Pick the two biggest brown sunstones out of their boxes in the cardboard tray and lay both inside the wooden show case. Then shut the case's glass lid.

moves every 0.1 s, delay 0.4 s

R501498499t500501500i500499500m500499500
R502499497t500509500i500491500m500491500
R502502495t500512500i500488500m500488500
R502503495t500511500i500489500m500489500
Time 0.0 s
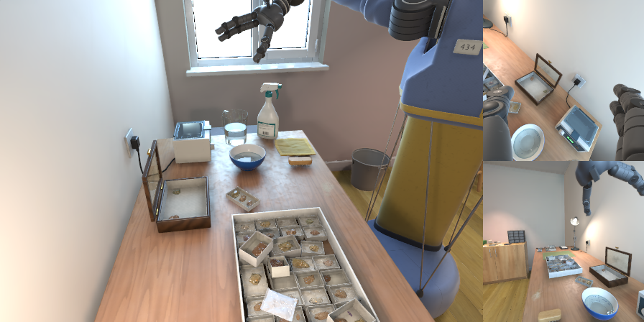C531 R498536493428553456435470570152t500408677i515590678m485590678e582483637

Rt500509499i500490499m500490499
Rt500507499i500489499m500489499
R502498499t500506500i500489500m500489500
Rt500506500i500488500m500488500
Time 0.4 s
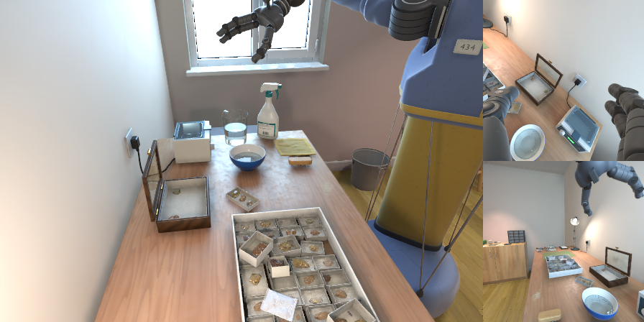C531 R498537491428553456435470570139t500418677i515580679m485580679e580483636

Rt500507500i500488500m500488500
R502498499t500508500i500488500m500488500
R502497498t500508500i500488500m500488500
R502497498t500509500i500488500m500488500
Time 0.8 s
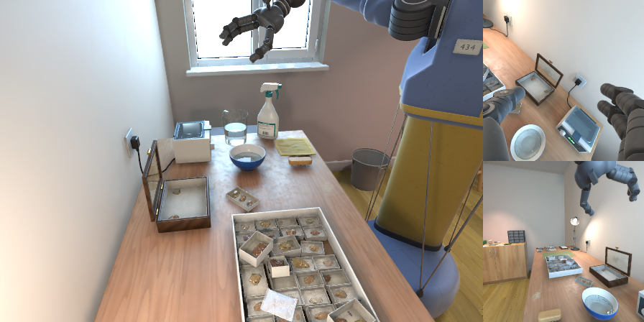C531 R498538491428553456435470570118t500427677i515567678m485567678e580483636

R502498499t500509500i500495500m500495500
Rt500509500i500495500m500495500
Rt500509500i500496500m500496500
Rt500510500
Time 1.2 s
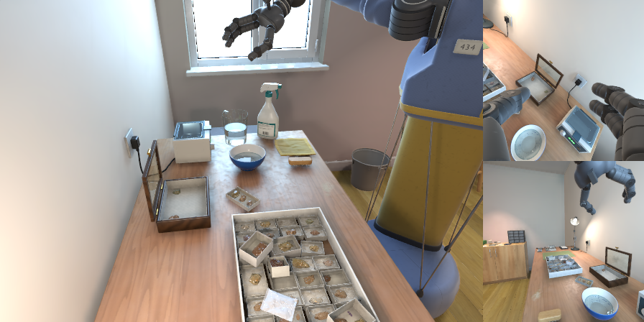C531 R499537491428553456435470570094t500436677i515553678m485553678e579483635

Rt500502500
Rt500501500i500499500m500499500
R501500498t500503500i500498500m500498500
R500501497499500499500t500511499i500492499m500492499
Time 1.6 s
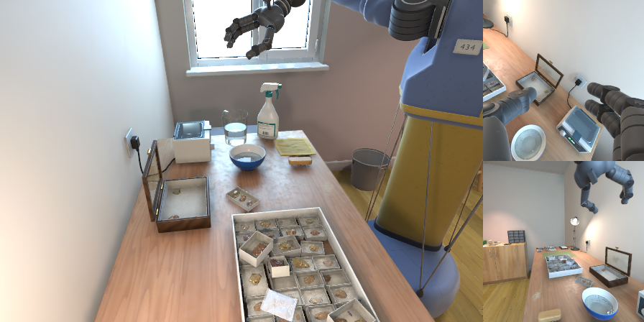C531 R499537491428553456435470570077t500447677i515546678m485546678e579483635

R499503495t500501500i500499500m500499500
R499505493499500499500t500501500i500502500m500502500e494509499
R498506491498500498500e492512498
R497508490498500497500e491512498
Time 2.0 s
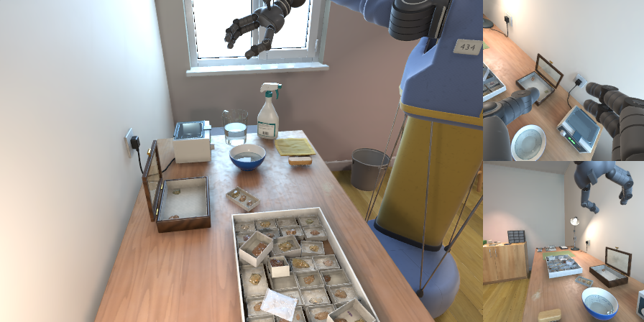C531 R499538490428553456435470570071t500451677i515544678m485544678e579483635

R497510489498500497500e489513496
R496511487497500497500e488514495
R496513484497500497500e486514494
R496515483497500496500e485515493
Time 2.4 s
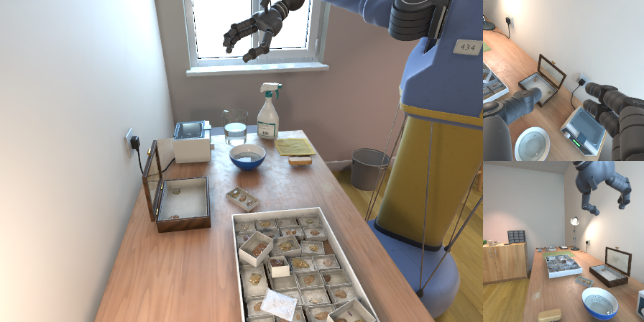C531 R497541487429554455434474571068t500454677i515544678m485544678e576486634

R496517481497499495500e484516491
R496517479497499496500e483516489
R497519477497500496500e480517486
R497520476497500495500e480518486
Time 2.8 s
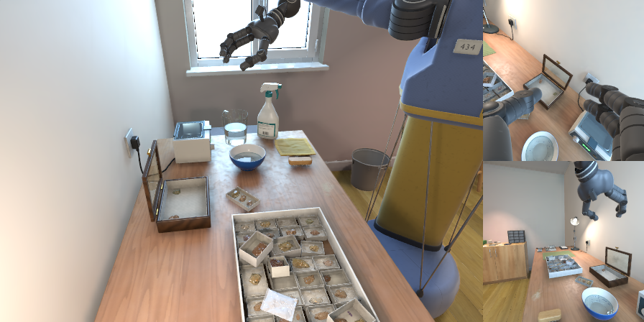C531 R495547481432556452433480572068t500454677i515545678m485545678e569492631

R497520474497499495500e480516484
R499522472497499495500e479517482
R500523471498499495500e478519480
R501524469498499495500e479517479
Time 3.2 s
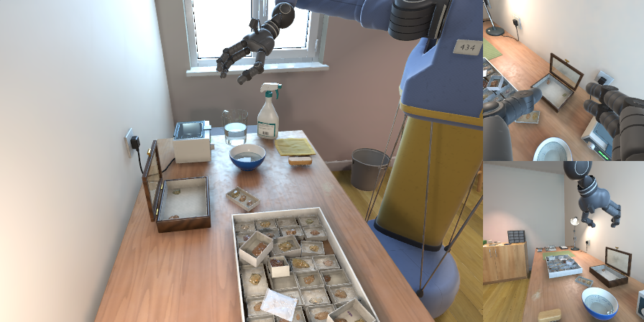C531 R492556471437558449432489572068t500454677i515545678m485545678e559499625

R501524468498499495500e480516478
R503525467498499495500e479516476
R504524465499499495500e480515472
R505525465499498495500e479512472
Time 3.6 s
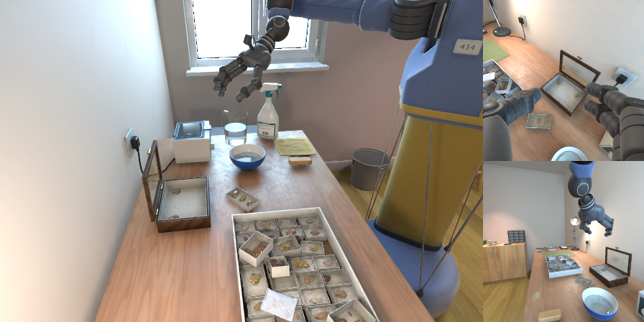C531 R491567459442561446430497571068t500454677i515545678m485545678e548508615

R506525464499498495500e480512472
R508525464500499496500
R509523464500499497500
R510523464500498497500e482510468
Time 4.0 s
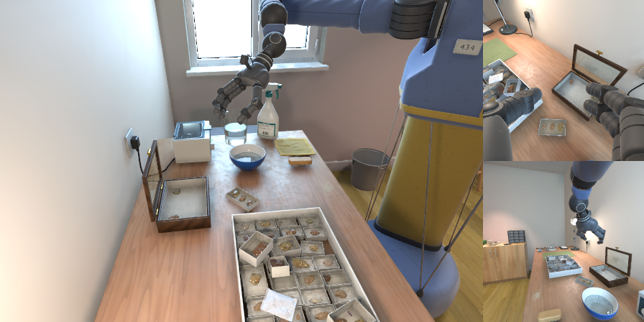C531 R491580443449564443429504570068t500454677i515545678m485545678e537515603

R511522465500498497500e484505466
R511521466500498497500
R512522464501498498500
R512521466502498498500e486507463
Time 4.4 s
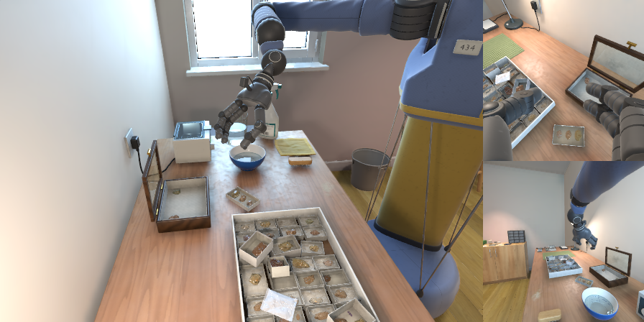C531 R494592427454568442428509568068t500454677i515545678m485545678e528522588

R512520469e488503466
R512517470501498499500e489501468
R512516472e491503469
R511515474502498500500e492501468
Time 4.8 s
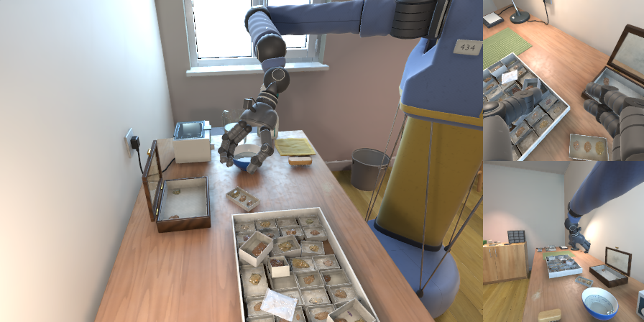C531 R498602411459570442426511566068t500454677i515545678m485545678e520525571

R512514476502498500500e494501469
R510512477501499500500e495499471
R510512479501499500500e495498473
R509509480502498501500e495499475
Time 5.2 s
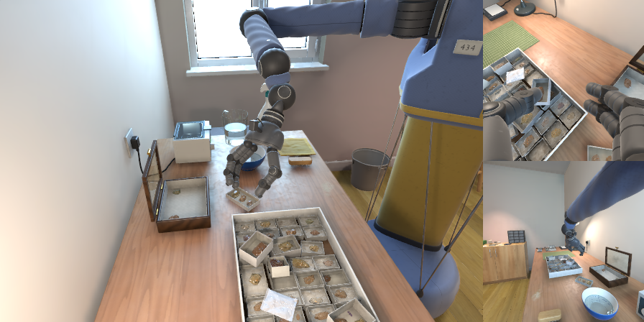C531 R503611398461572442424511565068t500454677i515545678m485545678e515526556

R509508482e497499476
R508508484501499501500e497499479
R507507486501499501500e498499481
R506505488501499501500e498499484
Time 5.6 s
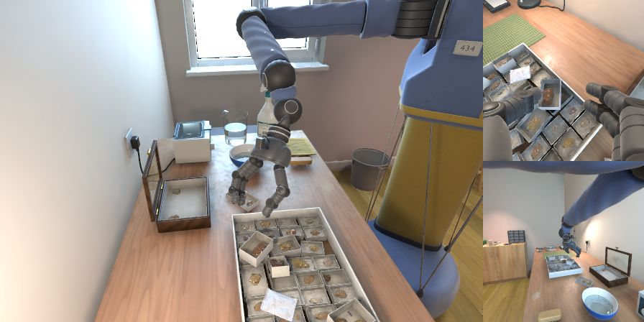C531 R507618387463573443423510563068t500454677i515545678m485545678e512525542

R505503490501499501500e498499487
R505503492e499500489
R504502493501500501500e499500489
R503502495e500501491
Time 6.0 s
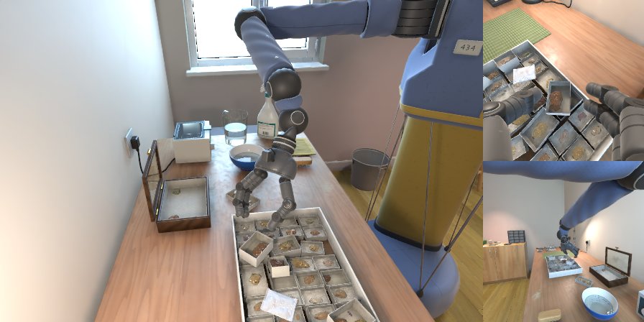C531 R509622380463574444422507562068t500454677i515545678m485545678e511524531

R503500497e499500496
R502499499
hold
hold
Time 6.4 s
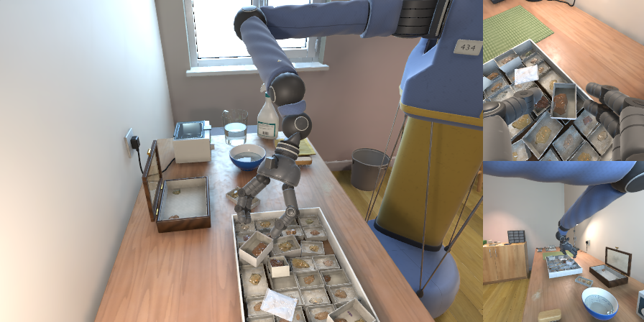C531 R510624377462574445421505561068t500454677i515545678m485545678e510523525

hold
R502498500
hold
R502498501
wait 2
R500505499
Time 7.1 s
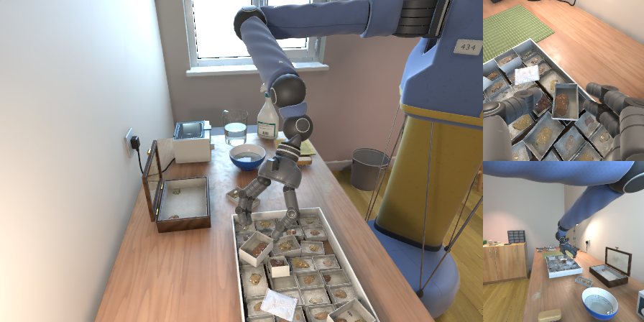C531 R511624376462574445421505561068t500454677i515545678m485545678e510523524

R498513498
R496520497
R496523497
R498519498
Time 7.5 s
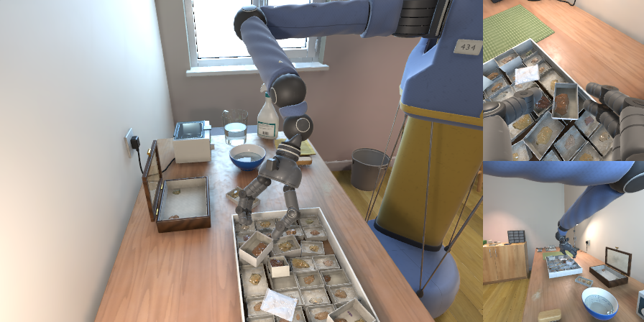C531 R511624376462574445421505561068t500454677i515545678m485545678e510523524

R499514500
R500509500
R502508500
R502504500
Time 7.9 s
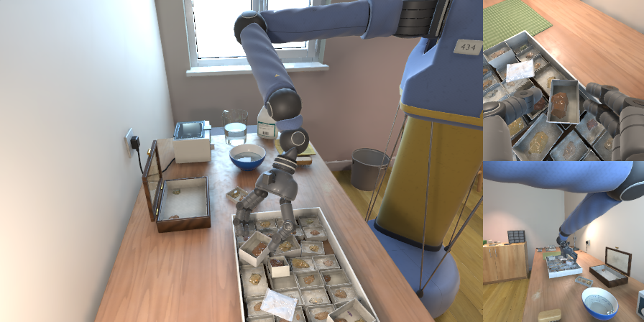C531 R509634375462575445421505561068t500454677i515545678m485545678e510527522

hold
hold
Rt500504500i500496500m500496500
Rt500505500i500495500m500495500
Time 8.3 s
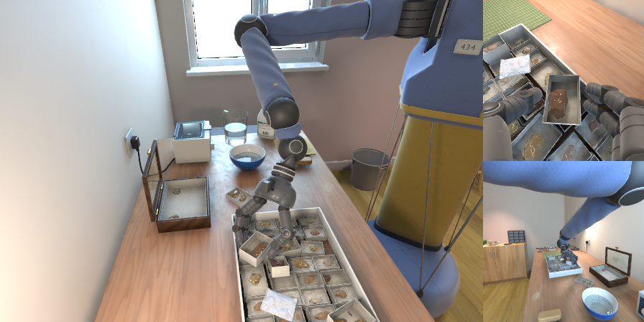C531 R508639375462574445421505561068t500454677i515545678m485545678e511530521

Rt500505500
Rt500505500i500495500m500495500
Rt500505500i500495500m500495500
Rt500505500i500495500m500495500
Rt500505500i500495500m500495500
Rt500500499i500495500m500499500
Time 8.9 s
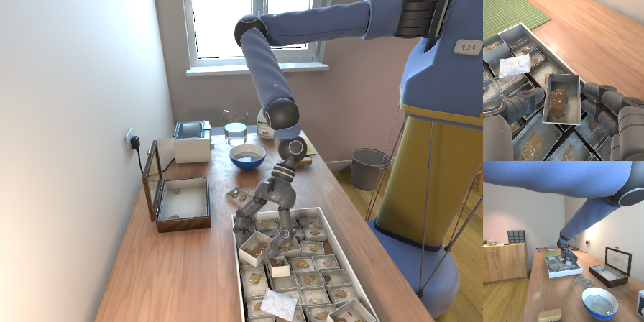C531 R508639375462574445421505561060t500458677i515541678m485541678e511530521

Rt500502500i500499500m500499500
Rt500505499i500498499m500497499
Rt500509498i500496499m500495499
hold
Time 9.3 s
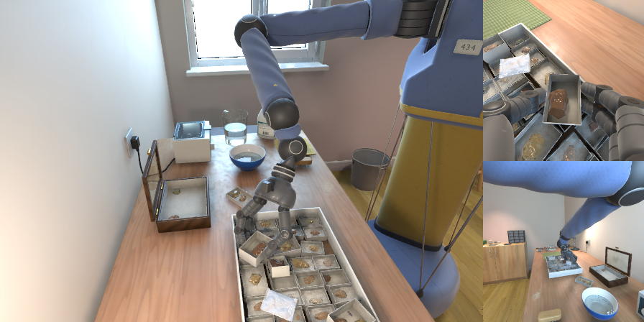C531 R508639375462574445421505561051t500462677i515536678m485537678e511530521

Ri500495499m500494499
Rt500507499
hold
hold
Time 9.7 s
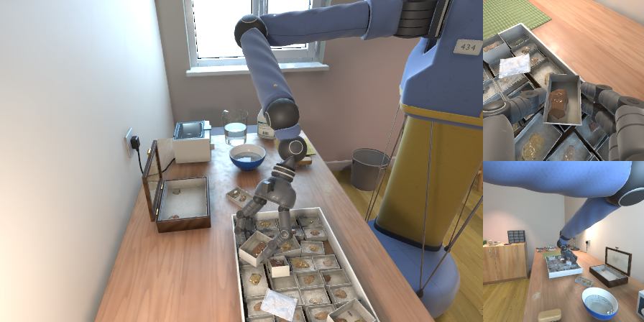C531 R508639375462574445421505561050t500463676i515536678m485536678e511530521

R501490500
R502480501e499490503
R507471506501502499500
R513468512502505496500
R521478522503510493500
R528490530504513490500
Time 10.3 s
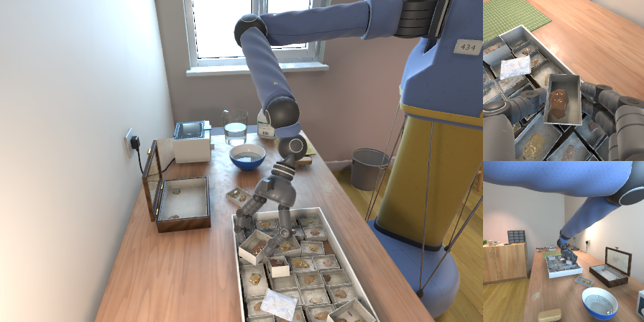C531 R508637375462574445421505561050t500464677i515536678m485536678e511530521

R531497533505515489500e499492495
R532498533505516489500
R532498533506515489500
R532499534506515489500
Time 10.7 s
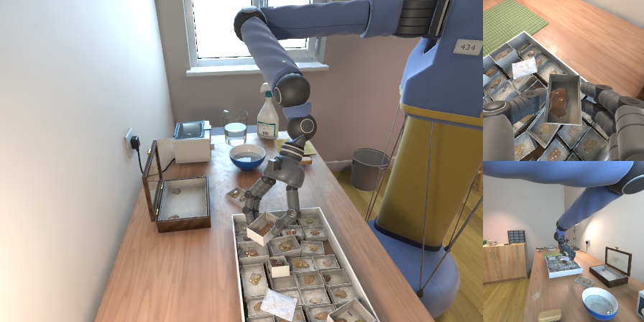C531 R515627382463578450428510569050t500464677i515536678m485536678e510524523

R532498534506516489500
R533499534506516489500e500494497
R532499534505515489500e500493500
R532499533505515488500e500488502
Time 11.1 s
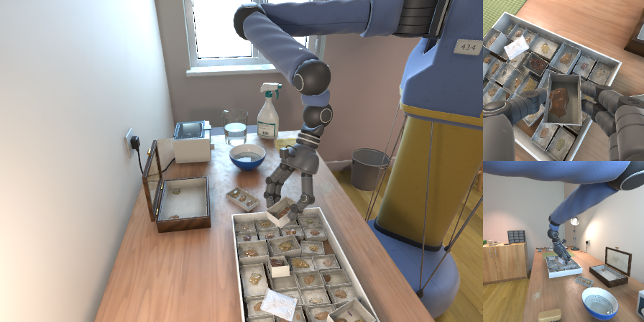C531 R529626397467587463448516584050t500464677i515536678m485536678e510521522

R533500534506515488500e500484502
R532496534506515489500e501476501
R533499534505515488500e502483506
R532500535505515488500
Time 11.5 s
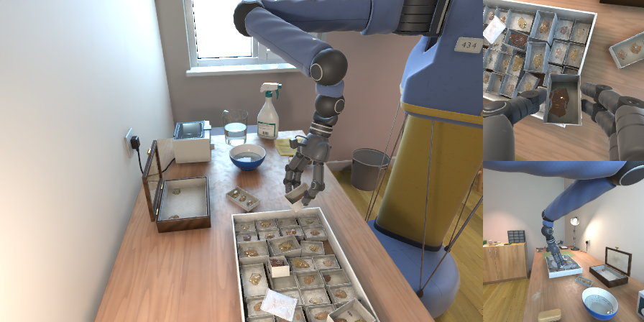C531 R543627412475594476472517594050t500464677i515536678m485536678e510518521

R531497534505515488500
R530500534505515488500
R526503529504512486500
R519507523503510484500
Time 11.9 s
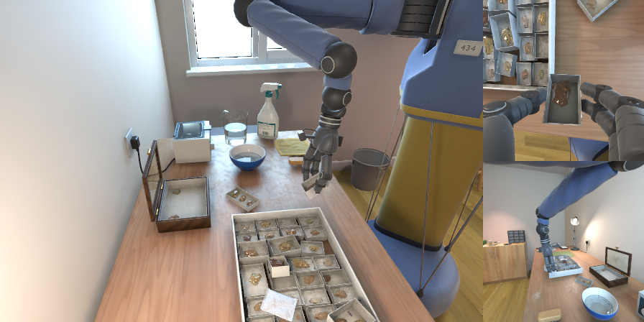C531 R557626427487598486497514599050t500464677i515536678m485536678e511510522

R510512516501507482500
R503516510499503481500
R497518505497501480500
R494519502496500480500
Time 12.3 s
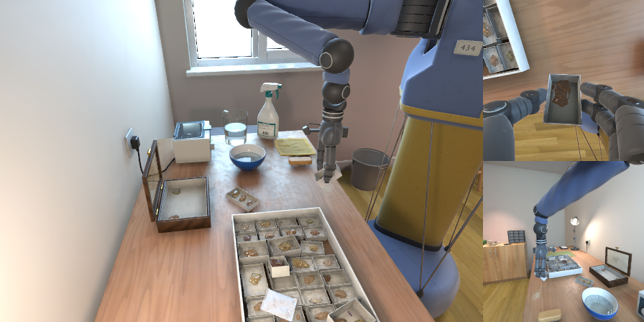C531 R569627440504600492518507598050t500464677i515536678m485536678e511512532

R493519501496500481500
R493517502496500481500
R493514502496501481500
R493510502496501481500
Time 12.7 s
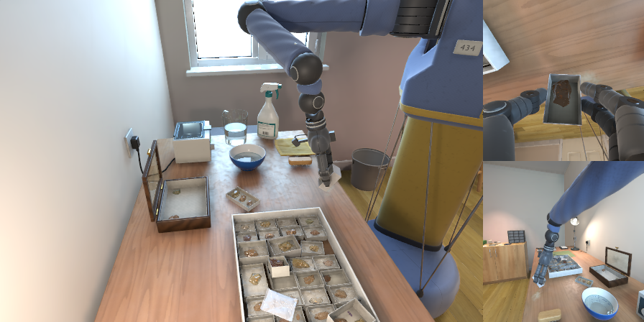C531 R570635444531594490524502597050t500464677i515536678m485536678e513519549

R493507502496500481500
R493505502496500482500
R493503502496500482500
R493501502496500482500
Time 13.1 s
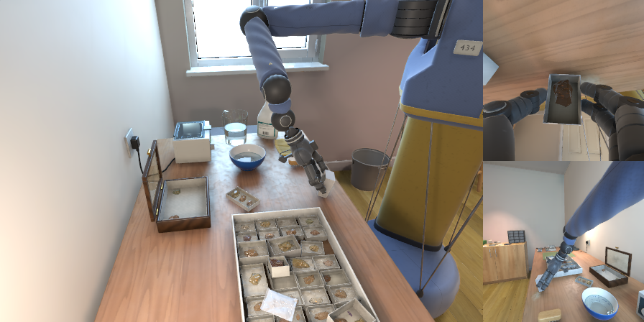C531 R567642445557581485525500597050t500464677i515536678m485536678e515525557

R495501502497500485500e498507489
R497500501498501489500
R499499500499501494500
hold
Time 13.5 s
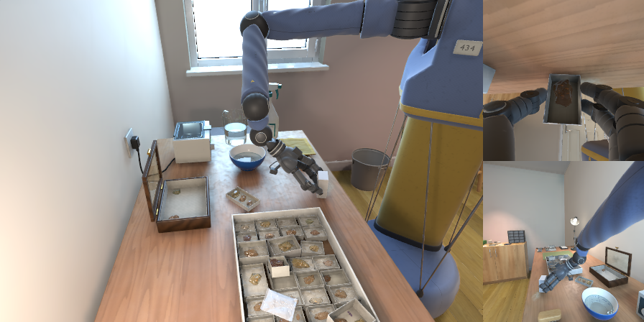C531 R564644445577560481525499597050t500464677i515536678m485536678e516529557

hold
hold
hold
hold
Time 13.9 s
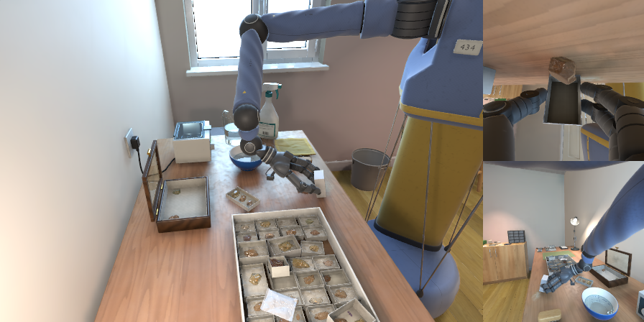C531 R563644446585548479525498597050t500464677i515536678m485536678e515531554

R502498500500500501500
R508495499500500505500
R514491498501500510500
R518486497503500514500
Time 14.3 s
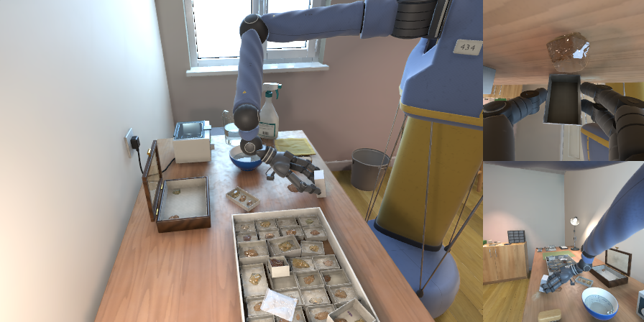C531 R563644446585549479525498597050t500464677i515536678m485536678e515531554

R521482497503500517500
R519477497503500519500
R515474497504500519500
R511474496503499518500
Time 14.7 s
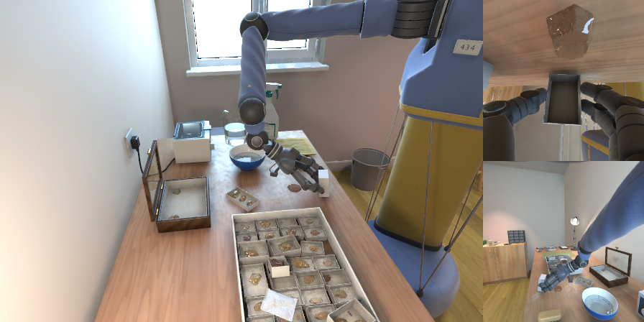C531 R566642445579557480525500597050t500464677i515536678m485536678e516530557

R507476493502498518500
R501480488501496518500e494485479
R494485483499494517500
R485491479497491516500
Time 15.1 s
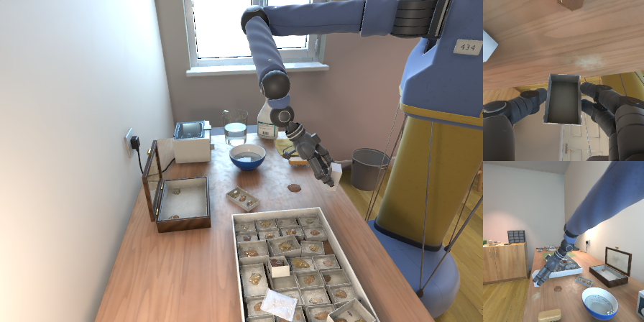C531 R573633443560578483525502597050t500464677i515536678m485536678e516525560

R479496476496490515500
R477498474495489514500
R476499473495489514500
R475499473495489515500e496493478
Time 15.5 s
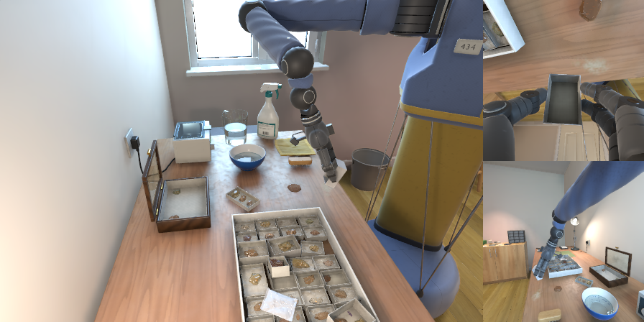C531 R571626437538591486517508598050t500464677i515536678m485536678e514519553

R475498473494489515500e498493480
R476498474494489515500e499496481
R476499474494489515500e499496482
R476500474494489514500
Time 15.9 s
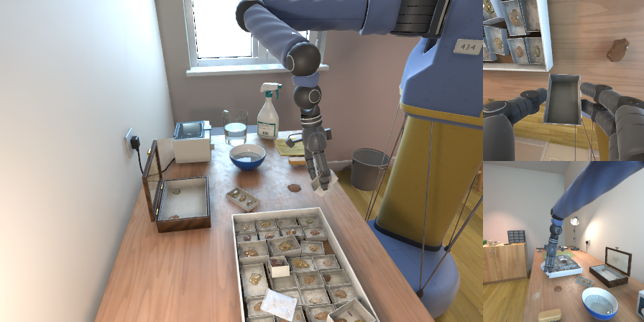C531 R559626426521597484498517599050t500464677i515536678m485536678e512516541

R475499474494489514500
R475500474494489515500
R476500474494489515500
R475500474494489515500
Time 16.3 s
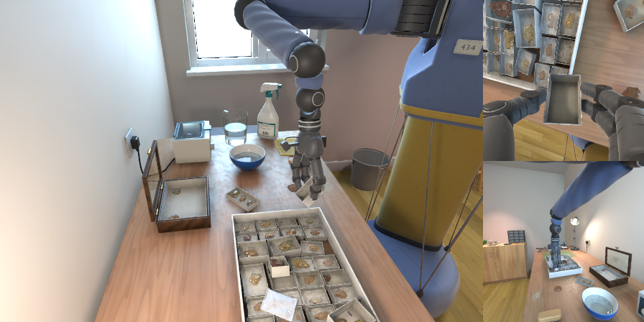C531 R547626414502598478476522595050t500464677i515536678m485536678e511513531

R475499474494489514500e500501495
R475500474494489514500
R474500474494490515500
R475500475494489515500
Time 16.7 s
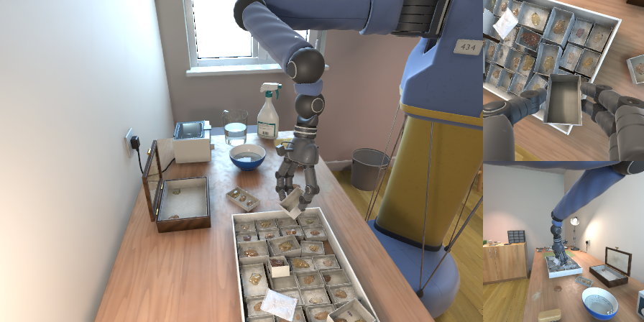C531 R535626402486594470455521587050t500464677i515536678m485536678e510514525

R475500474494489514500
R475501475493489514500
R475504476493489514500e500511506
R481513482495492511500
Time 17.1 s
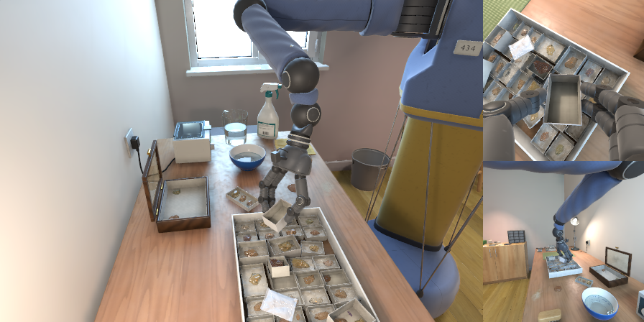C531 R522626390472587459437516576050t500464677i515536678m485536678e510514522

R489523489497495507500
R495524495
R499518500498499501500
R501512502
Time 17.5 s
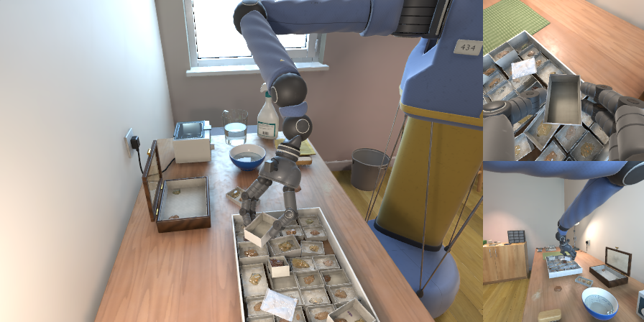C531 R511627378463577448423507564050t500464677i515536678m485536678e510518522

R502507502
R501502500
Rt500505499i500496499m500495499
Rt500502500i500499500m500498500
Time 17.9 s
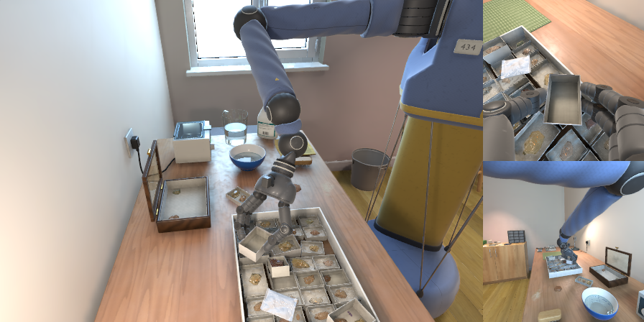C531 R508637376462574445421505561050t500464677i515536678m485536678e510523520

Rt500499500i500501500m500501500
Rt500498500i500502500m500502500
Rt500497500i500504500m500504500
Rt500496500i500505500m500504500
Rt500495500
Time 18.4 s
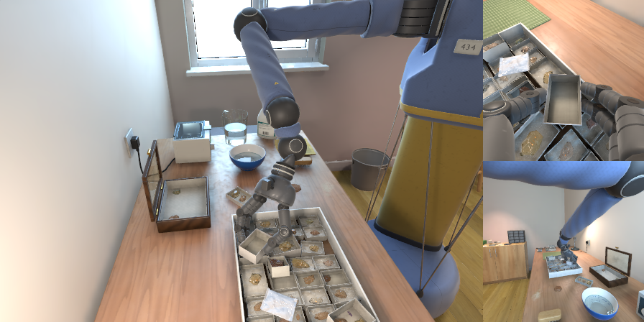C531 R508639376462574444421505561051t500463677i515536678m485537678e510525520

Ri500502500
Rt500498500
hold
hold
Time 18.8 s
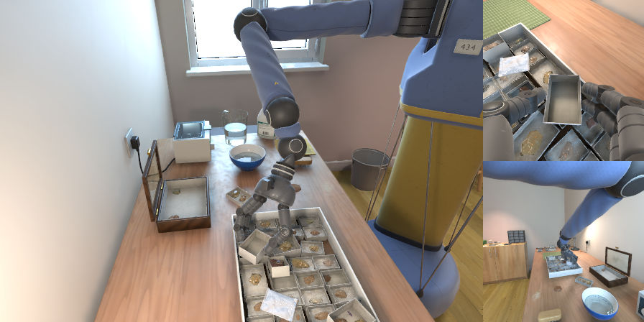C531 R508639376462574444421505561058t500460677i515540678m485540678e510525520

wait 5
R501490501
R502481502500501499500t500504500i500496500m500496500
R505475509502504496500t500505500i500495500m500495500
R509474517504507493500t500505500i500495500m500495500e499483504
R513482524505510490500t500505500i500495500m500495500
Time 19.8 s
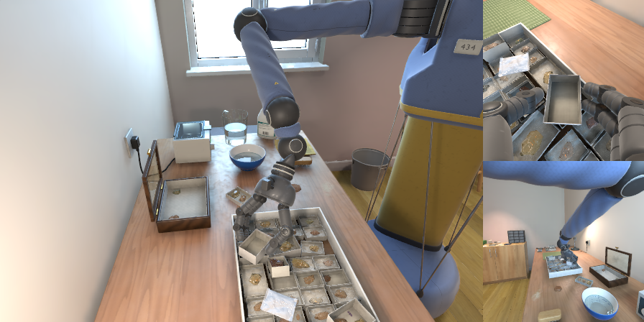C531 R508638376462574444421505561062t500457677i515541678m485541678e510525520

R514492528506512488500t500503499i500498499m500498499
R515497530507513487500t500503500i500497500m500497500
R515497530507513487500t500503500i500498500m500498500
R516497530507513487500t500501500
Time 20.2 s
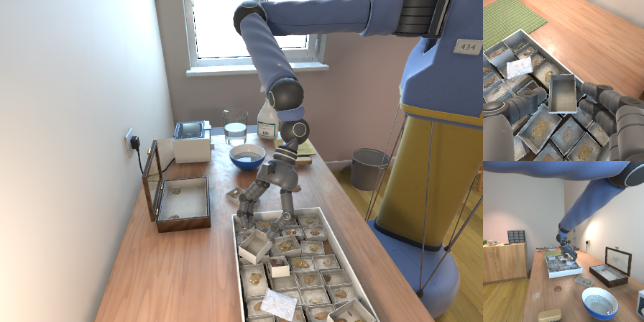C531 R511628382464578449426509567053t500462677i515537678m485537678e510519523

R515496530507513487500e500492503
R515496530508512487500
R516497530508512487500
R515497530507513487500
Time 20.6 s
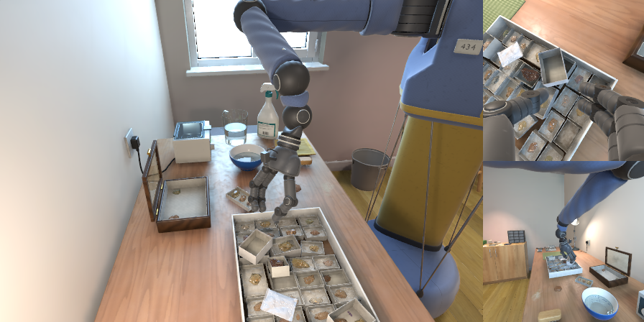C531 R517627395472588462443516581046t500465677i515534678m485534678e510516526

R514498531507513487500
R515497531507513487500
R515497531507513487500
R515498530507513486500e502500515
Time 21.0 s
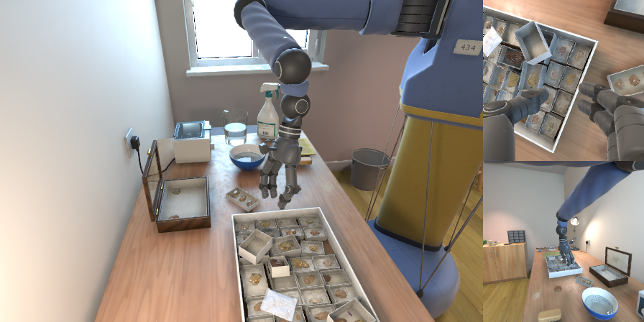C531 R524627408484596475463517591046t500465676i515533678m485533678e511513529

R515498531507512486500e502501518
R515498531507512487500e502503520
R515499531506513487500e504504521
R515504531506513487500e504505522
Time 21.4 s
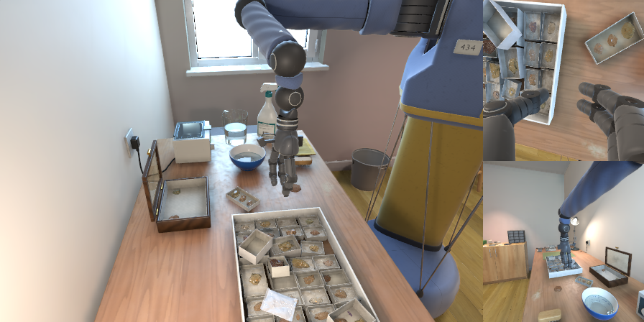C531 R531626422499599486485514598046t500465676i515533678m485533678e511514536

R515507530506512486500e504508522
R514512529506512487500
R513517528506511488500
R510514521505509490500
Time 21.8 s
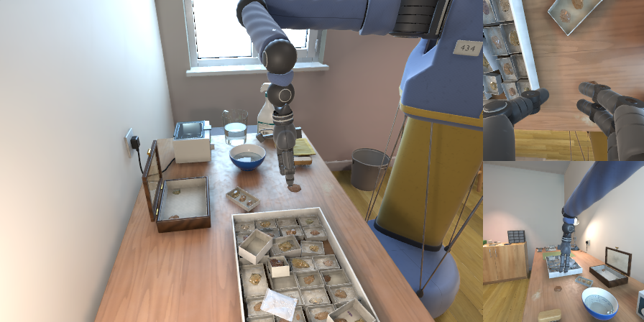C531 R537626436516598493507506600046t500465676i515533678m485533678e513514545

R508511515503506493500
R505505508
hold
hold
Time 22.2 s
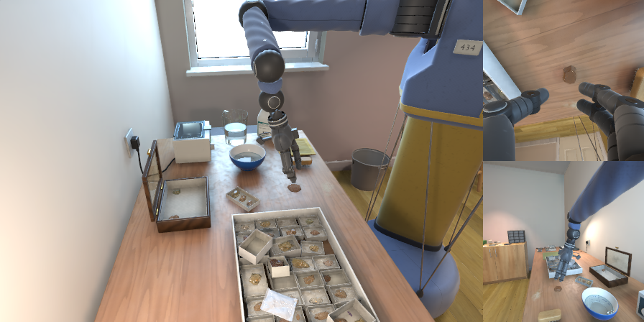C531 R543632448534594497524495597046t500465676i515533678m485533678e514518554

R500500499500501496500
R499503500500501492500
R498506500500500488500
R498508500499500485500
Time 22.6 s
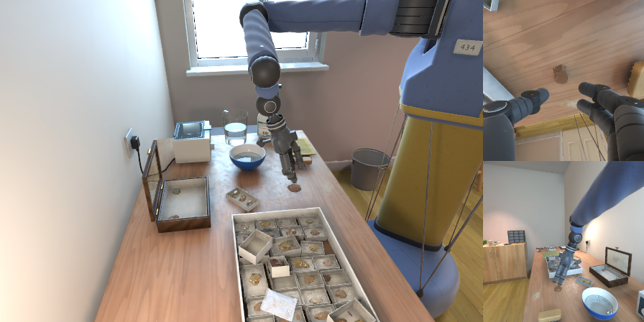C531 R545635451538593497527492596046t500465676i515533678m485533678e515520557

R499508501499500483500
R498508501499500483500
R498508500499501484500
R499509500499501484500e496510480
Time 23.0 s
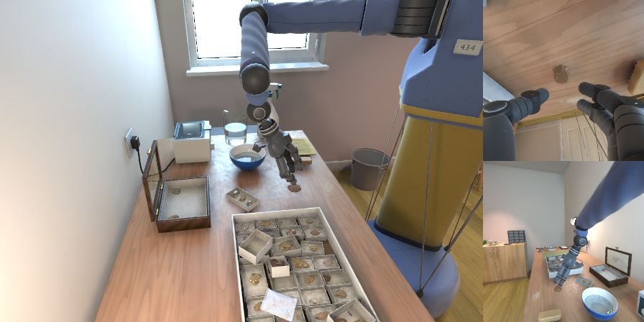C531 R544637451551586496527488596046t500465676i515533678m485533678e515521556

R499511500499501485500e496510477
R499513500498501486500
R499514501498501490500
R501513501499501494500
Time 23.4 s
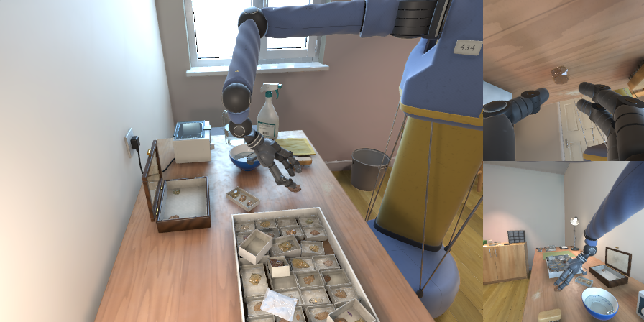C531 R543641451571570494524484596046t500465676i515533678m485533678e514525550

R502506501
hold
hold
R501499500
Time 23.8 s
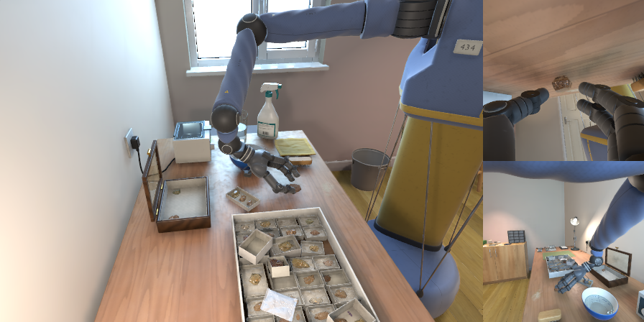C531 R543647451583556492522482596046t500465676i515533678m485533678e512530542

R501500500500500500500
R501501500
R502503500
R502504500
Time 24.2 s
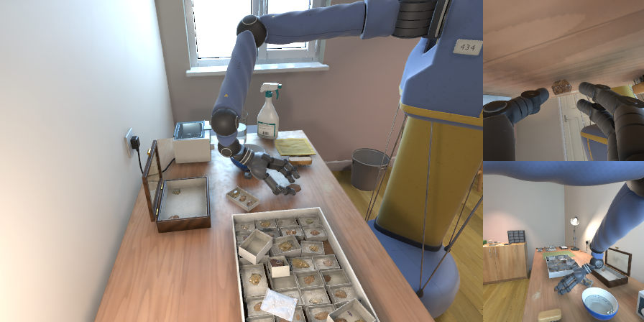C531 R543648451583555491522482596046t500465676i515533678m485533678e512531541

R502504500
R502498501t500505500i500494500m500494500
Rt500510501i500488500m500488500
Rt500511500i500488500m500488500
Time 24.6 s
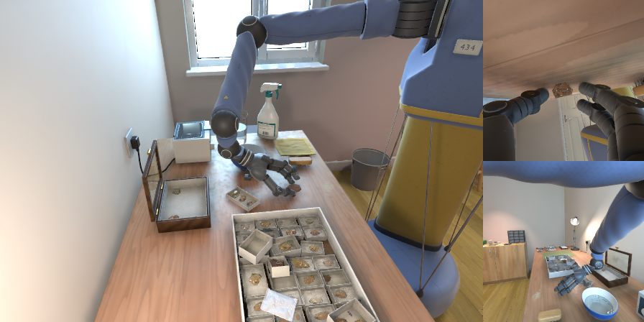C531 R543649451583555492522481596045t500465676i515533678m485533678e512532540

Ri500493500m500493500
Rt500503499i500495499m500498499
Rt500502499i500495498m500498499
Rt500505498i500492498m500496499
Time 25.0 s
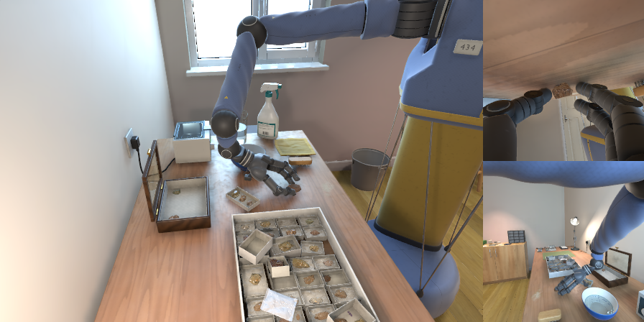C531 R543649451583555491522482596032t500472677i515528678m485526678e512532541

R501500499t500511497i500488497m500492498
Rt500514495i500485496m500490497
Ri500484495
Ri500482494m500494498
R502500500
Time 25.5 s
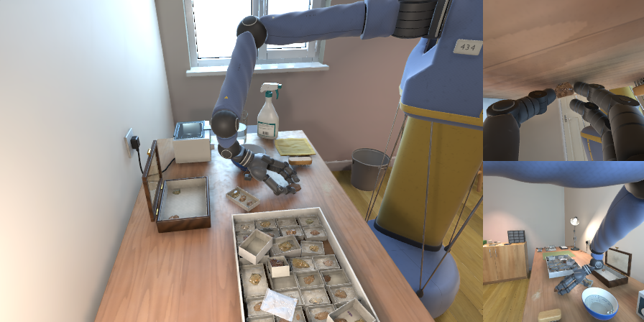C531 R543649451583555492522481596023t500477676i515525678m485521677e512532540

R502500500499499500500i500483495
hold
hold
R502495500
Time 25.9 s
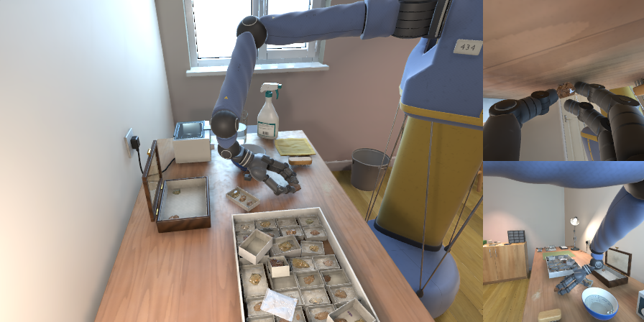C531 R543649451583555492522481596015t500481675i515526679m485511674e512532540

R502489500499500502500
R502479501499500504500t500508498m500501501
R501470501499499507500t500503499i500487496m500505502
R496465499498498511500
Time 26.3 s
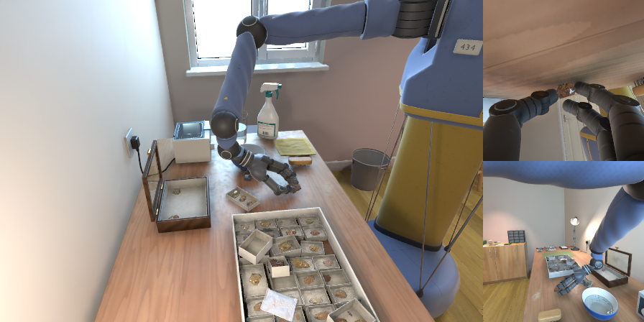C531 R543649451584554492521481596014t500481675i515526679m485509674e512532539

R489464496497497515500t500506498m500503501
R480474494498497516500t500509497i500487496m500499500
R472485492498497517500t500511496i500486496m500498499
R468492490498496517500t500512496i500485496m500497499
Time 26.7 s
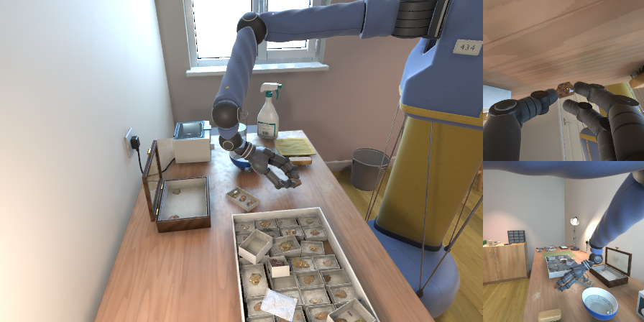C531 R543642451580559492522483596015t500480676i515525679m485511675e513528546

R467493490497496518500t500513495i500484494m500496498e499488496
R467494491497496518500i500483494m500497499
R467494491497497518500i500482494
R467494491497497519500t500511496
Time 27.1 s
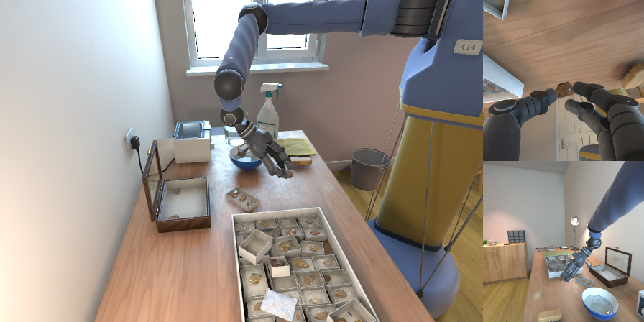C531 R533631449564577493521492598017t500479676i515524678m485513676e514521551

R466494491498497519500
R466494491498497518500
R467495490497497519500i500483495m500501501
R467495490497497519500t500510497i500484495
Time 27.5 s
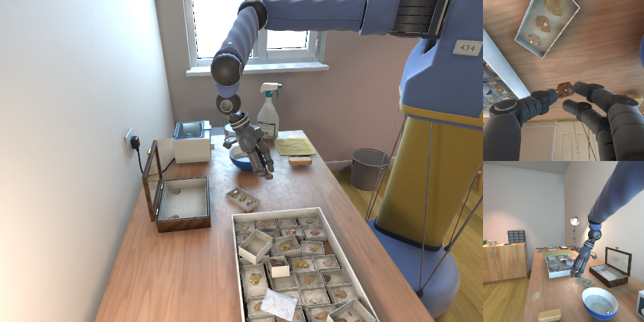C531 R517629444542590492516501599014t500480676i515525679m485509674e514517551

R467495491497497519500e500496500
R467495491497496519500t500509497m500501500e500496499
R467495491497497519500i500485495e500499499
R467496491497497518500t500508497i500486496m500502500e500502500
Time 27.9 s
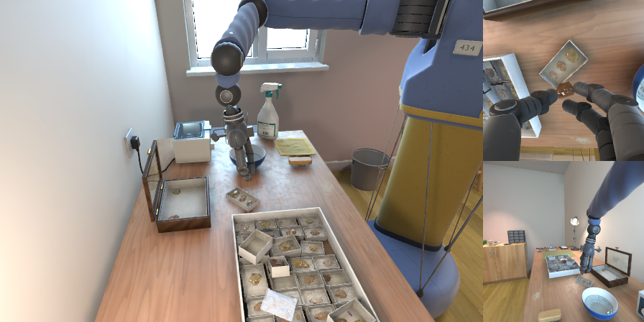C531 R501627440516598490510509599014t500480676i515524679m485509674e514515551

R466496491497497518500e500503501
R466496491497497519500e501503503
R467496491496497519500i500485495e500505503
R467496492496497519500e501505505
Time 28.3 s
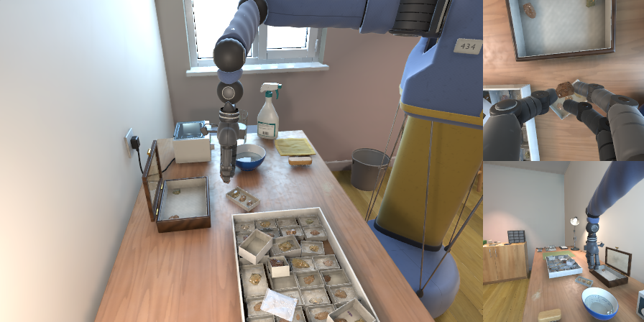C531 R485626436489598486501514599015t500480676i515525679m485510675e514513551

R467499492497497519500
R471508492497496518500
R475518493497497518500
R483528496497498515500
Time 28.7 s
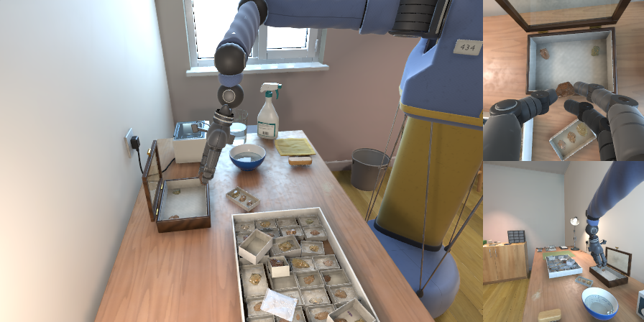C531 R468624432465592481492517598016t500480676i515525679m485512675e514514552

R491533498497498511500m500499500
R495530499498498508500i500484495
R498524500499498506500
R500517500
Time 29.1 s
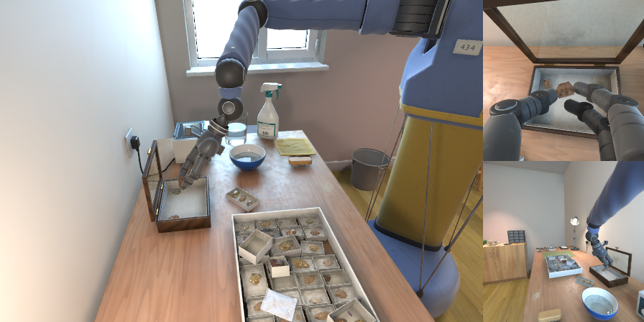C531 R454627429443578476483517597016t500480676i515525679m485512675e514517552

R501513501e499503493
R502507501t500505498i500488496m500503501e499501495
Rt500502499i500490497m500505502
hold
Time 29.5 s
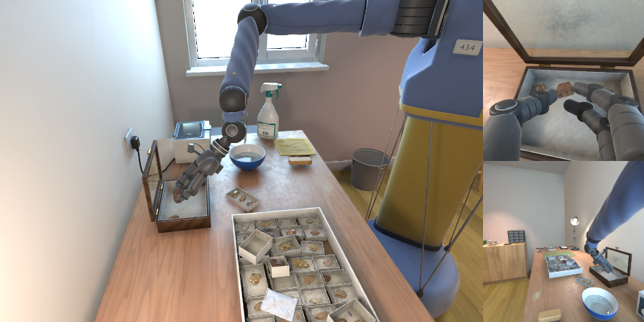C531 R450640428434570473478517596016t500480676i515524679m485511675e513522550

R501498500
Rt500506498
R501500500m500499500
R501503500500501501500
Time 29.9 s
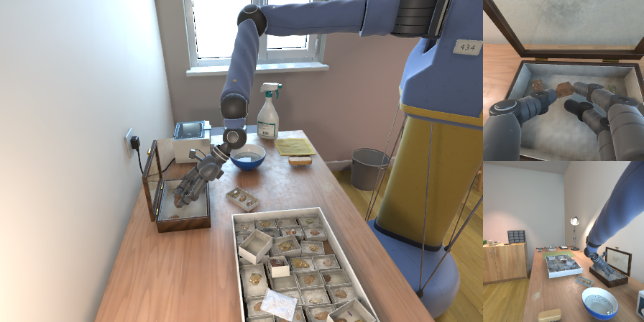C531 R450644428434570472478517596017t500479676i515524679m485513676e513523548

R501504499t500505499i500493498m500499500
Rt500502499i500497499m500501500
R501498501t500499500i500501500
R501498501t500499500m500502500
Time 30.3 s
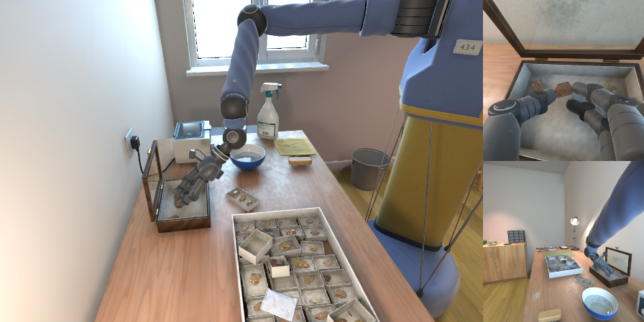C531 R450644428434570472477517596019t500478676i515523679m485516677e513523548

hold
hold
hold
Rm500502501
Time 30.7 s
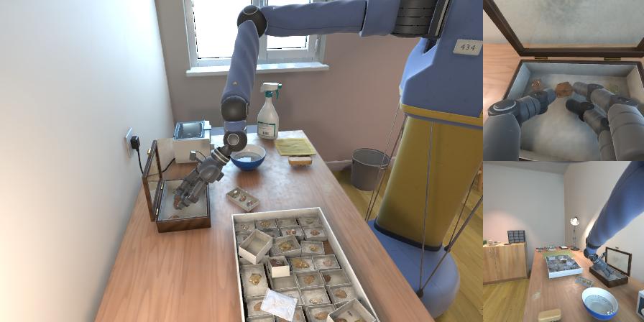C531 R450645428433569473478517596020t500477677i515524679m485515677e513524547

hold
R502498500501500497500
R503498501503500493500m500502501
R504498502505500490500m500502501
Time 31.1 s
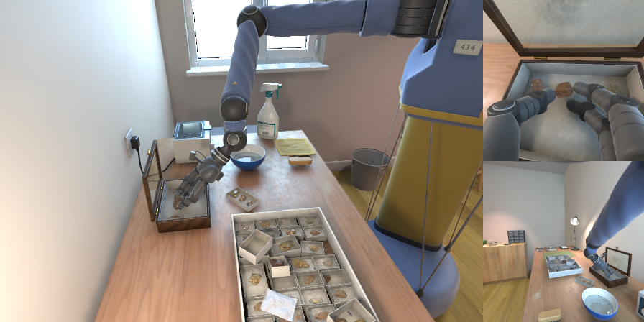C531 R450645428433569473478517596022t500476677i515525679m485516676e513524547

R505497502505500488500t500496500i500503500m500507501
R506497502505500487500t500493499i500505499m500515501
R506497503506500488500t500494500m500517501
R504498502504500493500i500502499m500516501
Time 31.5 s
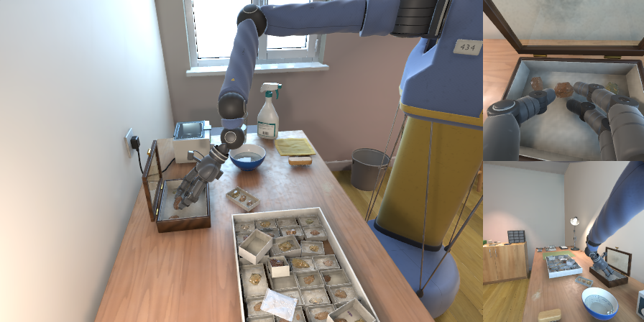C531 R450646428438574475479516597022t500476677i515525679m485516677e513523546

R502498500m500512501
hold
R501499500m500506502
R501498501500500500500
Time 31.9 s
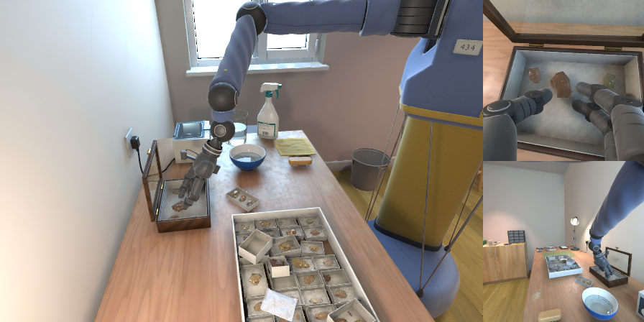C531 R453645429452586480481512598036t500470676i515529678m485528677e512521543

R501491501m500503502
R501482500t500494500i500506500m500508501
R503470500500502500500t500489500i500511500m500508500
R506462500500505500500m500504499e499489500
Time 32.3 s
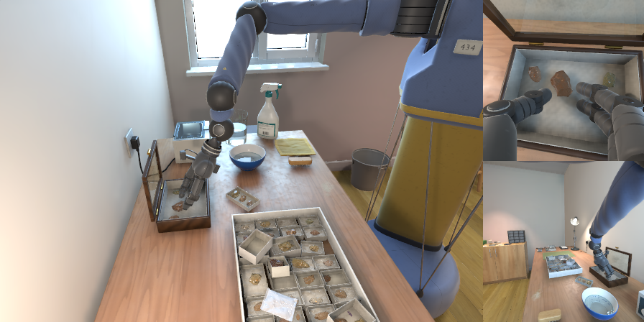C531 R453645429453586481482512598039t500470677i515529678m485533677e512520542

R511460500500510499500e500485494
R517463500500515498500
R520471495501517498500t500499500
R523479487501518498500
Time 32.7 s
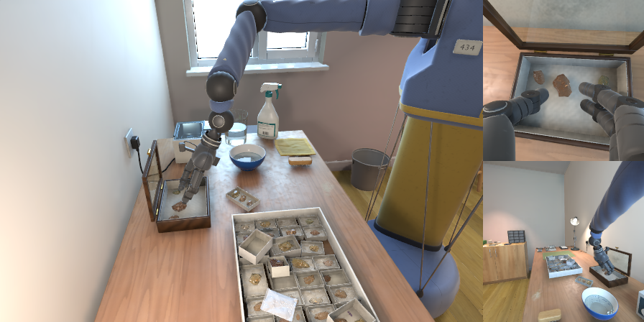C531 R454636429453586482484512598053t500463677i515536678m485541679e512518544

R525487478501519498500
R527494471501519497500e497493439
R529497467501518497500e501484434
R530498467502518498500e505479431
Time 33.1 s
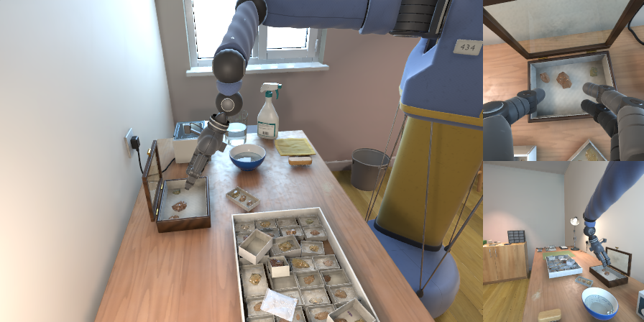C531 R461622428453588491506513599059t500459677i515540678m485540678e512512540

R529497468502518498500e509477431
R529496467501518498500e514473431
R529498468501518498500e517478435
R528497468500518497500e518487439
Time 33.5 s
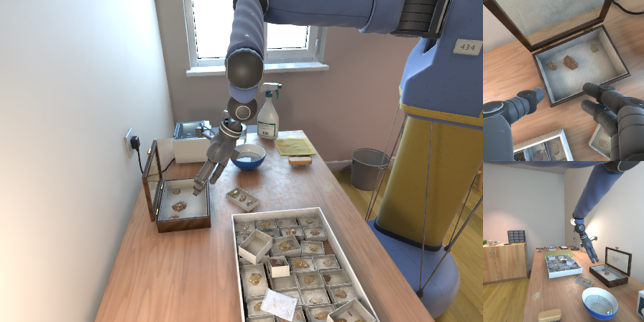C531 R472621415456590505533512594059t500459677i515540678m485540678e511507516

R527497468500518497500e521487441
R528498468501518497500e524488442
R529498468501517498500e525493445
R528498469500517498500e525497449
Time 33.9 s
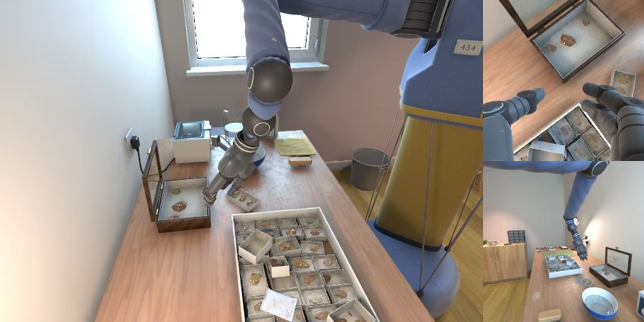C531 R485620401461591517558509581059t500459677i515540678m485540678e516496487

R527497469500518498500e526500452
R527497469500518497500e527502453
R528498469500517497500e527505456
R528498469500517498500e526511459
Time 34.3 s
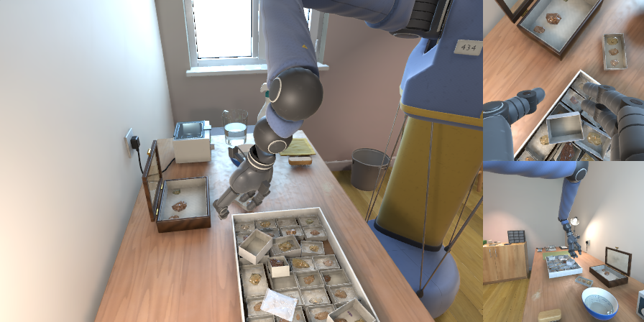C531 R497620387471592527578507562059t500459677i515540678m485540678e526490462

R528499469500518498500e528512459
R527500470500517498500e528514461
R523507474500514498500e525519466
R518517480500512498500e523522470
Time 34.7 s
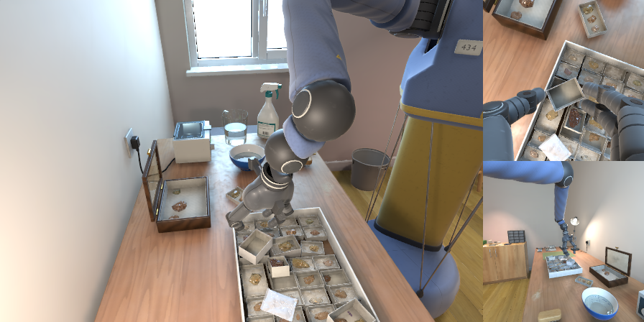C531 R509619372483593533592503538059t500459677i515540678m485540678e538488442

R511518489e515520479
R505514497500502500500e507515490
R501508501e503511495
Re502509496
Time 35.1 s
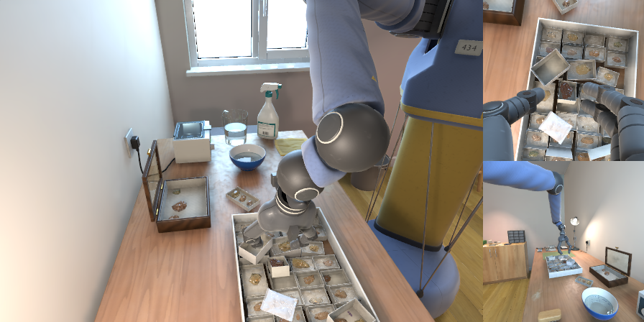C531 R520622360495593536599500514059t500459677i515540678m485540678e549493427

hold
hold
R502506502
R502513504
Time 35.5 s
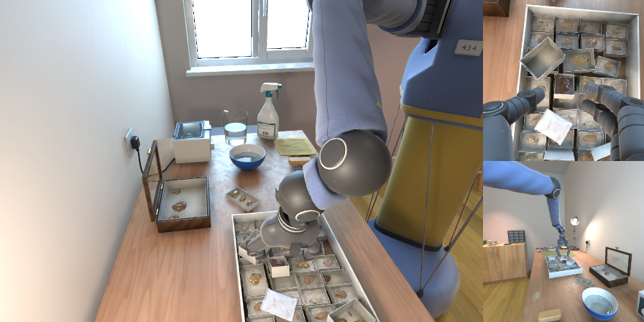C531 R521628358497593537599499510059t500459677i515540678m485540678e552498422

R502520505499499501500
R503522506
R503518505
R502513503
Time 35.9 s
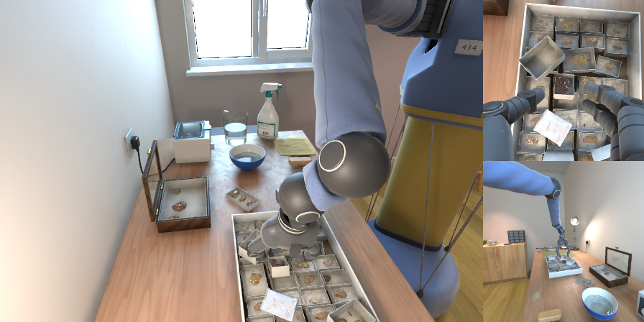C531 R521630358497593537599500510059t500459677i515540678m485540678e552499422

R502510501
R501508500
R501504500
R501500501
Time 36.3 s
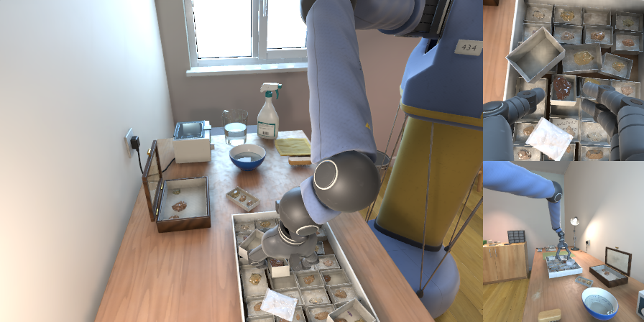C531 R522639360496593536599500511059t500459677i515540678m485540678e550504423

hold
Rt500504500i500496500m500496500
Rt500505500m500495500
Rt500505500i500495500
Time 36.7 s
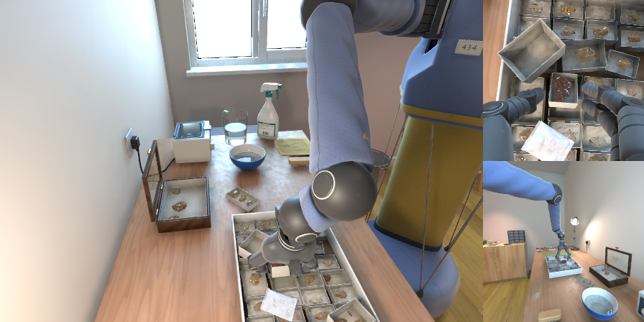C531 R522643360496593536599500511059t500459677i515540678m485540678e550507422

Rt500505500i500495500m500495500
Rt500505500i500495500m500495500
Rt500505500i500495500m500495500
Rt500505500i500496500m500495500
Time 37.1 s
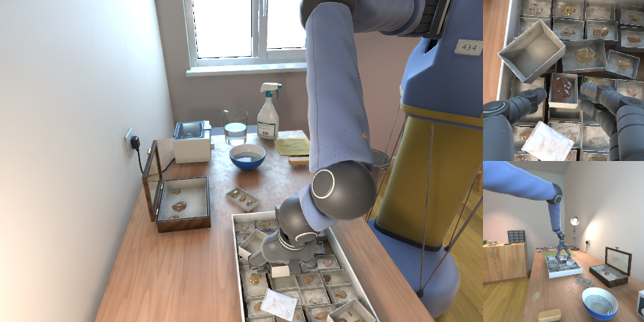C531 R522643360496593536599500511052t500462677i515537678m485537678e550507423

Rt500505500i500496500m500495500
Rt500501500i500499500m500499500
Rt500504498i500497499m500498499
Rt500507498i500495499m500496499
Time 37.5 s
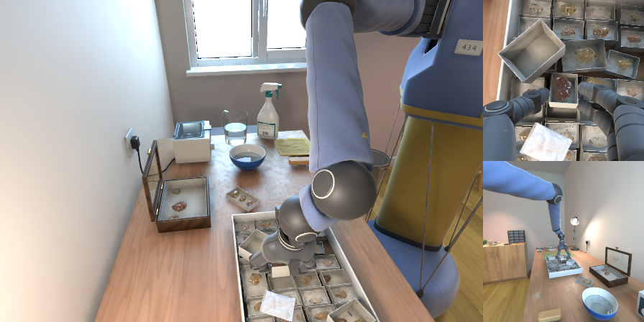C531 R522643360496593536599500511042t500467677i515532678m485532678e550507423

Rm500495499
Rt500507498i500494499m500494499
hold
hold
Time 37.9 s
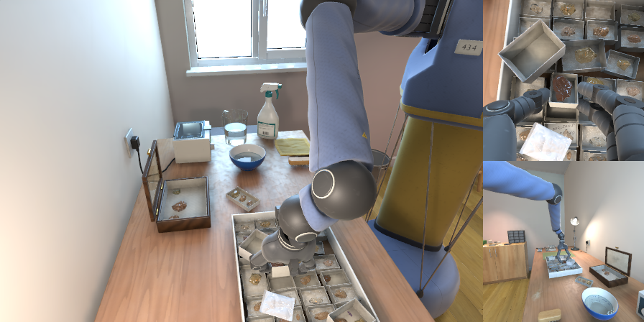C531 R522643360496593536599500511040t500468677i515531678m485531678e550507423

hold
hold
hold
R502490499
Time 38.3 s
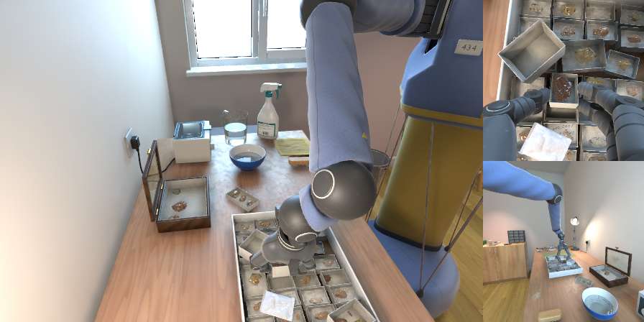C531 R522643360496593536599500511039t500469676i515531678m485531678e550507423

R502480498
R502468497
R503460497e506479498
R506458502499497499500e501473504
R509462510498494498500e492471516
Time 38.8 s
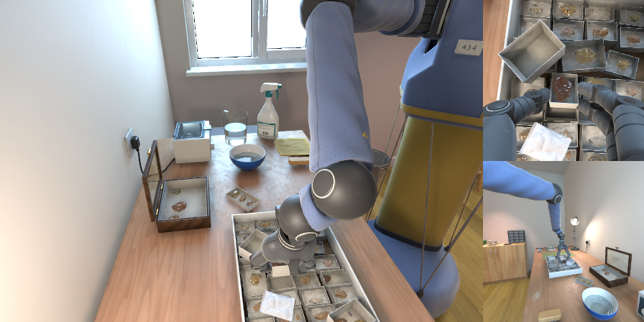C531 R522642360496593536599500511039t500469676i515531678m485531678e550506423

R514476525496490496500
R520490537494486493500
R523496542493485492500
R524497542493484492500e470488552
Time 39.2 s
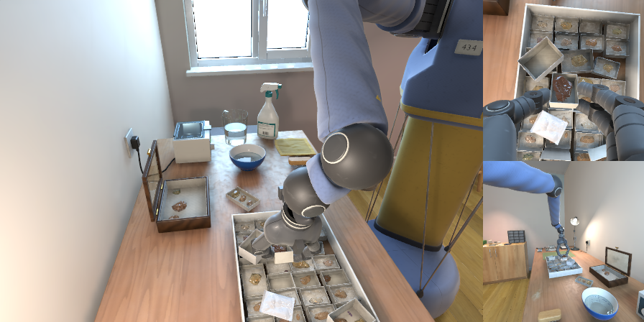C531 R523626359495594535599500513039t500469676i515531678m485531678e549494426

R524498541494484493500e474490551
R524498541494484493500e475496551
R523498541493484492500e476498554
R522498542493484492500e479499554
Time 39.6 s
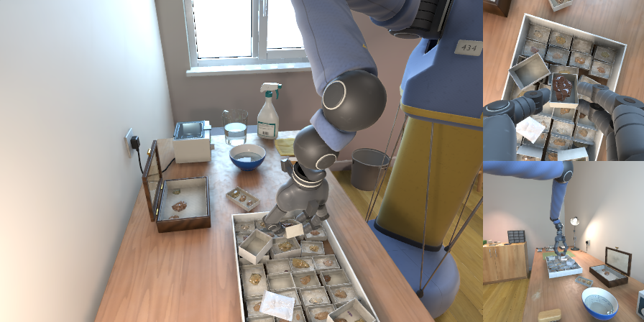C531 R530620373497597526594495533039t500469676i515531678m485531678e536482447

R522498542493484492500e481502554
R522499542494485492500e483505553
R523499541494485493500e485507553
R523499541493484493500e487510555
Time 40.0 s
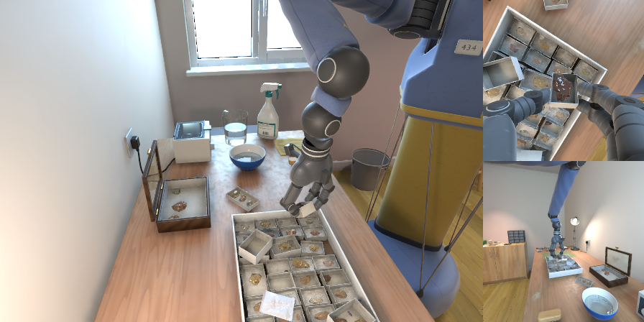C531 R541620390501599515582491556039t500469676i515531678m485531678e526478471

R522498541493484492500e489511556
R522498541494484492500e491513555
R522498541494484493500e493516555
R522499540493484493500e495519557
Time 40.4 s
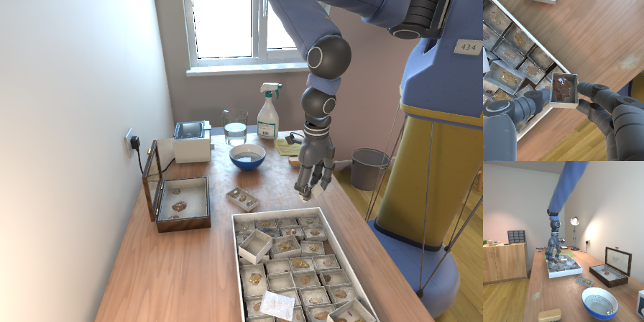C531 R551620409509599505565490575039t500469676i515531678m485531678e519478495

R520500537493485492500e496530559
R517503534494487491500e497542558
R511511527494490488500e499550555
R504518519495493485500e501548544
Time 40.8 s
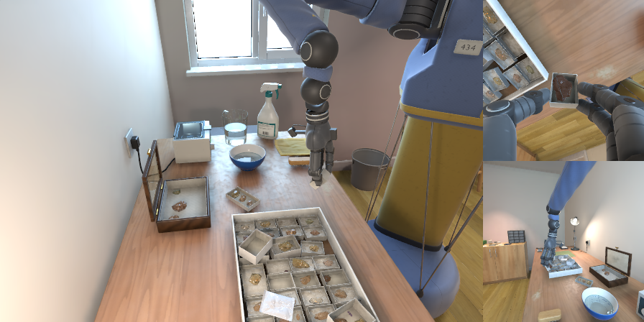C531 R560619427519598498543493590039t500469676i515531678m485531678e515483520

R498524512496496483500
R495527505496499482500
R493529502496500482500
R493529502496500482500
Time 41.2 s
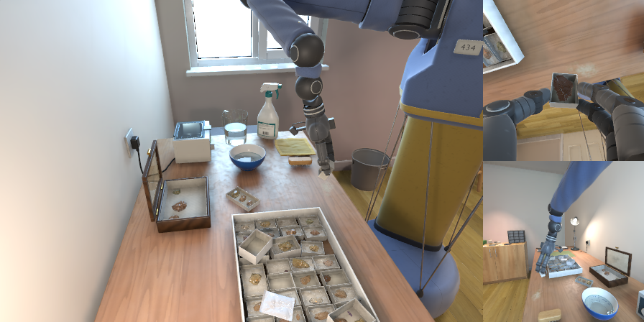C531 R568622441533594493524499597039t500469676i515531678m485531678e514500545

R492524502496500481500
R492518502496500481500
R492511502496501482500
R493506502496501482500
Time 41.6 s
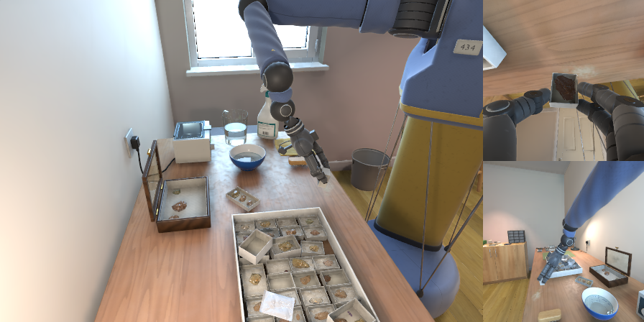C531 R566634445558581489520500598039t500469676i515531678m485531678e514512553

R494503502496500482500e498512483
R494502501497500482500
R494501501497500485500
R496500502497500488500e500521491
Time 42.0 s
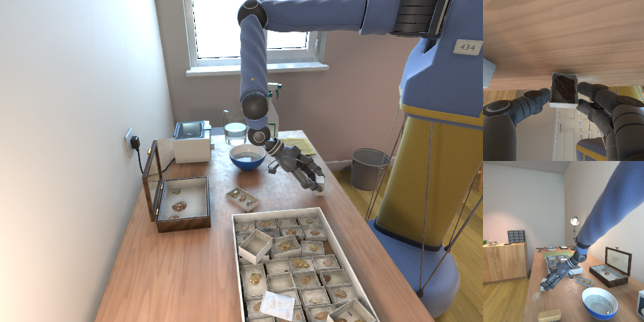C531 R563642446578560484520500598039t500469676i515531678m485531678e513520549

R499499501499501493500
hold
hold
hold
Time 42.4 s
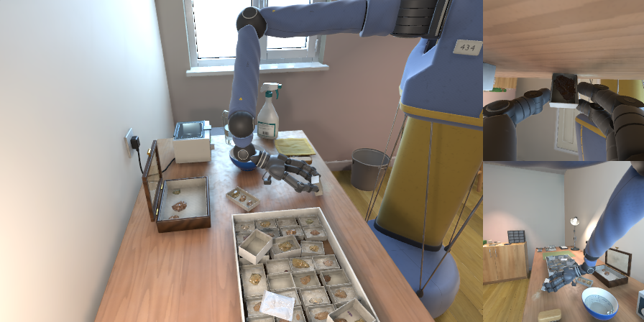C531 R560643446591537482519500598039t500469676i515531678m485531678e512525543

hold
hold
hold
R507496499500500505500e500501506
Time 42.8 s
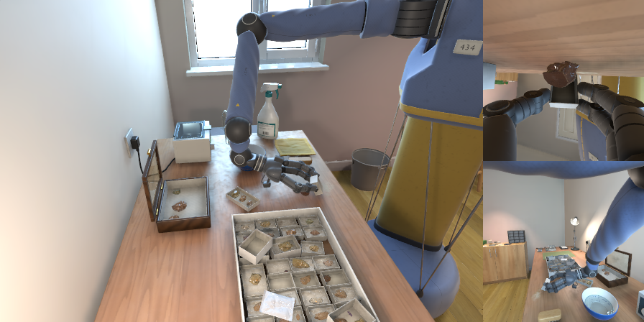C531 R560643446593531481520500598039t500469676i515531678m485531678e512529543

R513492498501500510500e502497515
R517488498503500515500e502492519
R518485497503500518500
R517481498503500518500
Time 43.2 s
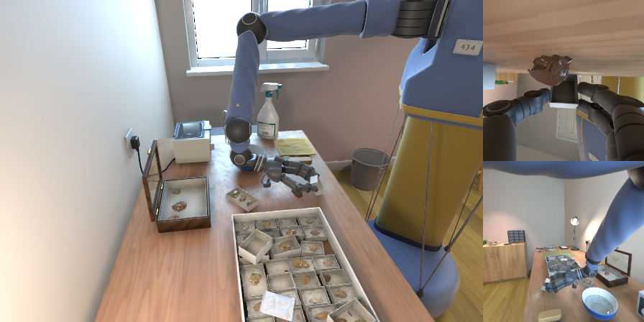C531 R560643446593531481520500598039t500469676i515531678m485531678e512529543

R514479498504500518500
R513478498504500519500
R513477498503499519500
R513477498504499518500
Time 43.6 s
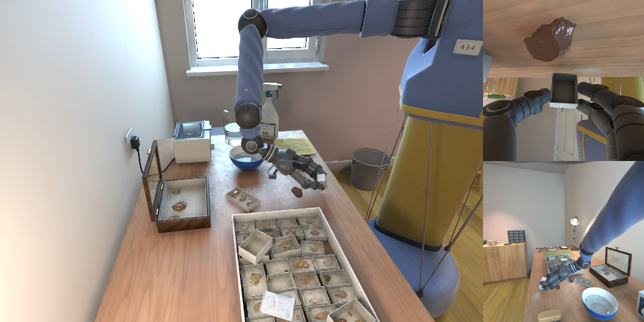C531 R566640445585550482520501598039t500469676i515531678m485531678e514526552

R512477497504500518500
R511478495504501518500
R508480491505503517500e496481477
R501484483507506515500e493482466
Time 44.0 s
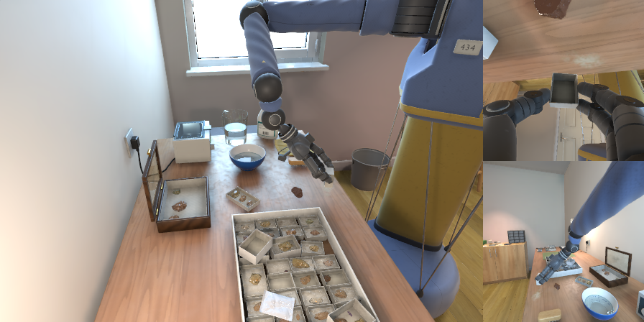C531 R571631444567573485520501598039t500469676i515531678m485531678e515520558

R493488474508509513500e493484456
R486494468508512510500e494485454
R481497464508514508500
R479499462508515508500
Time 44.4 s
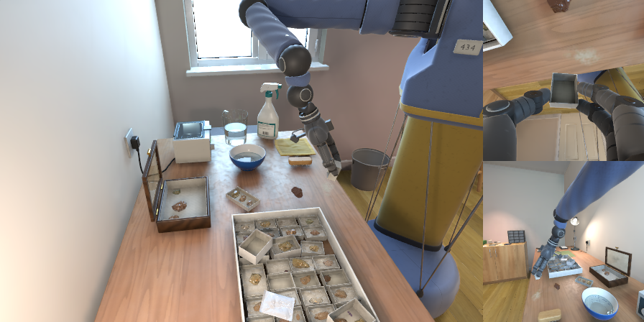C531 R574622442545589490523500597039t500469676i515531678m485531678e514513552

R479499462508515508500e500485448
R479498462507515508500e503482449
R478498462507515508500e505486449
R479499462507515508500
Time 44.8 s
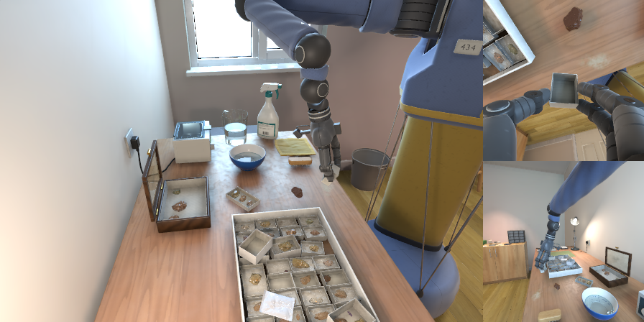C531 R567620428529596495540493591039t500469676i515531678m485531678e511506531

R478498461508515508500
R479499461508515508500e512492444
R479499461507515508500e516487444
R478499462507515509500e518491444
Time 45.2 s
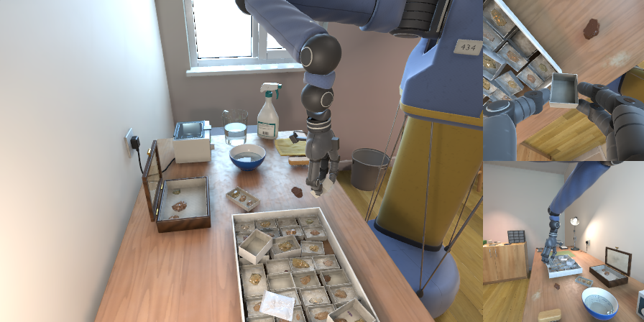C531 R557620411517598502561488578039t500469676i515531678m485531678e512499508

R478498462507515509500e519498445
R479499462508515508500e522502443
R478500462508515508500t500506499i500493498m500494498e525505443
R478500461507515508500e529508441
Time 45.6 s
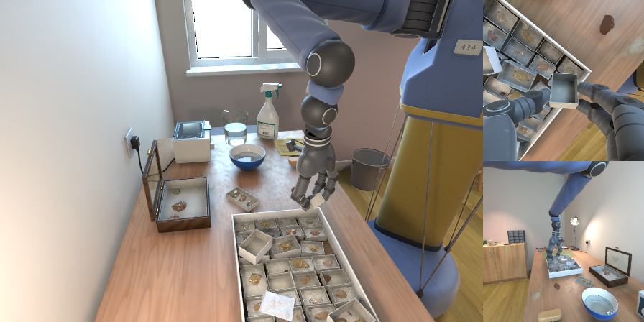C531 R546620394508599511579487560039t500469676i515531678m485531678e517494483

R478500462507515508500e533510440
R480501465507514508500e538509440
R482504469507512507500e543508441
R486512478505509506500e539508451
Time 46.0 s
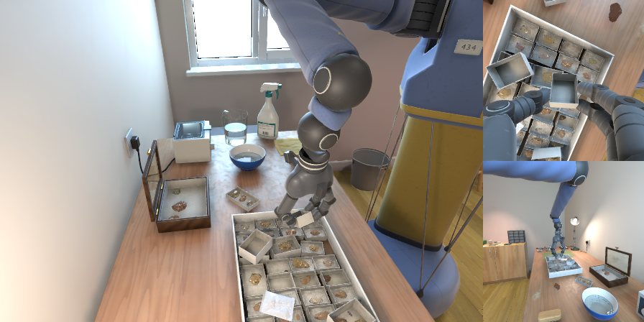C531 R535620377501597522592490538039t500469676i515531678m485531678e527494458

R492524489502505505500e527513466
R496533500501502503500e512522483
R498535505e503527492
R500530506e500524496
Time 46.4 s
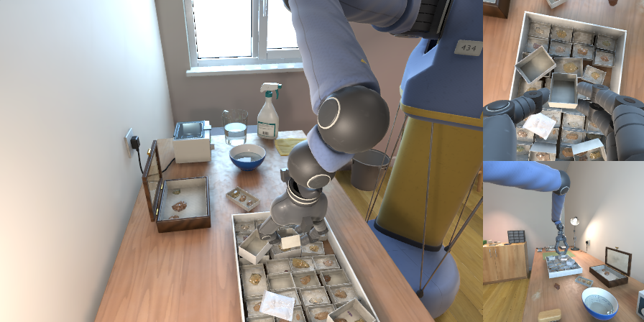C531 R525621361498594533599496516039t500469677i515530678m485530678e543496433

R501520504
R502512502
R502507501
R501504501
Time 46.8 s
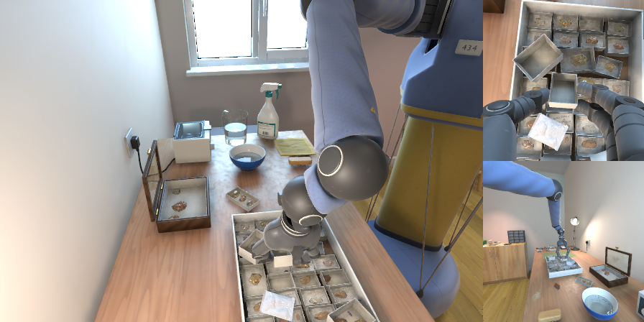C531 R522634359496593536599500511039t500469677i515530678m485530678e549503424

Ri500495498m500496499
Rt500503499i500498499m500498499
Rt500499500i500501500m500501500
Rt500498500i500502500m500501500
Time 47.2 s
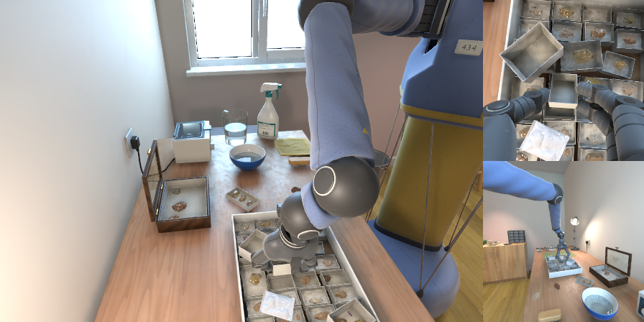C531 R523641360496593536599500511039t500469677i515530678m485530678e549508423

Rt500497500i500503500m500503500
Rt500496500i500504500m500504500
Rt500495500i500504500m500505500
hold
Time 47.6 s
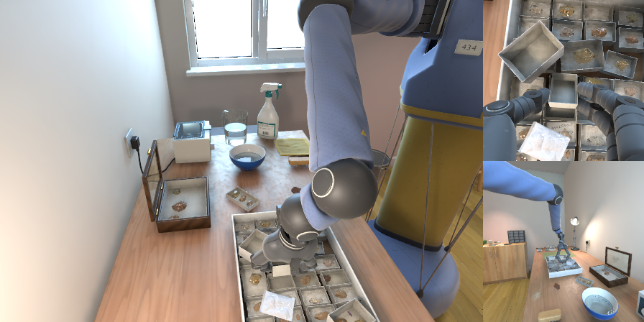C531 R522642360496593536599500511040t500468677i515531677m485531677e549508424

Rt500498500
hold
hold
R502491500
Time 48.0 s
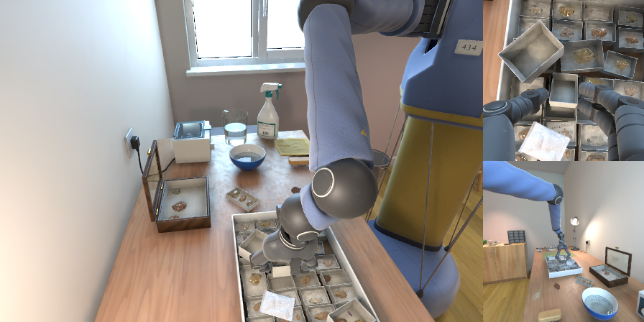C531 R522642360496593536599500511049t500464677i515535678m485535678e549508424

R502481500
R501470501i500501501
R502465505499500500500
R506470519497500499500
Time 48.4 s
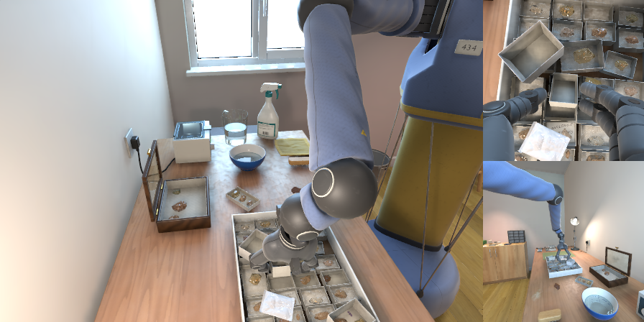C531 R522642360496593536599500512052t500462677i515536678m485537678e549508424

R510479534495500499500e470473544
R512488543493500498500e467474553
R515495547493501498500e466484558
R516498548492501498500e466493562
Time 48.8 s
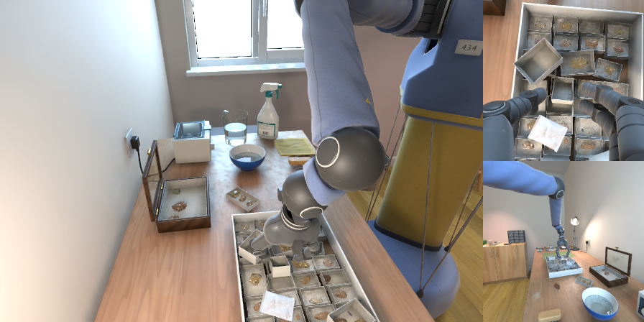C531 R523629362495594534599501512053t500462677i515537678m485537678e547500427

R516499549492501497500e468497565
R516498550492501497500e472500565
R516498550492500497500
R515498549492500497500
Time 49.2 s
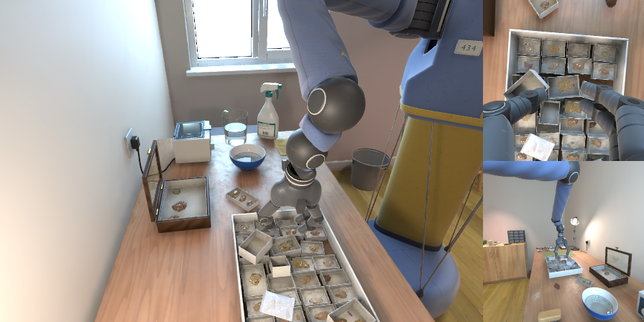C531 R528626380496597524599501511053t500462677i515537678m485537678e532488451

R515499549492501498500
R515499549492501498500e486509570
R515499549492500497500e490511572
R515503549492500498500e494516571
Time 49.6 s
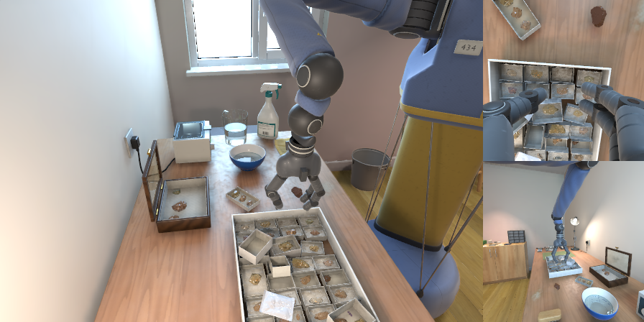C531 R535625402499599511599499511053t500462677i515537678m485537678e520486482

R515508548493500498500e496523573
R514513542493500498500e499535567
R511516534494500498500e501542562
R508515525496500499500e503539546
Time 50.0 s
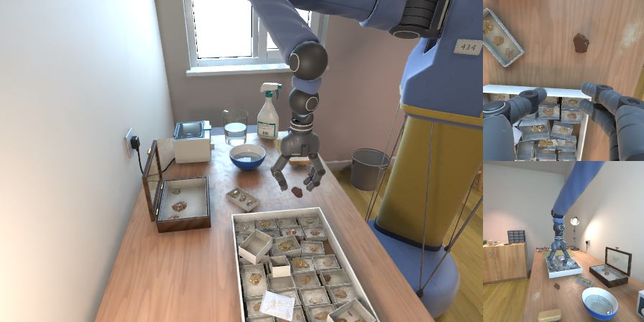C531 R541626423502600498599498511053t500462677i515537678m485537678e513490514

R505510516498500499500e503527533
R503504508e502514519
hold
hold
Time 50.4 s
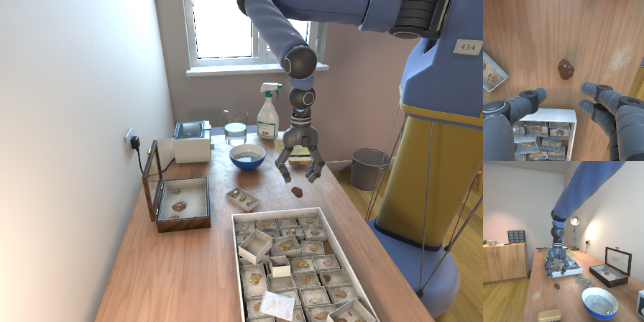C531 R547632441504599488599497511053t500462677i515537678m485537678e513503543

hold
R501501500501497501500t500502499i500498499
R501505501502493502500t500505499i500496499m500497500
R501508501503490502500t500502500i500499500m500500501
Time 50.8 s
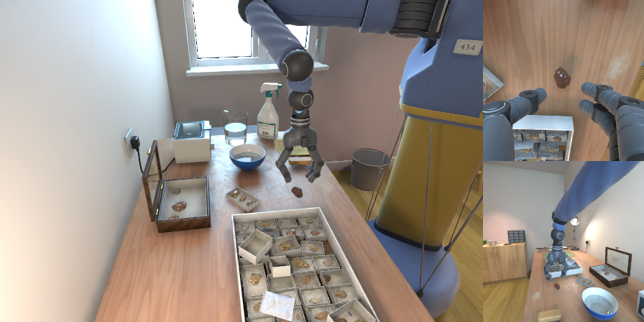C531 R547635444505599487599497511053t500462677i515537678m485537678e514510551

R500510501505487503500t500504500i500497500m500497500
R500510501505486504500t500499500i500500501m500499500e496504480
R501511500505486503500t500499500e497511481
R501514501504488502500i500501500
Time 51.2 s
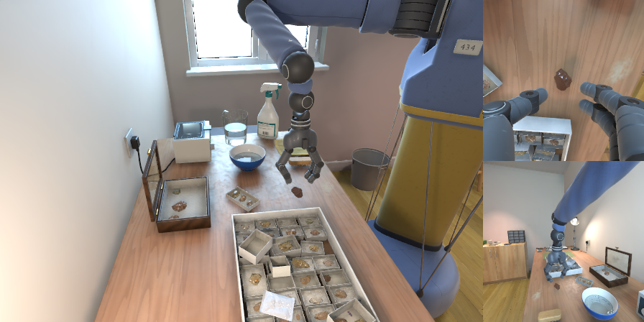C531 R547636444504599489598498518048t500464676i515535678m485536678e514510549

R501515501503491502500
R501512501502495502500
R502511501
hold
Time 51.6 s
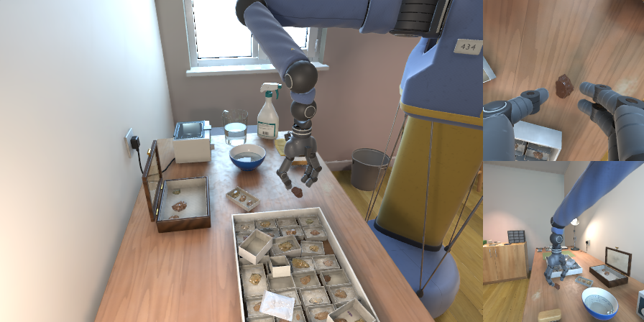C531 R547642444501600497592500538048t500465676i515535679m485535678e512512540

R501500500
hold
hold
R501499500
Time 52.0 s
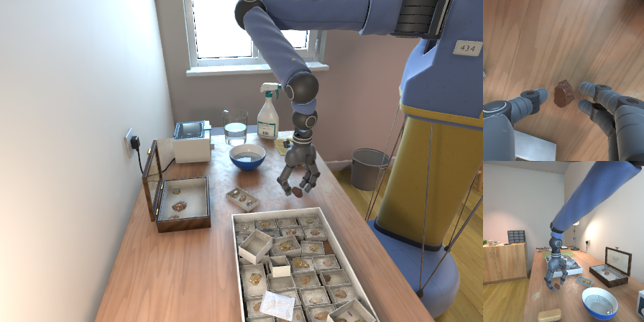C531 R547648445500600500590500544048t500464676i515535678m485535678e511515535

R501501500
R502503500
R502504500
R501504500
R501503501
R501498500
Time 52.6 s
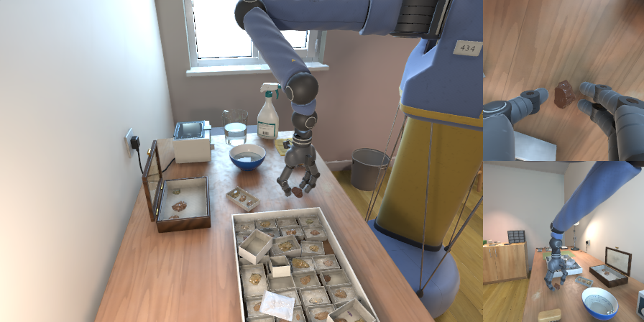C531 R547649445500600500590500544048t500464676i515535678m485535678e511515535

hold
hold
hold
Ri500499500
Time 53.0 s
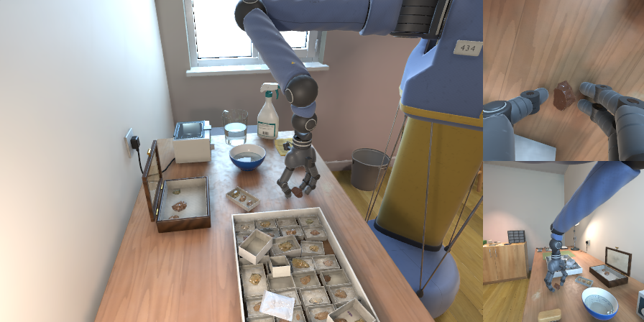C531 R547650445500600500590500544048t500464676i515535678m485534678e511516534

hold
R501499501t500507500i500493500m500493500
Rt500512500i500488500m500489500
Rm500489500
Rt500512500i500488500m500489500
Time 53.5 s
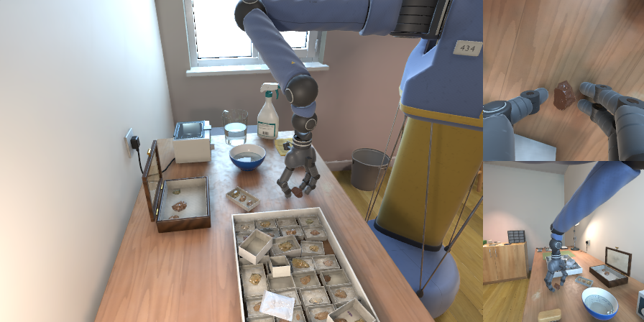C531 R547650445500600500590500544048t500464676i515535678m485535678e511516534

Rt500501500i500500499m500500499
Rt500503498i500500499m500498499
Rt500506496i500498498m500494497
Rt500507497i500496499
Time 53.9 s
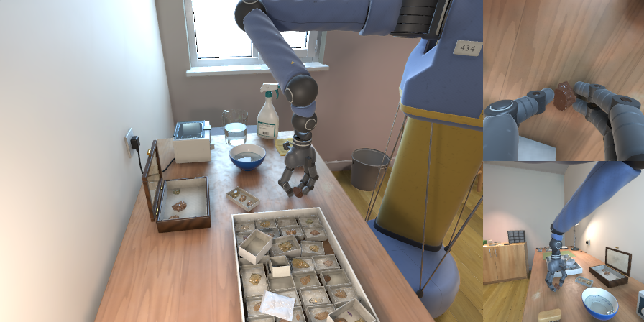C531 R547650445500600500590500544028t500474677i515524678m485525678e511516534

Rt500507498i500495499m500491498
Ri500495499
R502499500
Rt500507498
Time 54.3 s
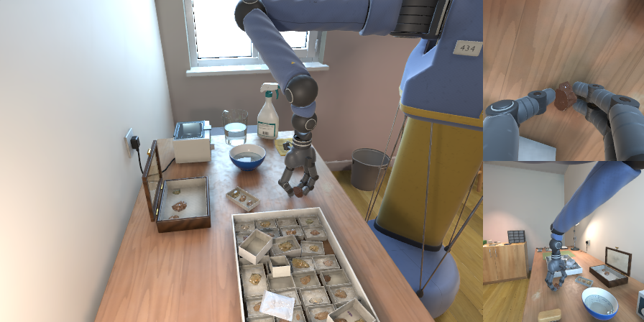C531 R547650445500600500590500544025t500477675i515523677m485526678e511516534

R501499500t500508498
hold
hold
R501494500
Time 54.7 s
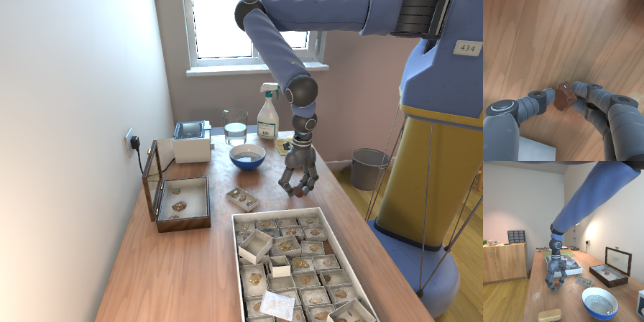C531 R547650445500600500590500544024t500476676i515521677m485525678e511516534

R501488500500499500500
R501479500500497501500
R500470500501494501500t500504499i500498500m500494499
R494465499502491502500
R485466498502488504500t500505498i500497499m500493498e502483501
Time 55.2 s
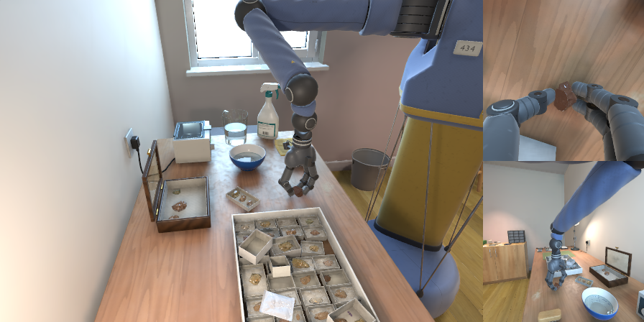C531 R547649445500600500590500544024t500477676i515522677m485525678e511516535

R472477497503485505500t500507498i500496499m500492498
R462487496504483506500t500508497i500495498m500491497
R457493496504483506500
R456495496504483507500i500495498m500490497
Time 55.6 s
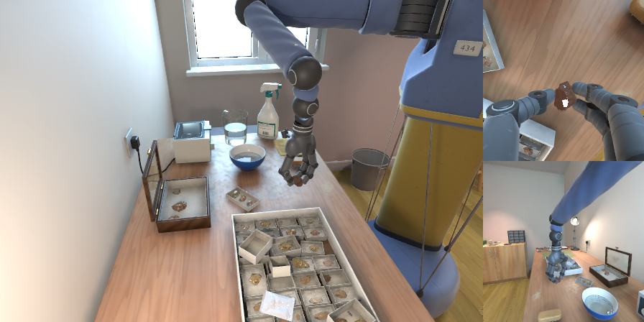C531 R544636444498600501584502554025t500476676i515522678m485525678e512511537

R456495495504483507500t500508498e500494494
R456494495504483507500
R457494496504483507500
R457495496503483508500
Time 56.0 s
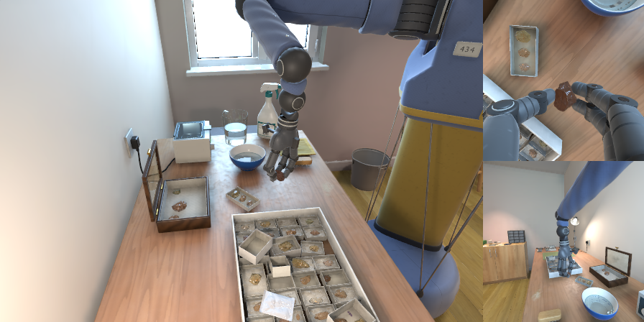C531 R527631443489599504568504574024t500477676i515521677m485525678e512507536

R456495496503483508500
R456495497503483507500e500499501
R456495496503483507500e500498501
R456495496503483507500e500500501
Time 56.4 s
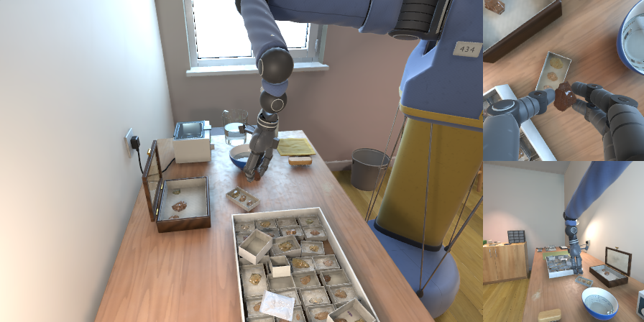C531 R506629441479598506546504589024t500476676i515521677m485525678e512505535

R456495497503483507500e500503502
R456495497503483507500e500503504
R457499496503483506500e500510508
R460505497502484504500e499517507
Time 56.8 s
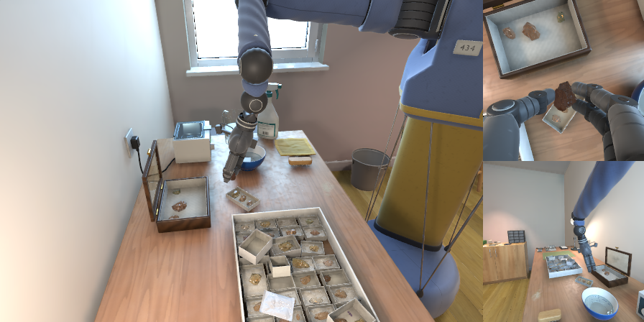C531 R486628440469595504520502598024t500476676i515521677m485525678e512503535

R468517498502487499500
R478526499501490494500
R487529498500492492500
R493527499500495492500
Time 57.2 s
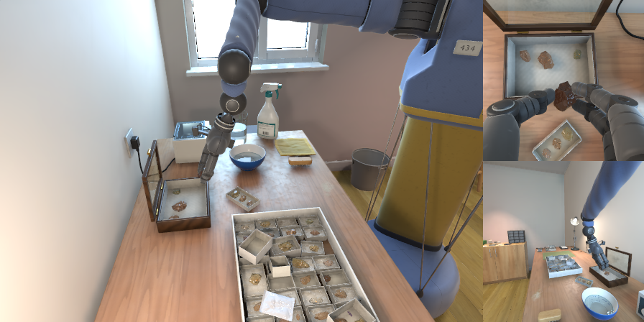C531 R466627438461592500495497600024t500476676i515521677m485525678e512505537

R497520500500497495500
R499512501500499498500
R501508501499500499500t500507498i500497499m500492498
R502506500t500504499i500498500m500495499
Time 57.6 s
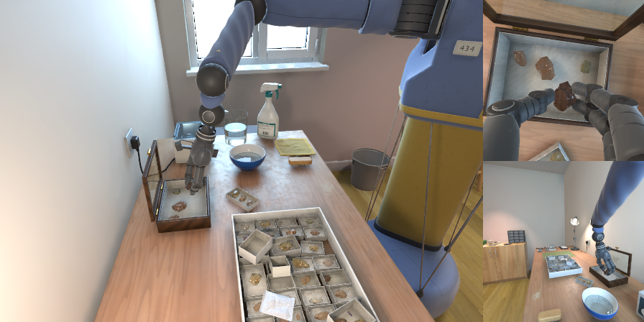C531 R457639437471596497480497598024t500476676i515521677m485525678e511510535

R501504501t500501500i500499500m500498500e499509497
Rt500499500i500501500m500501500
Rt500498500i500502500m500502500
R502498500t500497500i500504500m500504500
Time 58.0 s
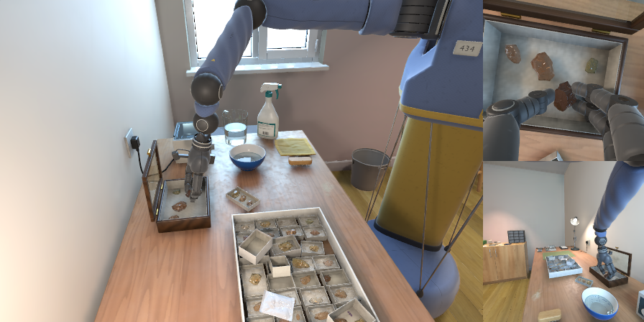C531 R456646437475597497478498598024t500476676i515521677m485525678e511513533

Rt500496500i500505500m500505500
Rt500495500i500506500m500506500
Rm500506500
Ri500503501
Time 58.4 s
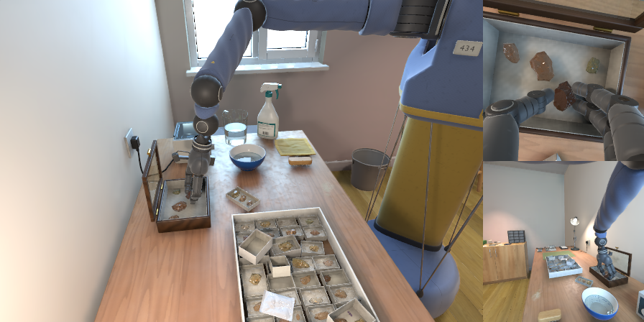C531 R456647437475597497478498598028t500474677i515523677m485526678e511515533

Ri500502501m500503500
Rm500501500
Rm500499500
Rm500498500
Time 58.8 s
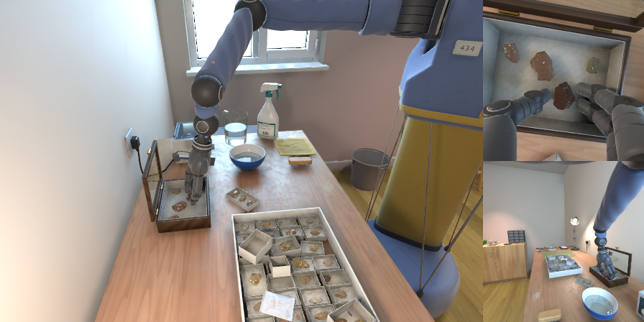C531 R456647437475597496478498598039t500469677i515529677m485532678e511515533

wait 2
R501490500
R501480500t500504500i500495500m500496500
R501469500499503500500m500495500
R501463499498506500500t500504500m500495500
R500463498497510500500m500499500
R500468498496515500500m500498500
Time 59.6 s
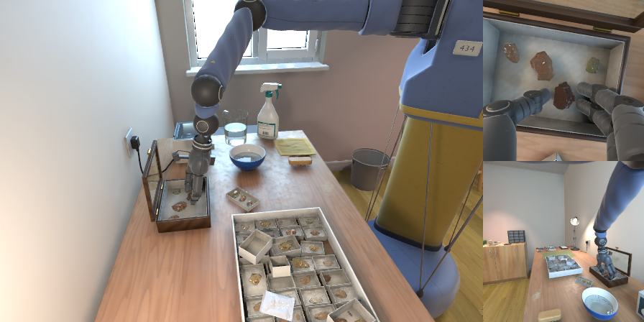C531 R456645437475597496478498598040t500469677i515530678m485532678e511514534

R499474497495517500500
R499479497494517501500
R499482497494517501500e500497500
R499482497494517500500e500497499
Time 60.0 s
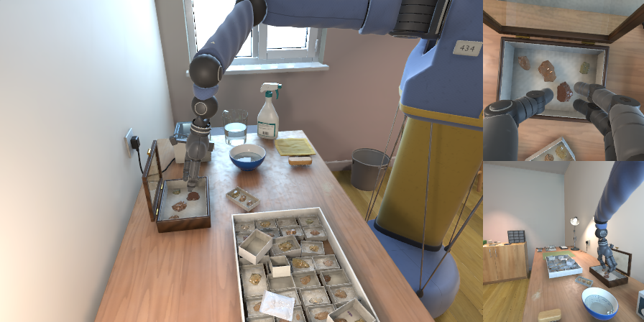C531 R456631437474596495487501599031t500473677i515526678m485527678e512511538

R499481496494517500500e500498499
R499481497494517501500e500498499
R499481497494517501500
R500482497494517500500
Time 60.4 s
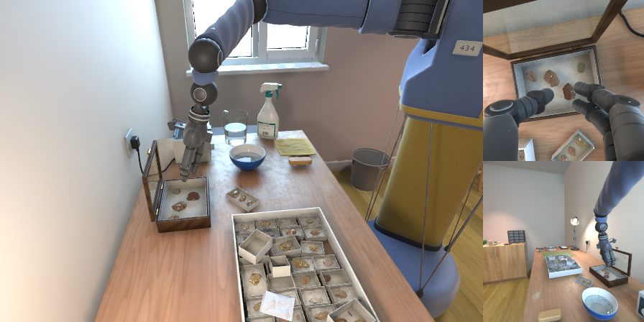C531 R455622436472596494514510599030t500473677i515525678m485526678e512509540

R499482497494516500500
R499482497495516500500
R499482497495517500500
R500482497494517501500
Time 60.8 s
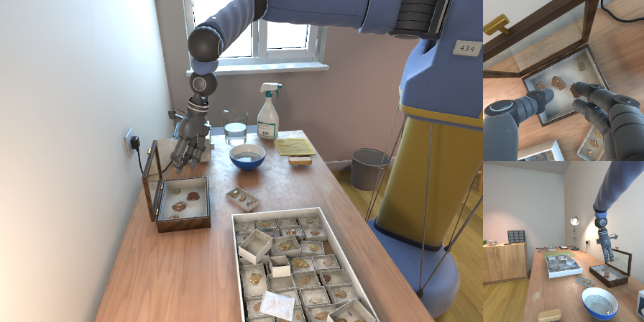C531 R454614434469595492539520590030t500473677i515525678m485526678e512507541

R500481497494517501500
R499481498494517500500
R499482497494517500500
R499482497494517501500e500494495
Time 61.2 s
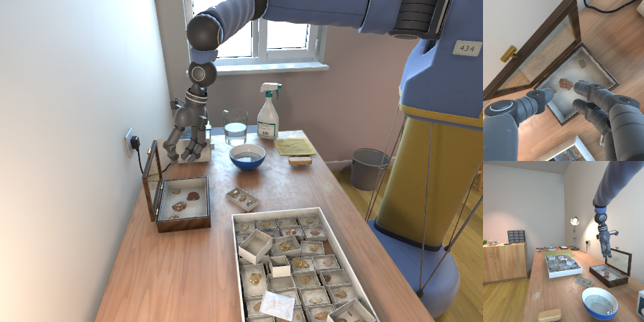C531 R453607432468594492561527575030t500473677i515525678m485526678e512506541

R500482497495517501500
R500481496495517500500e500492492
R498482496494517500500e501486493
R495483496494517501500
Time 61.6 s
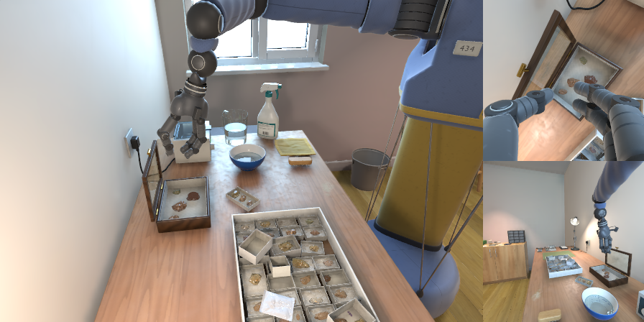C531 R452599431465593492578534553030t500473677i515525678m485526678e513505541

R487486496495516500500
R477491494495514500500
R469498494497509501500
R466503495499504501500
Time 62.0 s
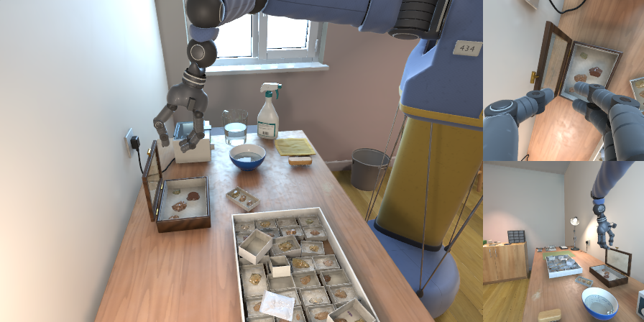C531 R450592429462592493588538528030t500473677i515525678m485526678e513500538

R473504495
R483502498
R493499499
R500498500499500501500
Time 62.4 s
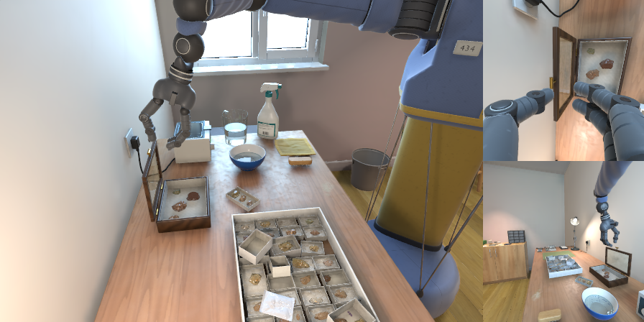C531 R440589427461592495592539507030t500473677i515525678m485526678e512498532

hold
hold
R502505501
R502511501
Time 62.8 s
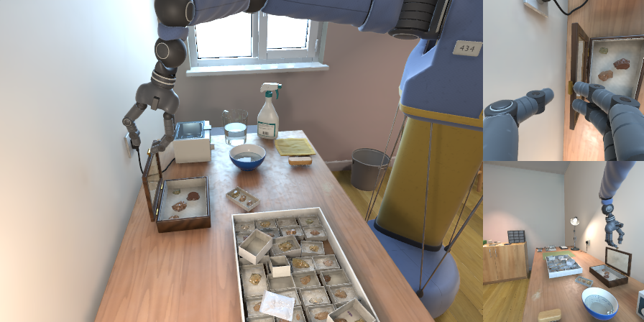C531 R431591426461592495592539505030t500473677i515525678m485526678e512499527

R503516502e499505497
R505516502
R514509502499502499500
R524502503498505498500
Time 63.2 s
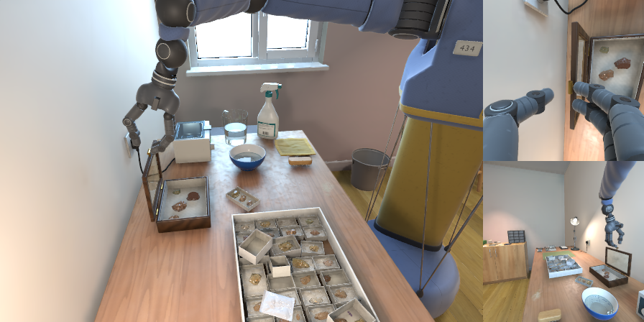C531 R431592426460592495592540505030t500473677i515525678m485526678e512500528

R533499504497506499500
R539502506497506501500
R541508506498503504500
R539515505499501506500
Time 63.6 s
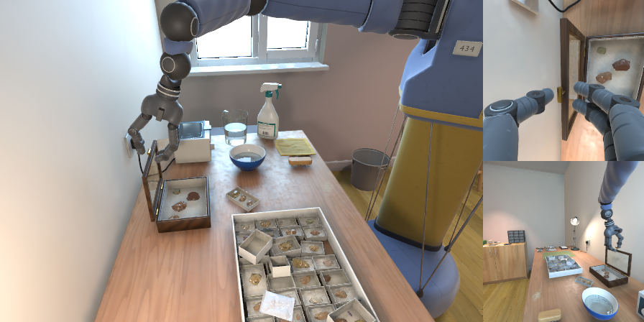C531 R434599427461592495592539504030t500473677i515525678m485526678e512502529

R536522505499500507500
R533526505499500507500e500509507
R530529504499500507500
R527531503499500507500
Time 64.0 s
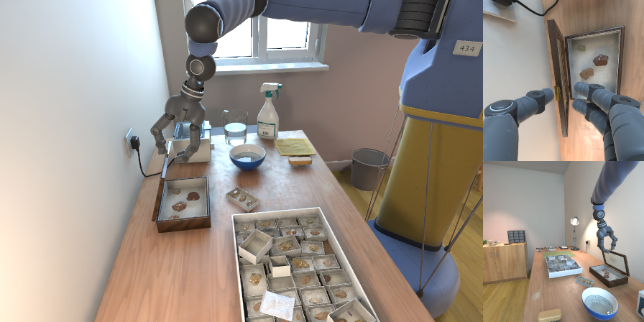C531 R450601429458591494591542495030t500473677i515525678m485526678e512504537

R522532504499500506500
R516529503499500505500
R512523502499500504500i500499499
R509518501499500504500
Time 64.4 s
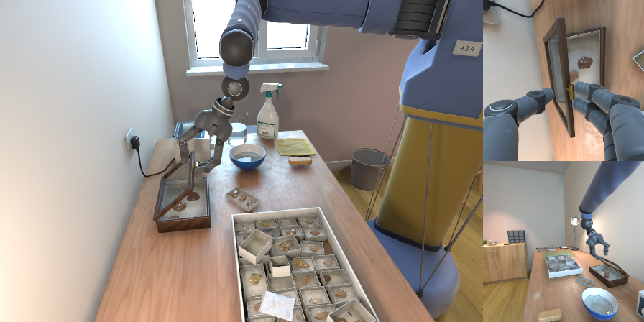C531 R464612430448585493585552494030t500473677i515526678m485526678e512508540

R506515501499499504500e498505496
R505515501500500503500
R505514501500500502500
R504514501
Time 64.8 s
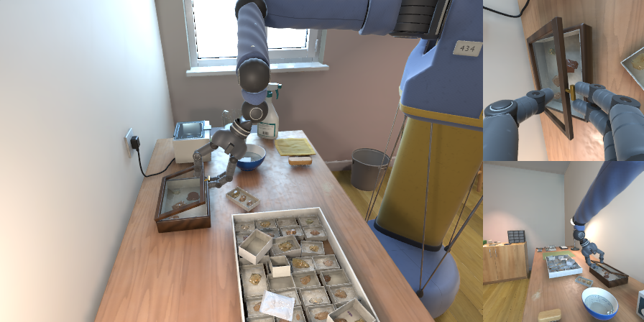C531 R471626431441580492580559493031t500473677i515526678m485526678e512513538

R505508502500500497500i500498500
R506501502501500492500
R507497502502500487500i500499500
R507496503502500485500
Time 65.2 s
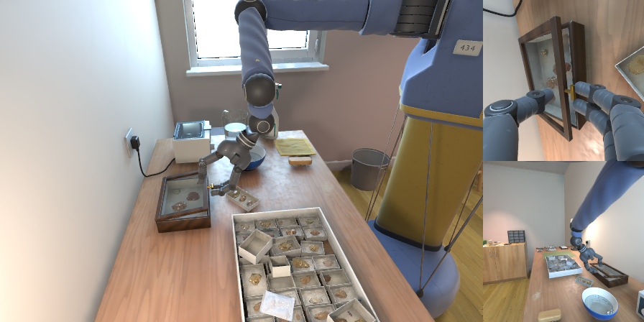C531 R473633432437577492578563493031t500473677i515526678m485526678e511516535

R506497503502500488500i500501500
R505498502501500491500
hold
hold
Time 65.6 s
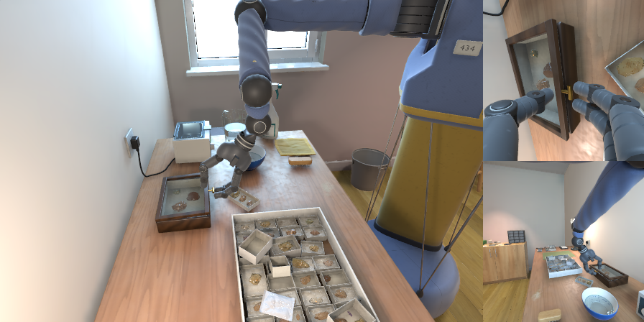C531 R475636432446584493584554494030t500473677i515525678m485526678e511516536

R501497500
hold
hold
hold
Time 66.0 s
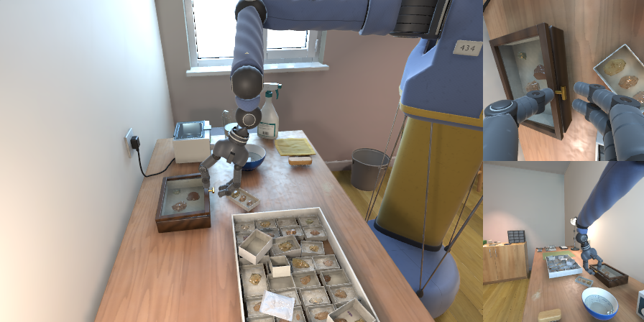C531 R477636433458591494591542495030t500473677i515526678m485526678e511515538

R501500500
R502502500
R502503501
R501504501
R501504500
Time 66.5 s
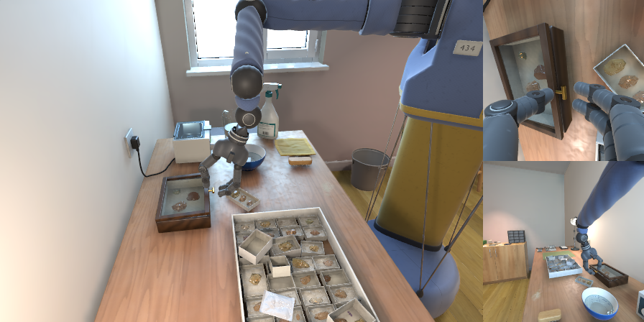C531 R477636433458591494591542495030t500473677i515526678m485526678e511515538

R502504500
R501506500
R501507500
R501509500
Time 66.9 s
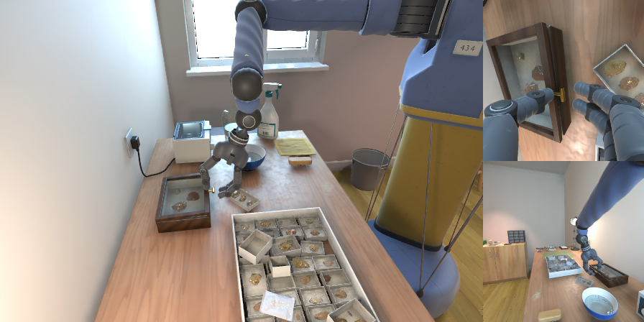C531 R477638433458590495591542495030t500473677i515526678m485526678e511516538

R500509500
R500509501t500502500
R500511501
R500513501
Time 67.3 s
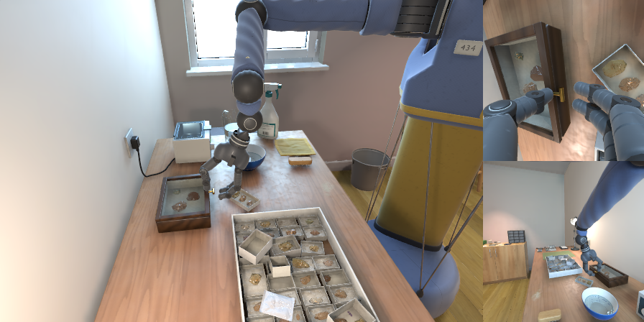C531 R477639433457590495590543495031t500472677i515526678m485526678e511517537

R500515501t500503501e499502498
R499516501500499496500t500504501e500503500
R500500500500500500500t500505501
Rt500506501
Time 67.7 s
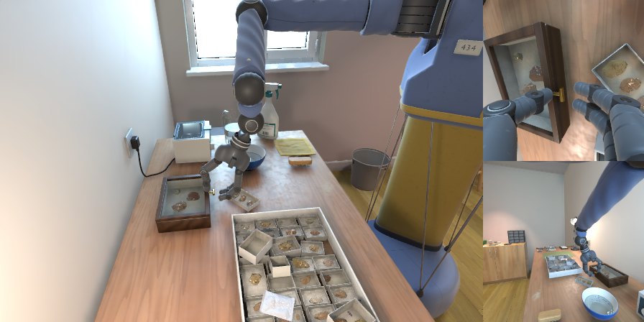C531 R477640433455589495589544494032t500471676i515526678m485526678e511517536

Rt500506500
R502500501
R502501501
hold
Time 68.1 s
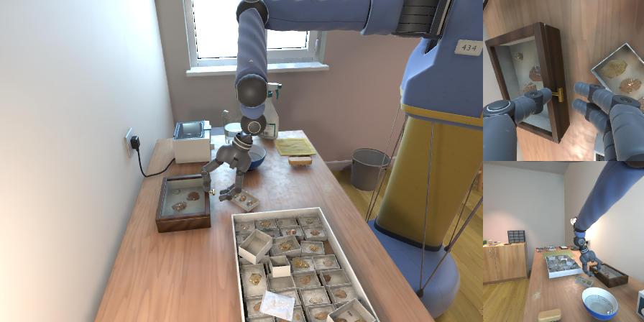C531 R477640433453588495588547494032t500471677i515526678m485526678e511517535

Rt500503499i500501500m500501500
R502497501t500494499i500509500m500509500
R501490501t500486499i500515500m500515500
R501481500t500484499
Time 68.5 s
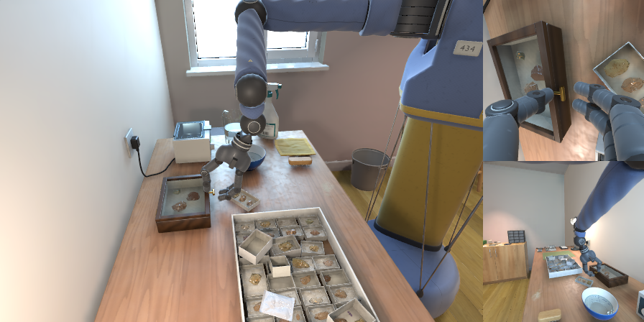C531 R477640433453588495588547494031t500473678i515526678m485526678e511516535

R502473500t500490500
R504470501
R506469501
R512468502e501488504
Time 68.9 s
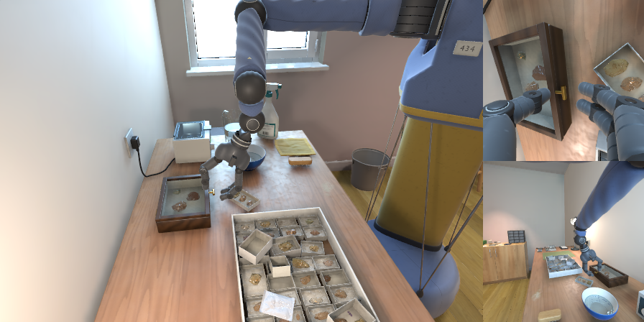C531 R477637433454589495589545494049t500464677i515535678m485535678e511516536

R519465503
R522465503
R520470503e501489501
R515476502e501486499
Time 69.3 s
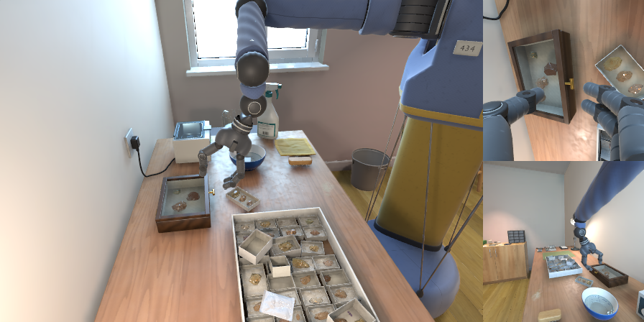C531 R479625433455589494589545494060t500458677i515541678m485541678e512513540

R511484502e502485499
R507491501
hold
hold
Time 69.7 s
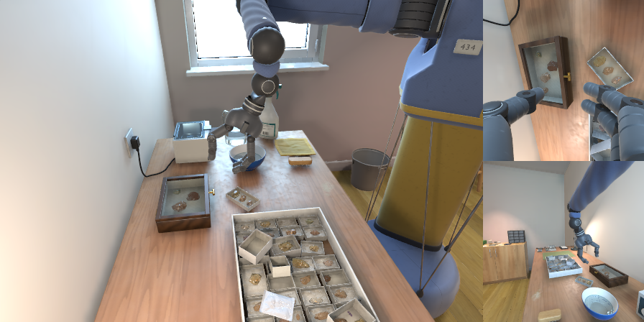C531 R487611434454589494589545494061t500458677i515541678m485541678e513507542

hold
hold
hold
hold
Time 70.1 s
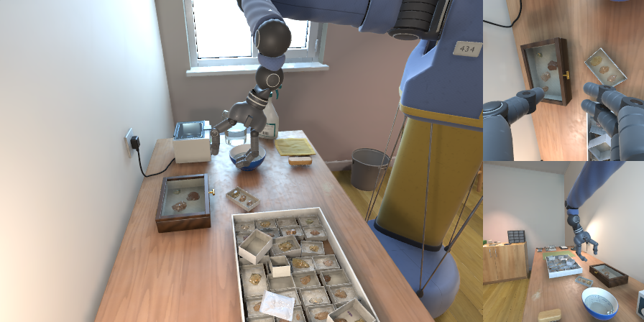C531 R489608435455589495589545494060t500458677i515541678m485541678e513502542

hold
hold
hold
hold
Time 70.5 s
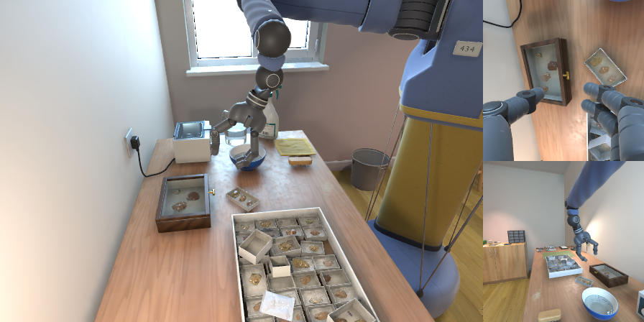C531 R489608435455589495589545494060t500458677i515541678m485541678e513502541

hold
hold
hold
hold
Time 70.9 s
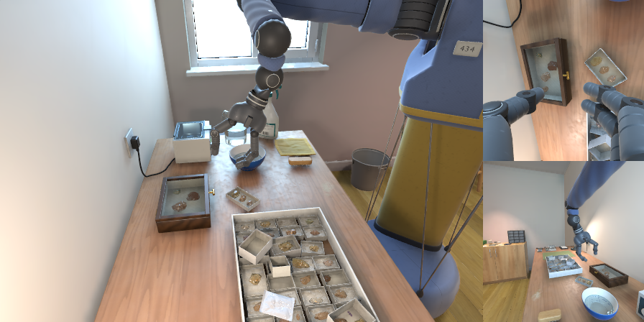C531 R489608435455589495589545494060t500458677i515541678m485541678e513502541

done
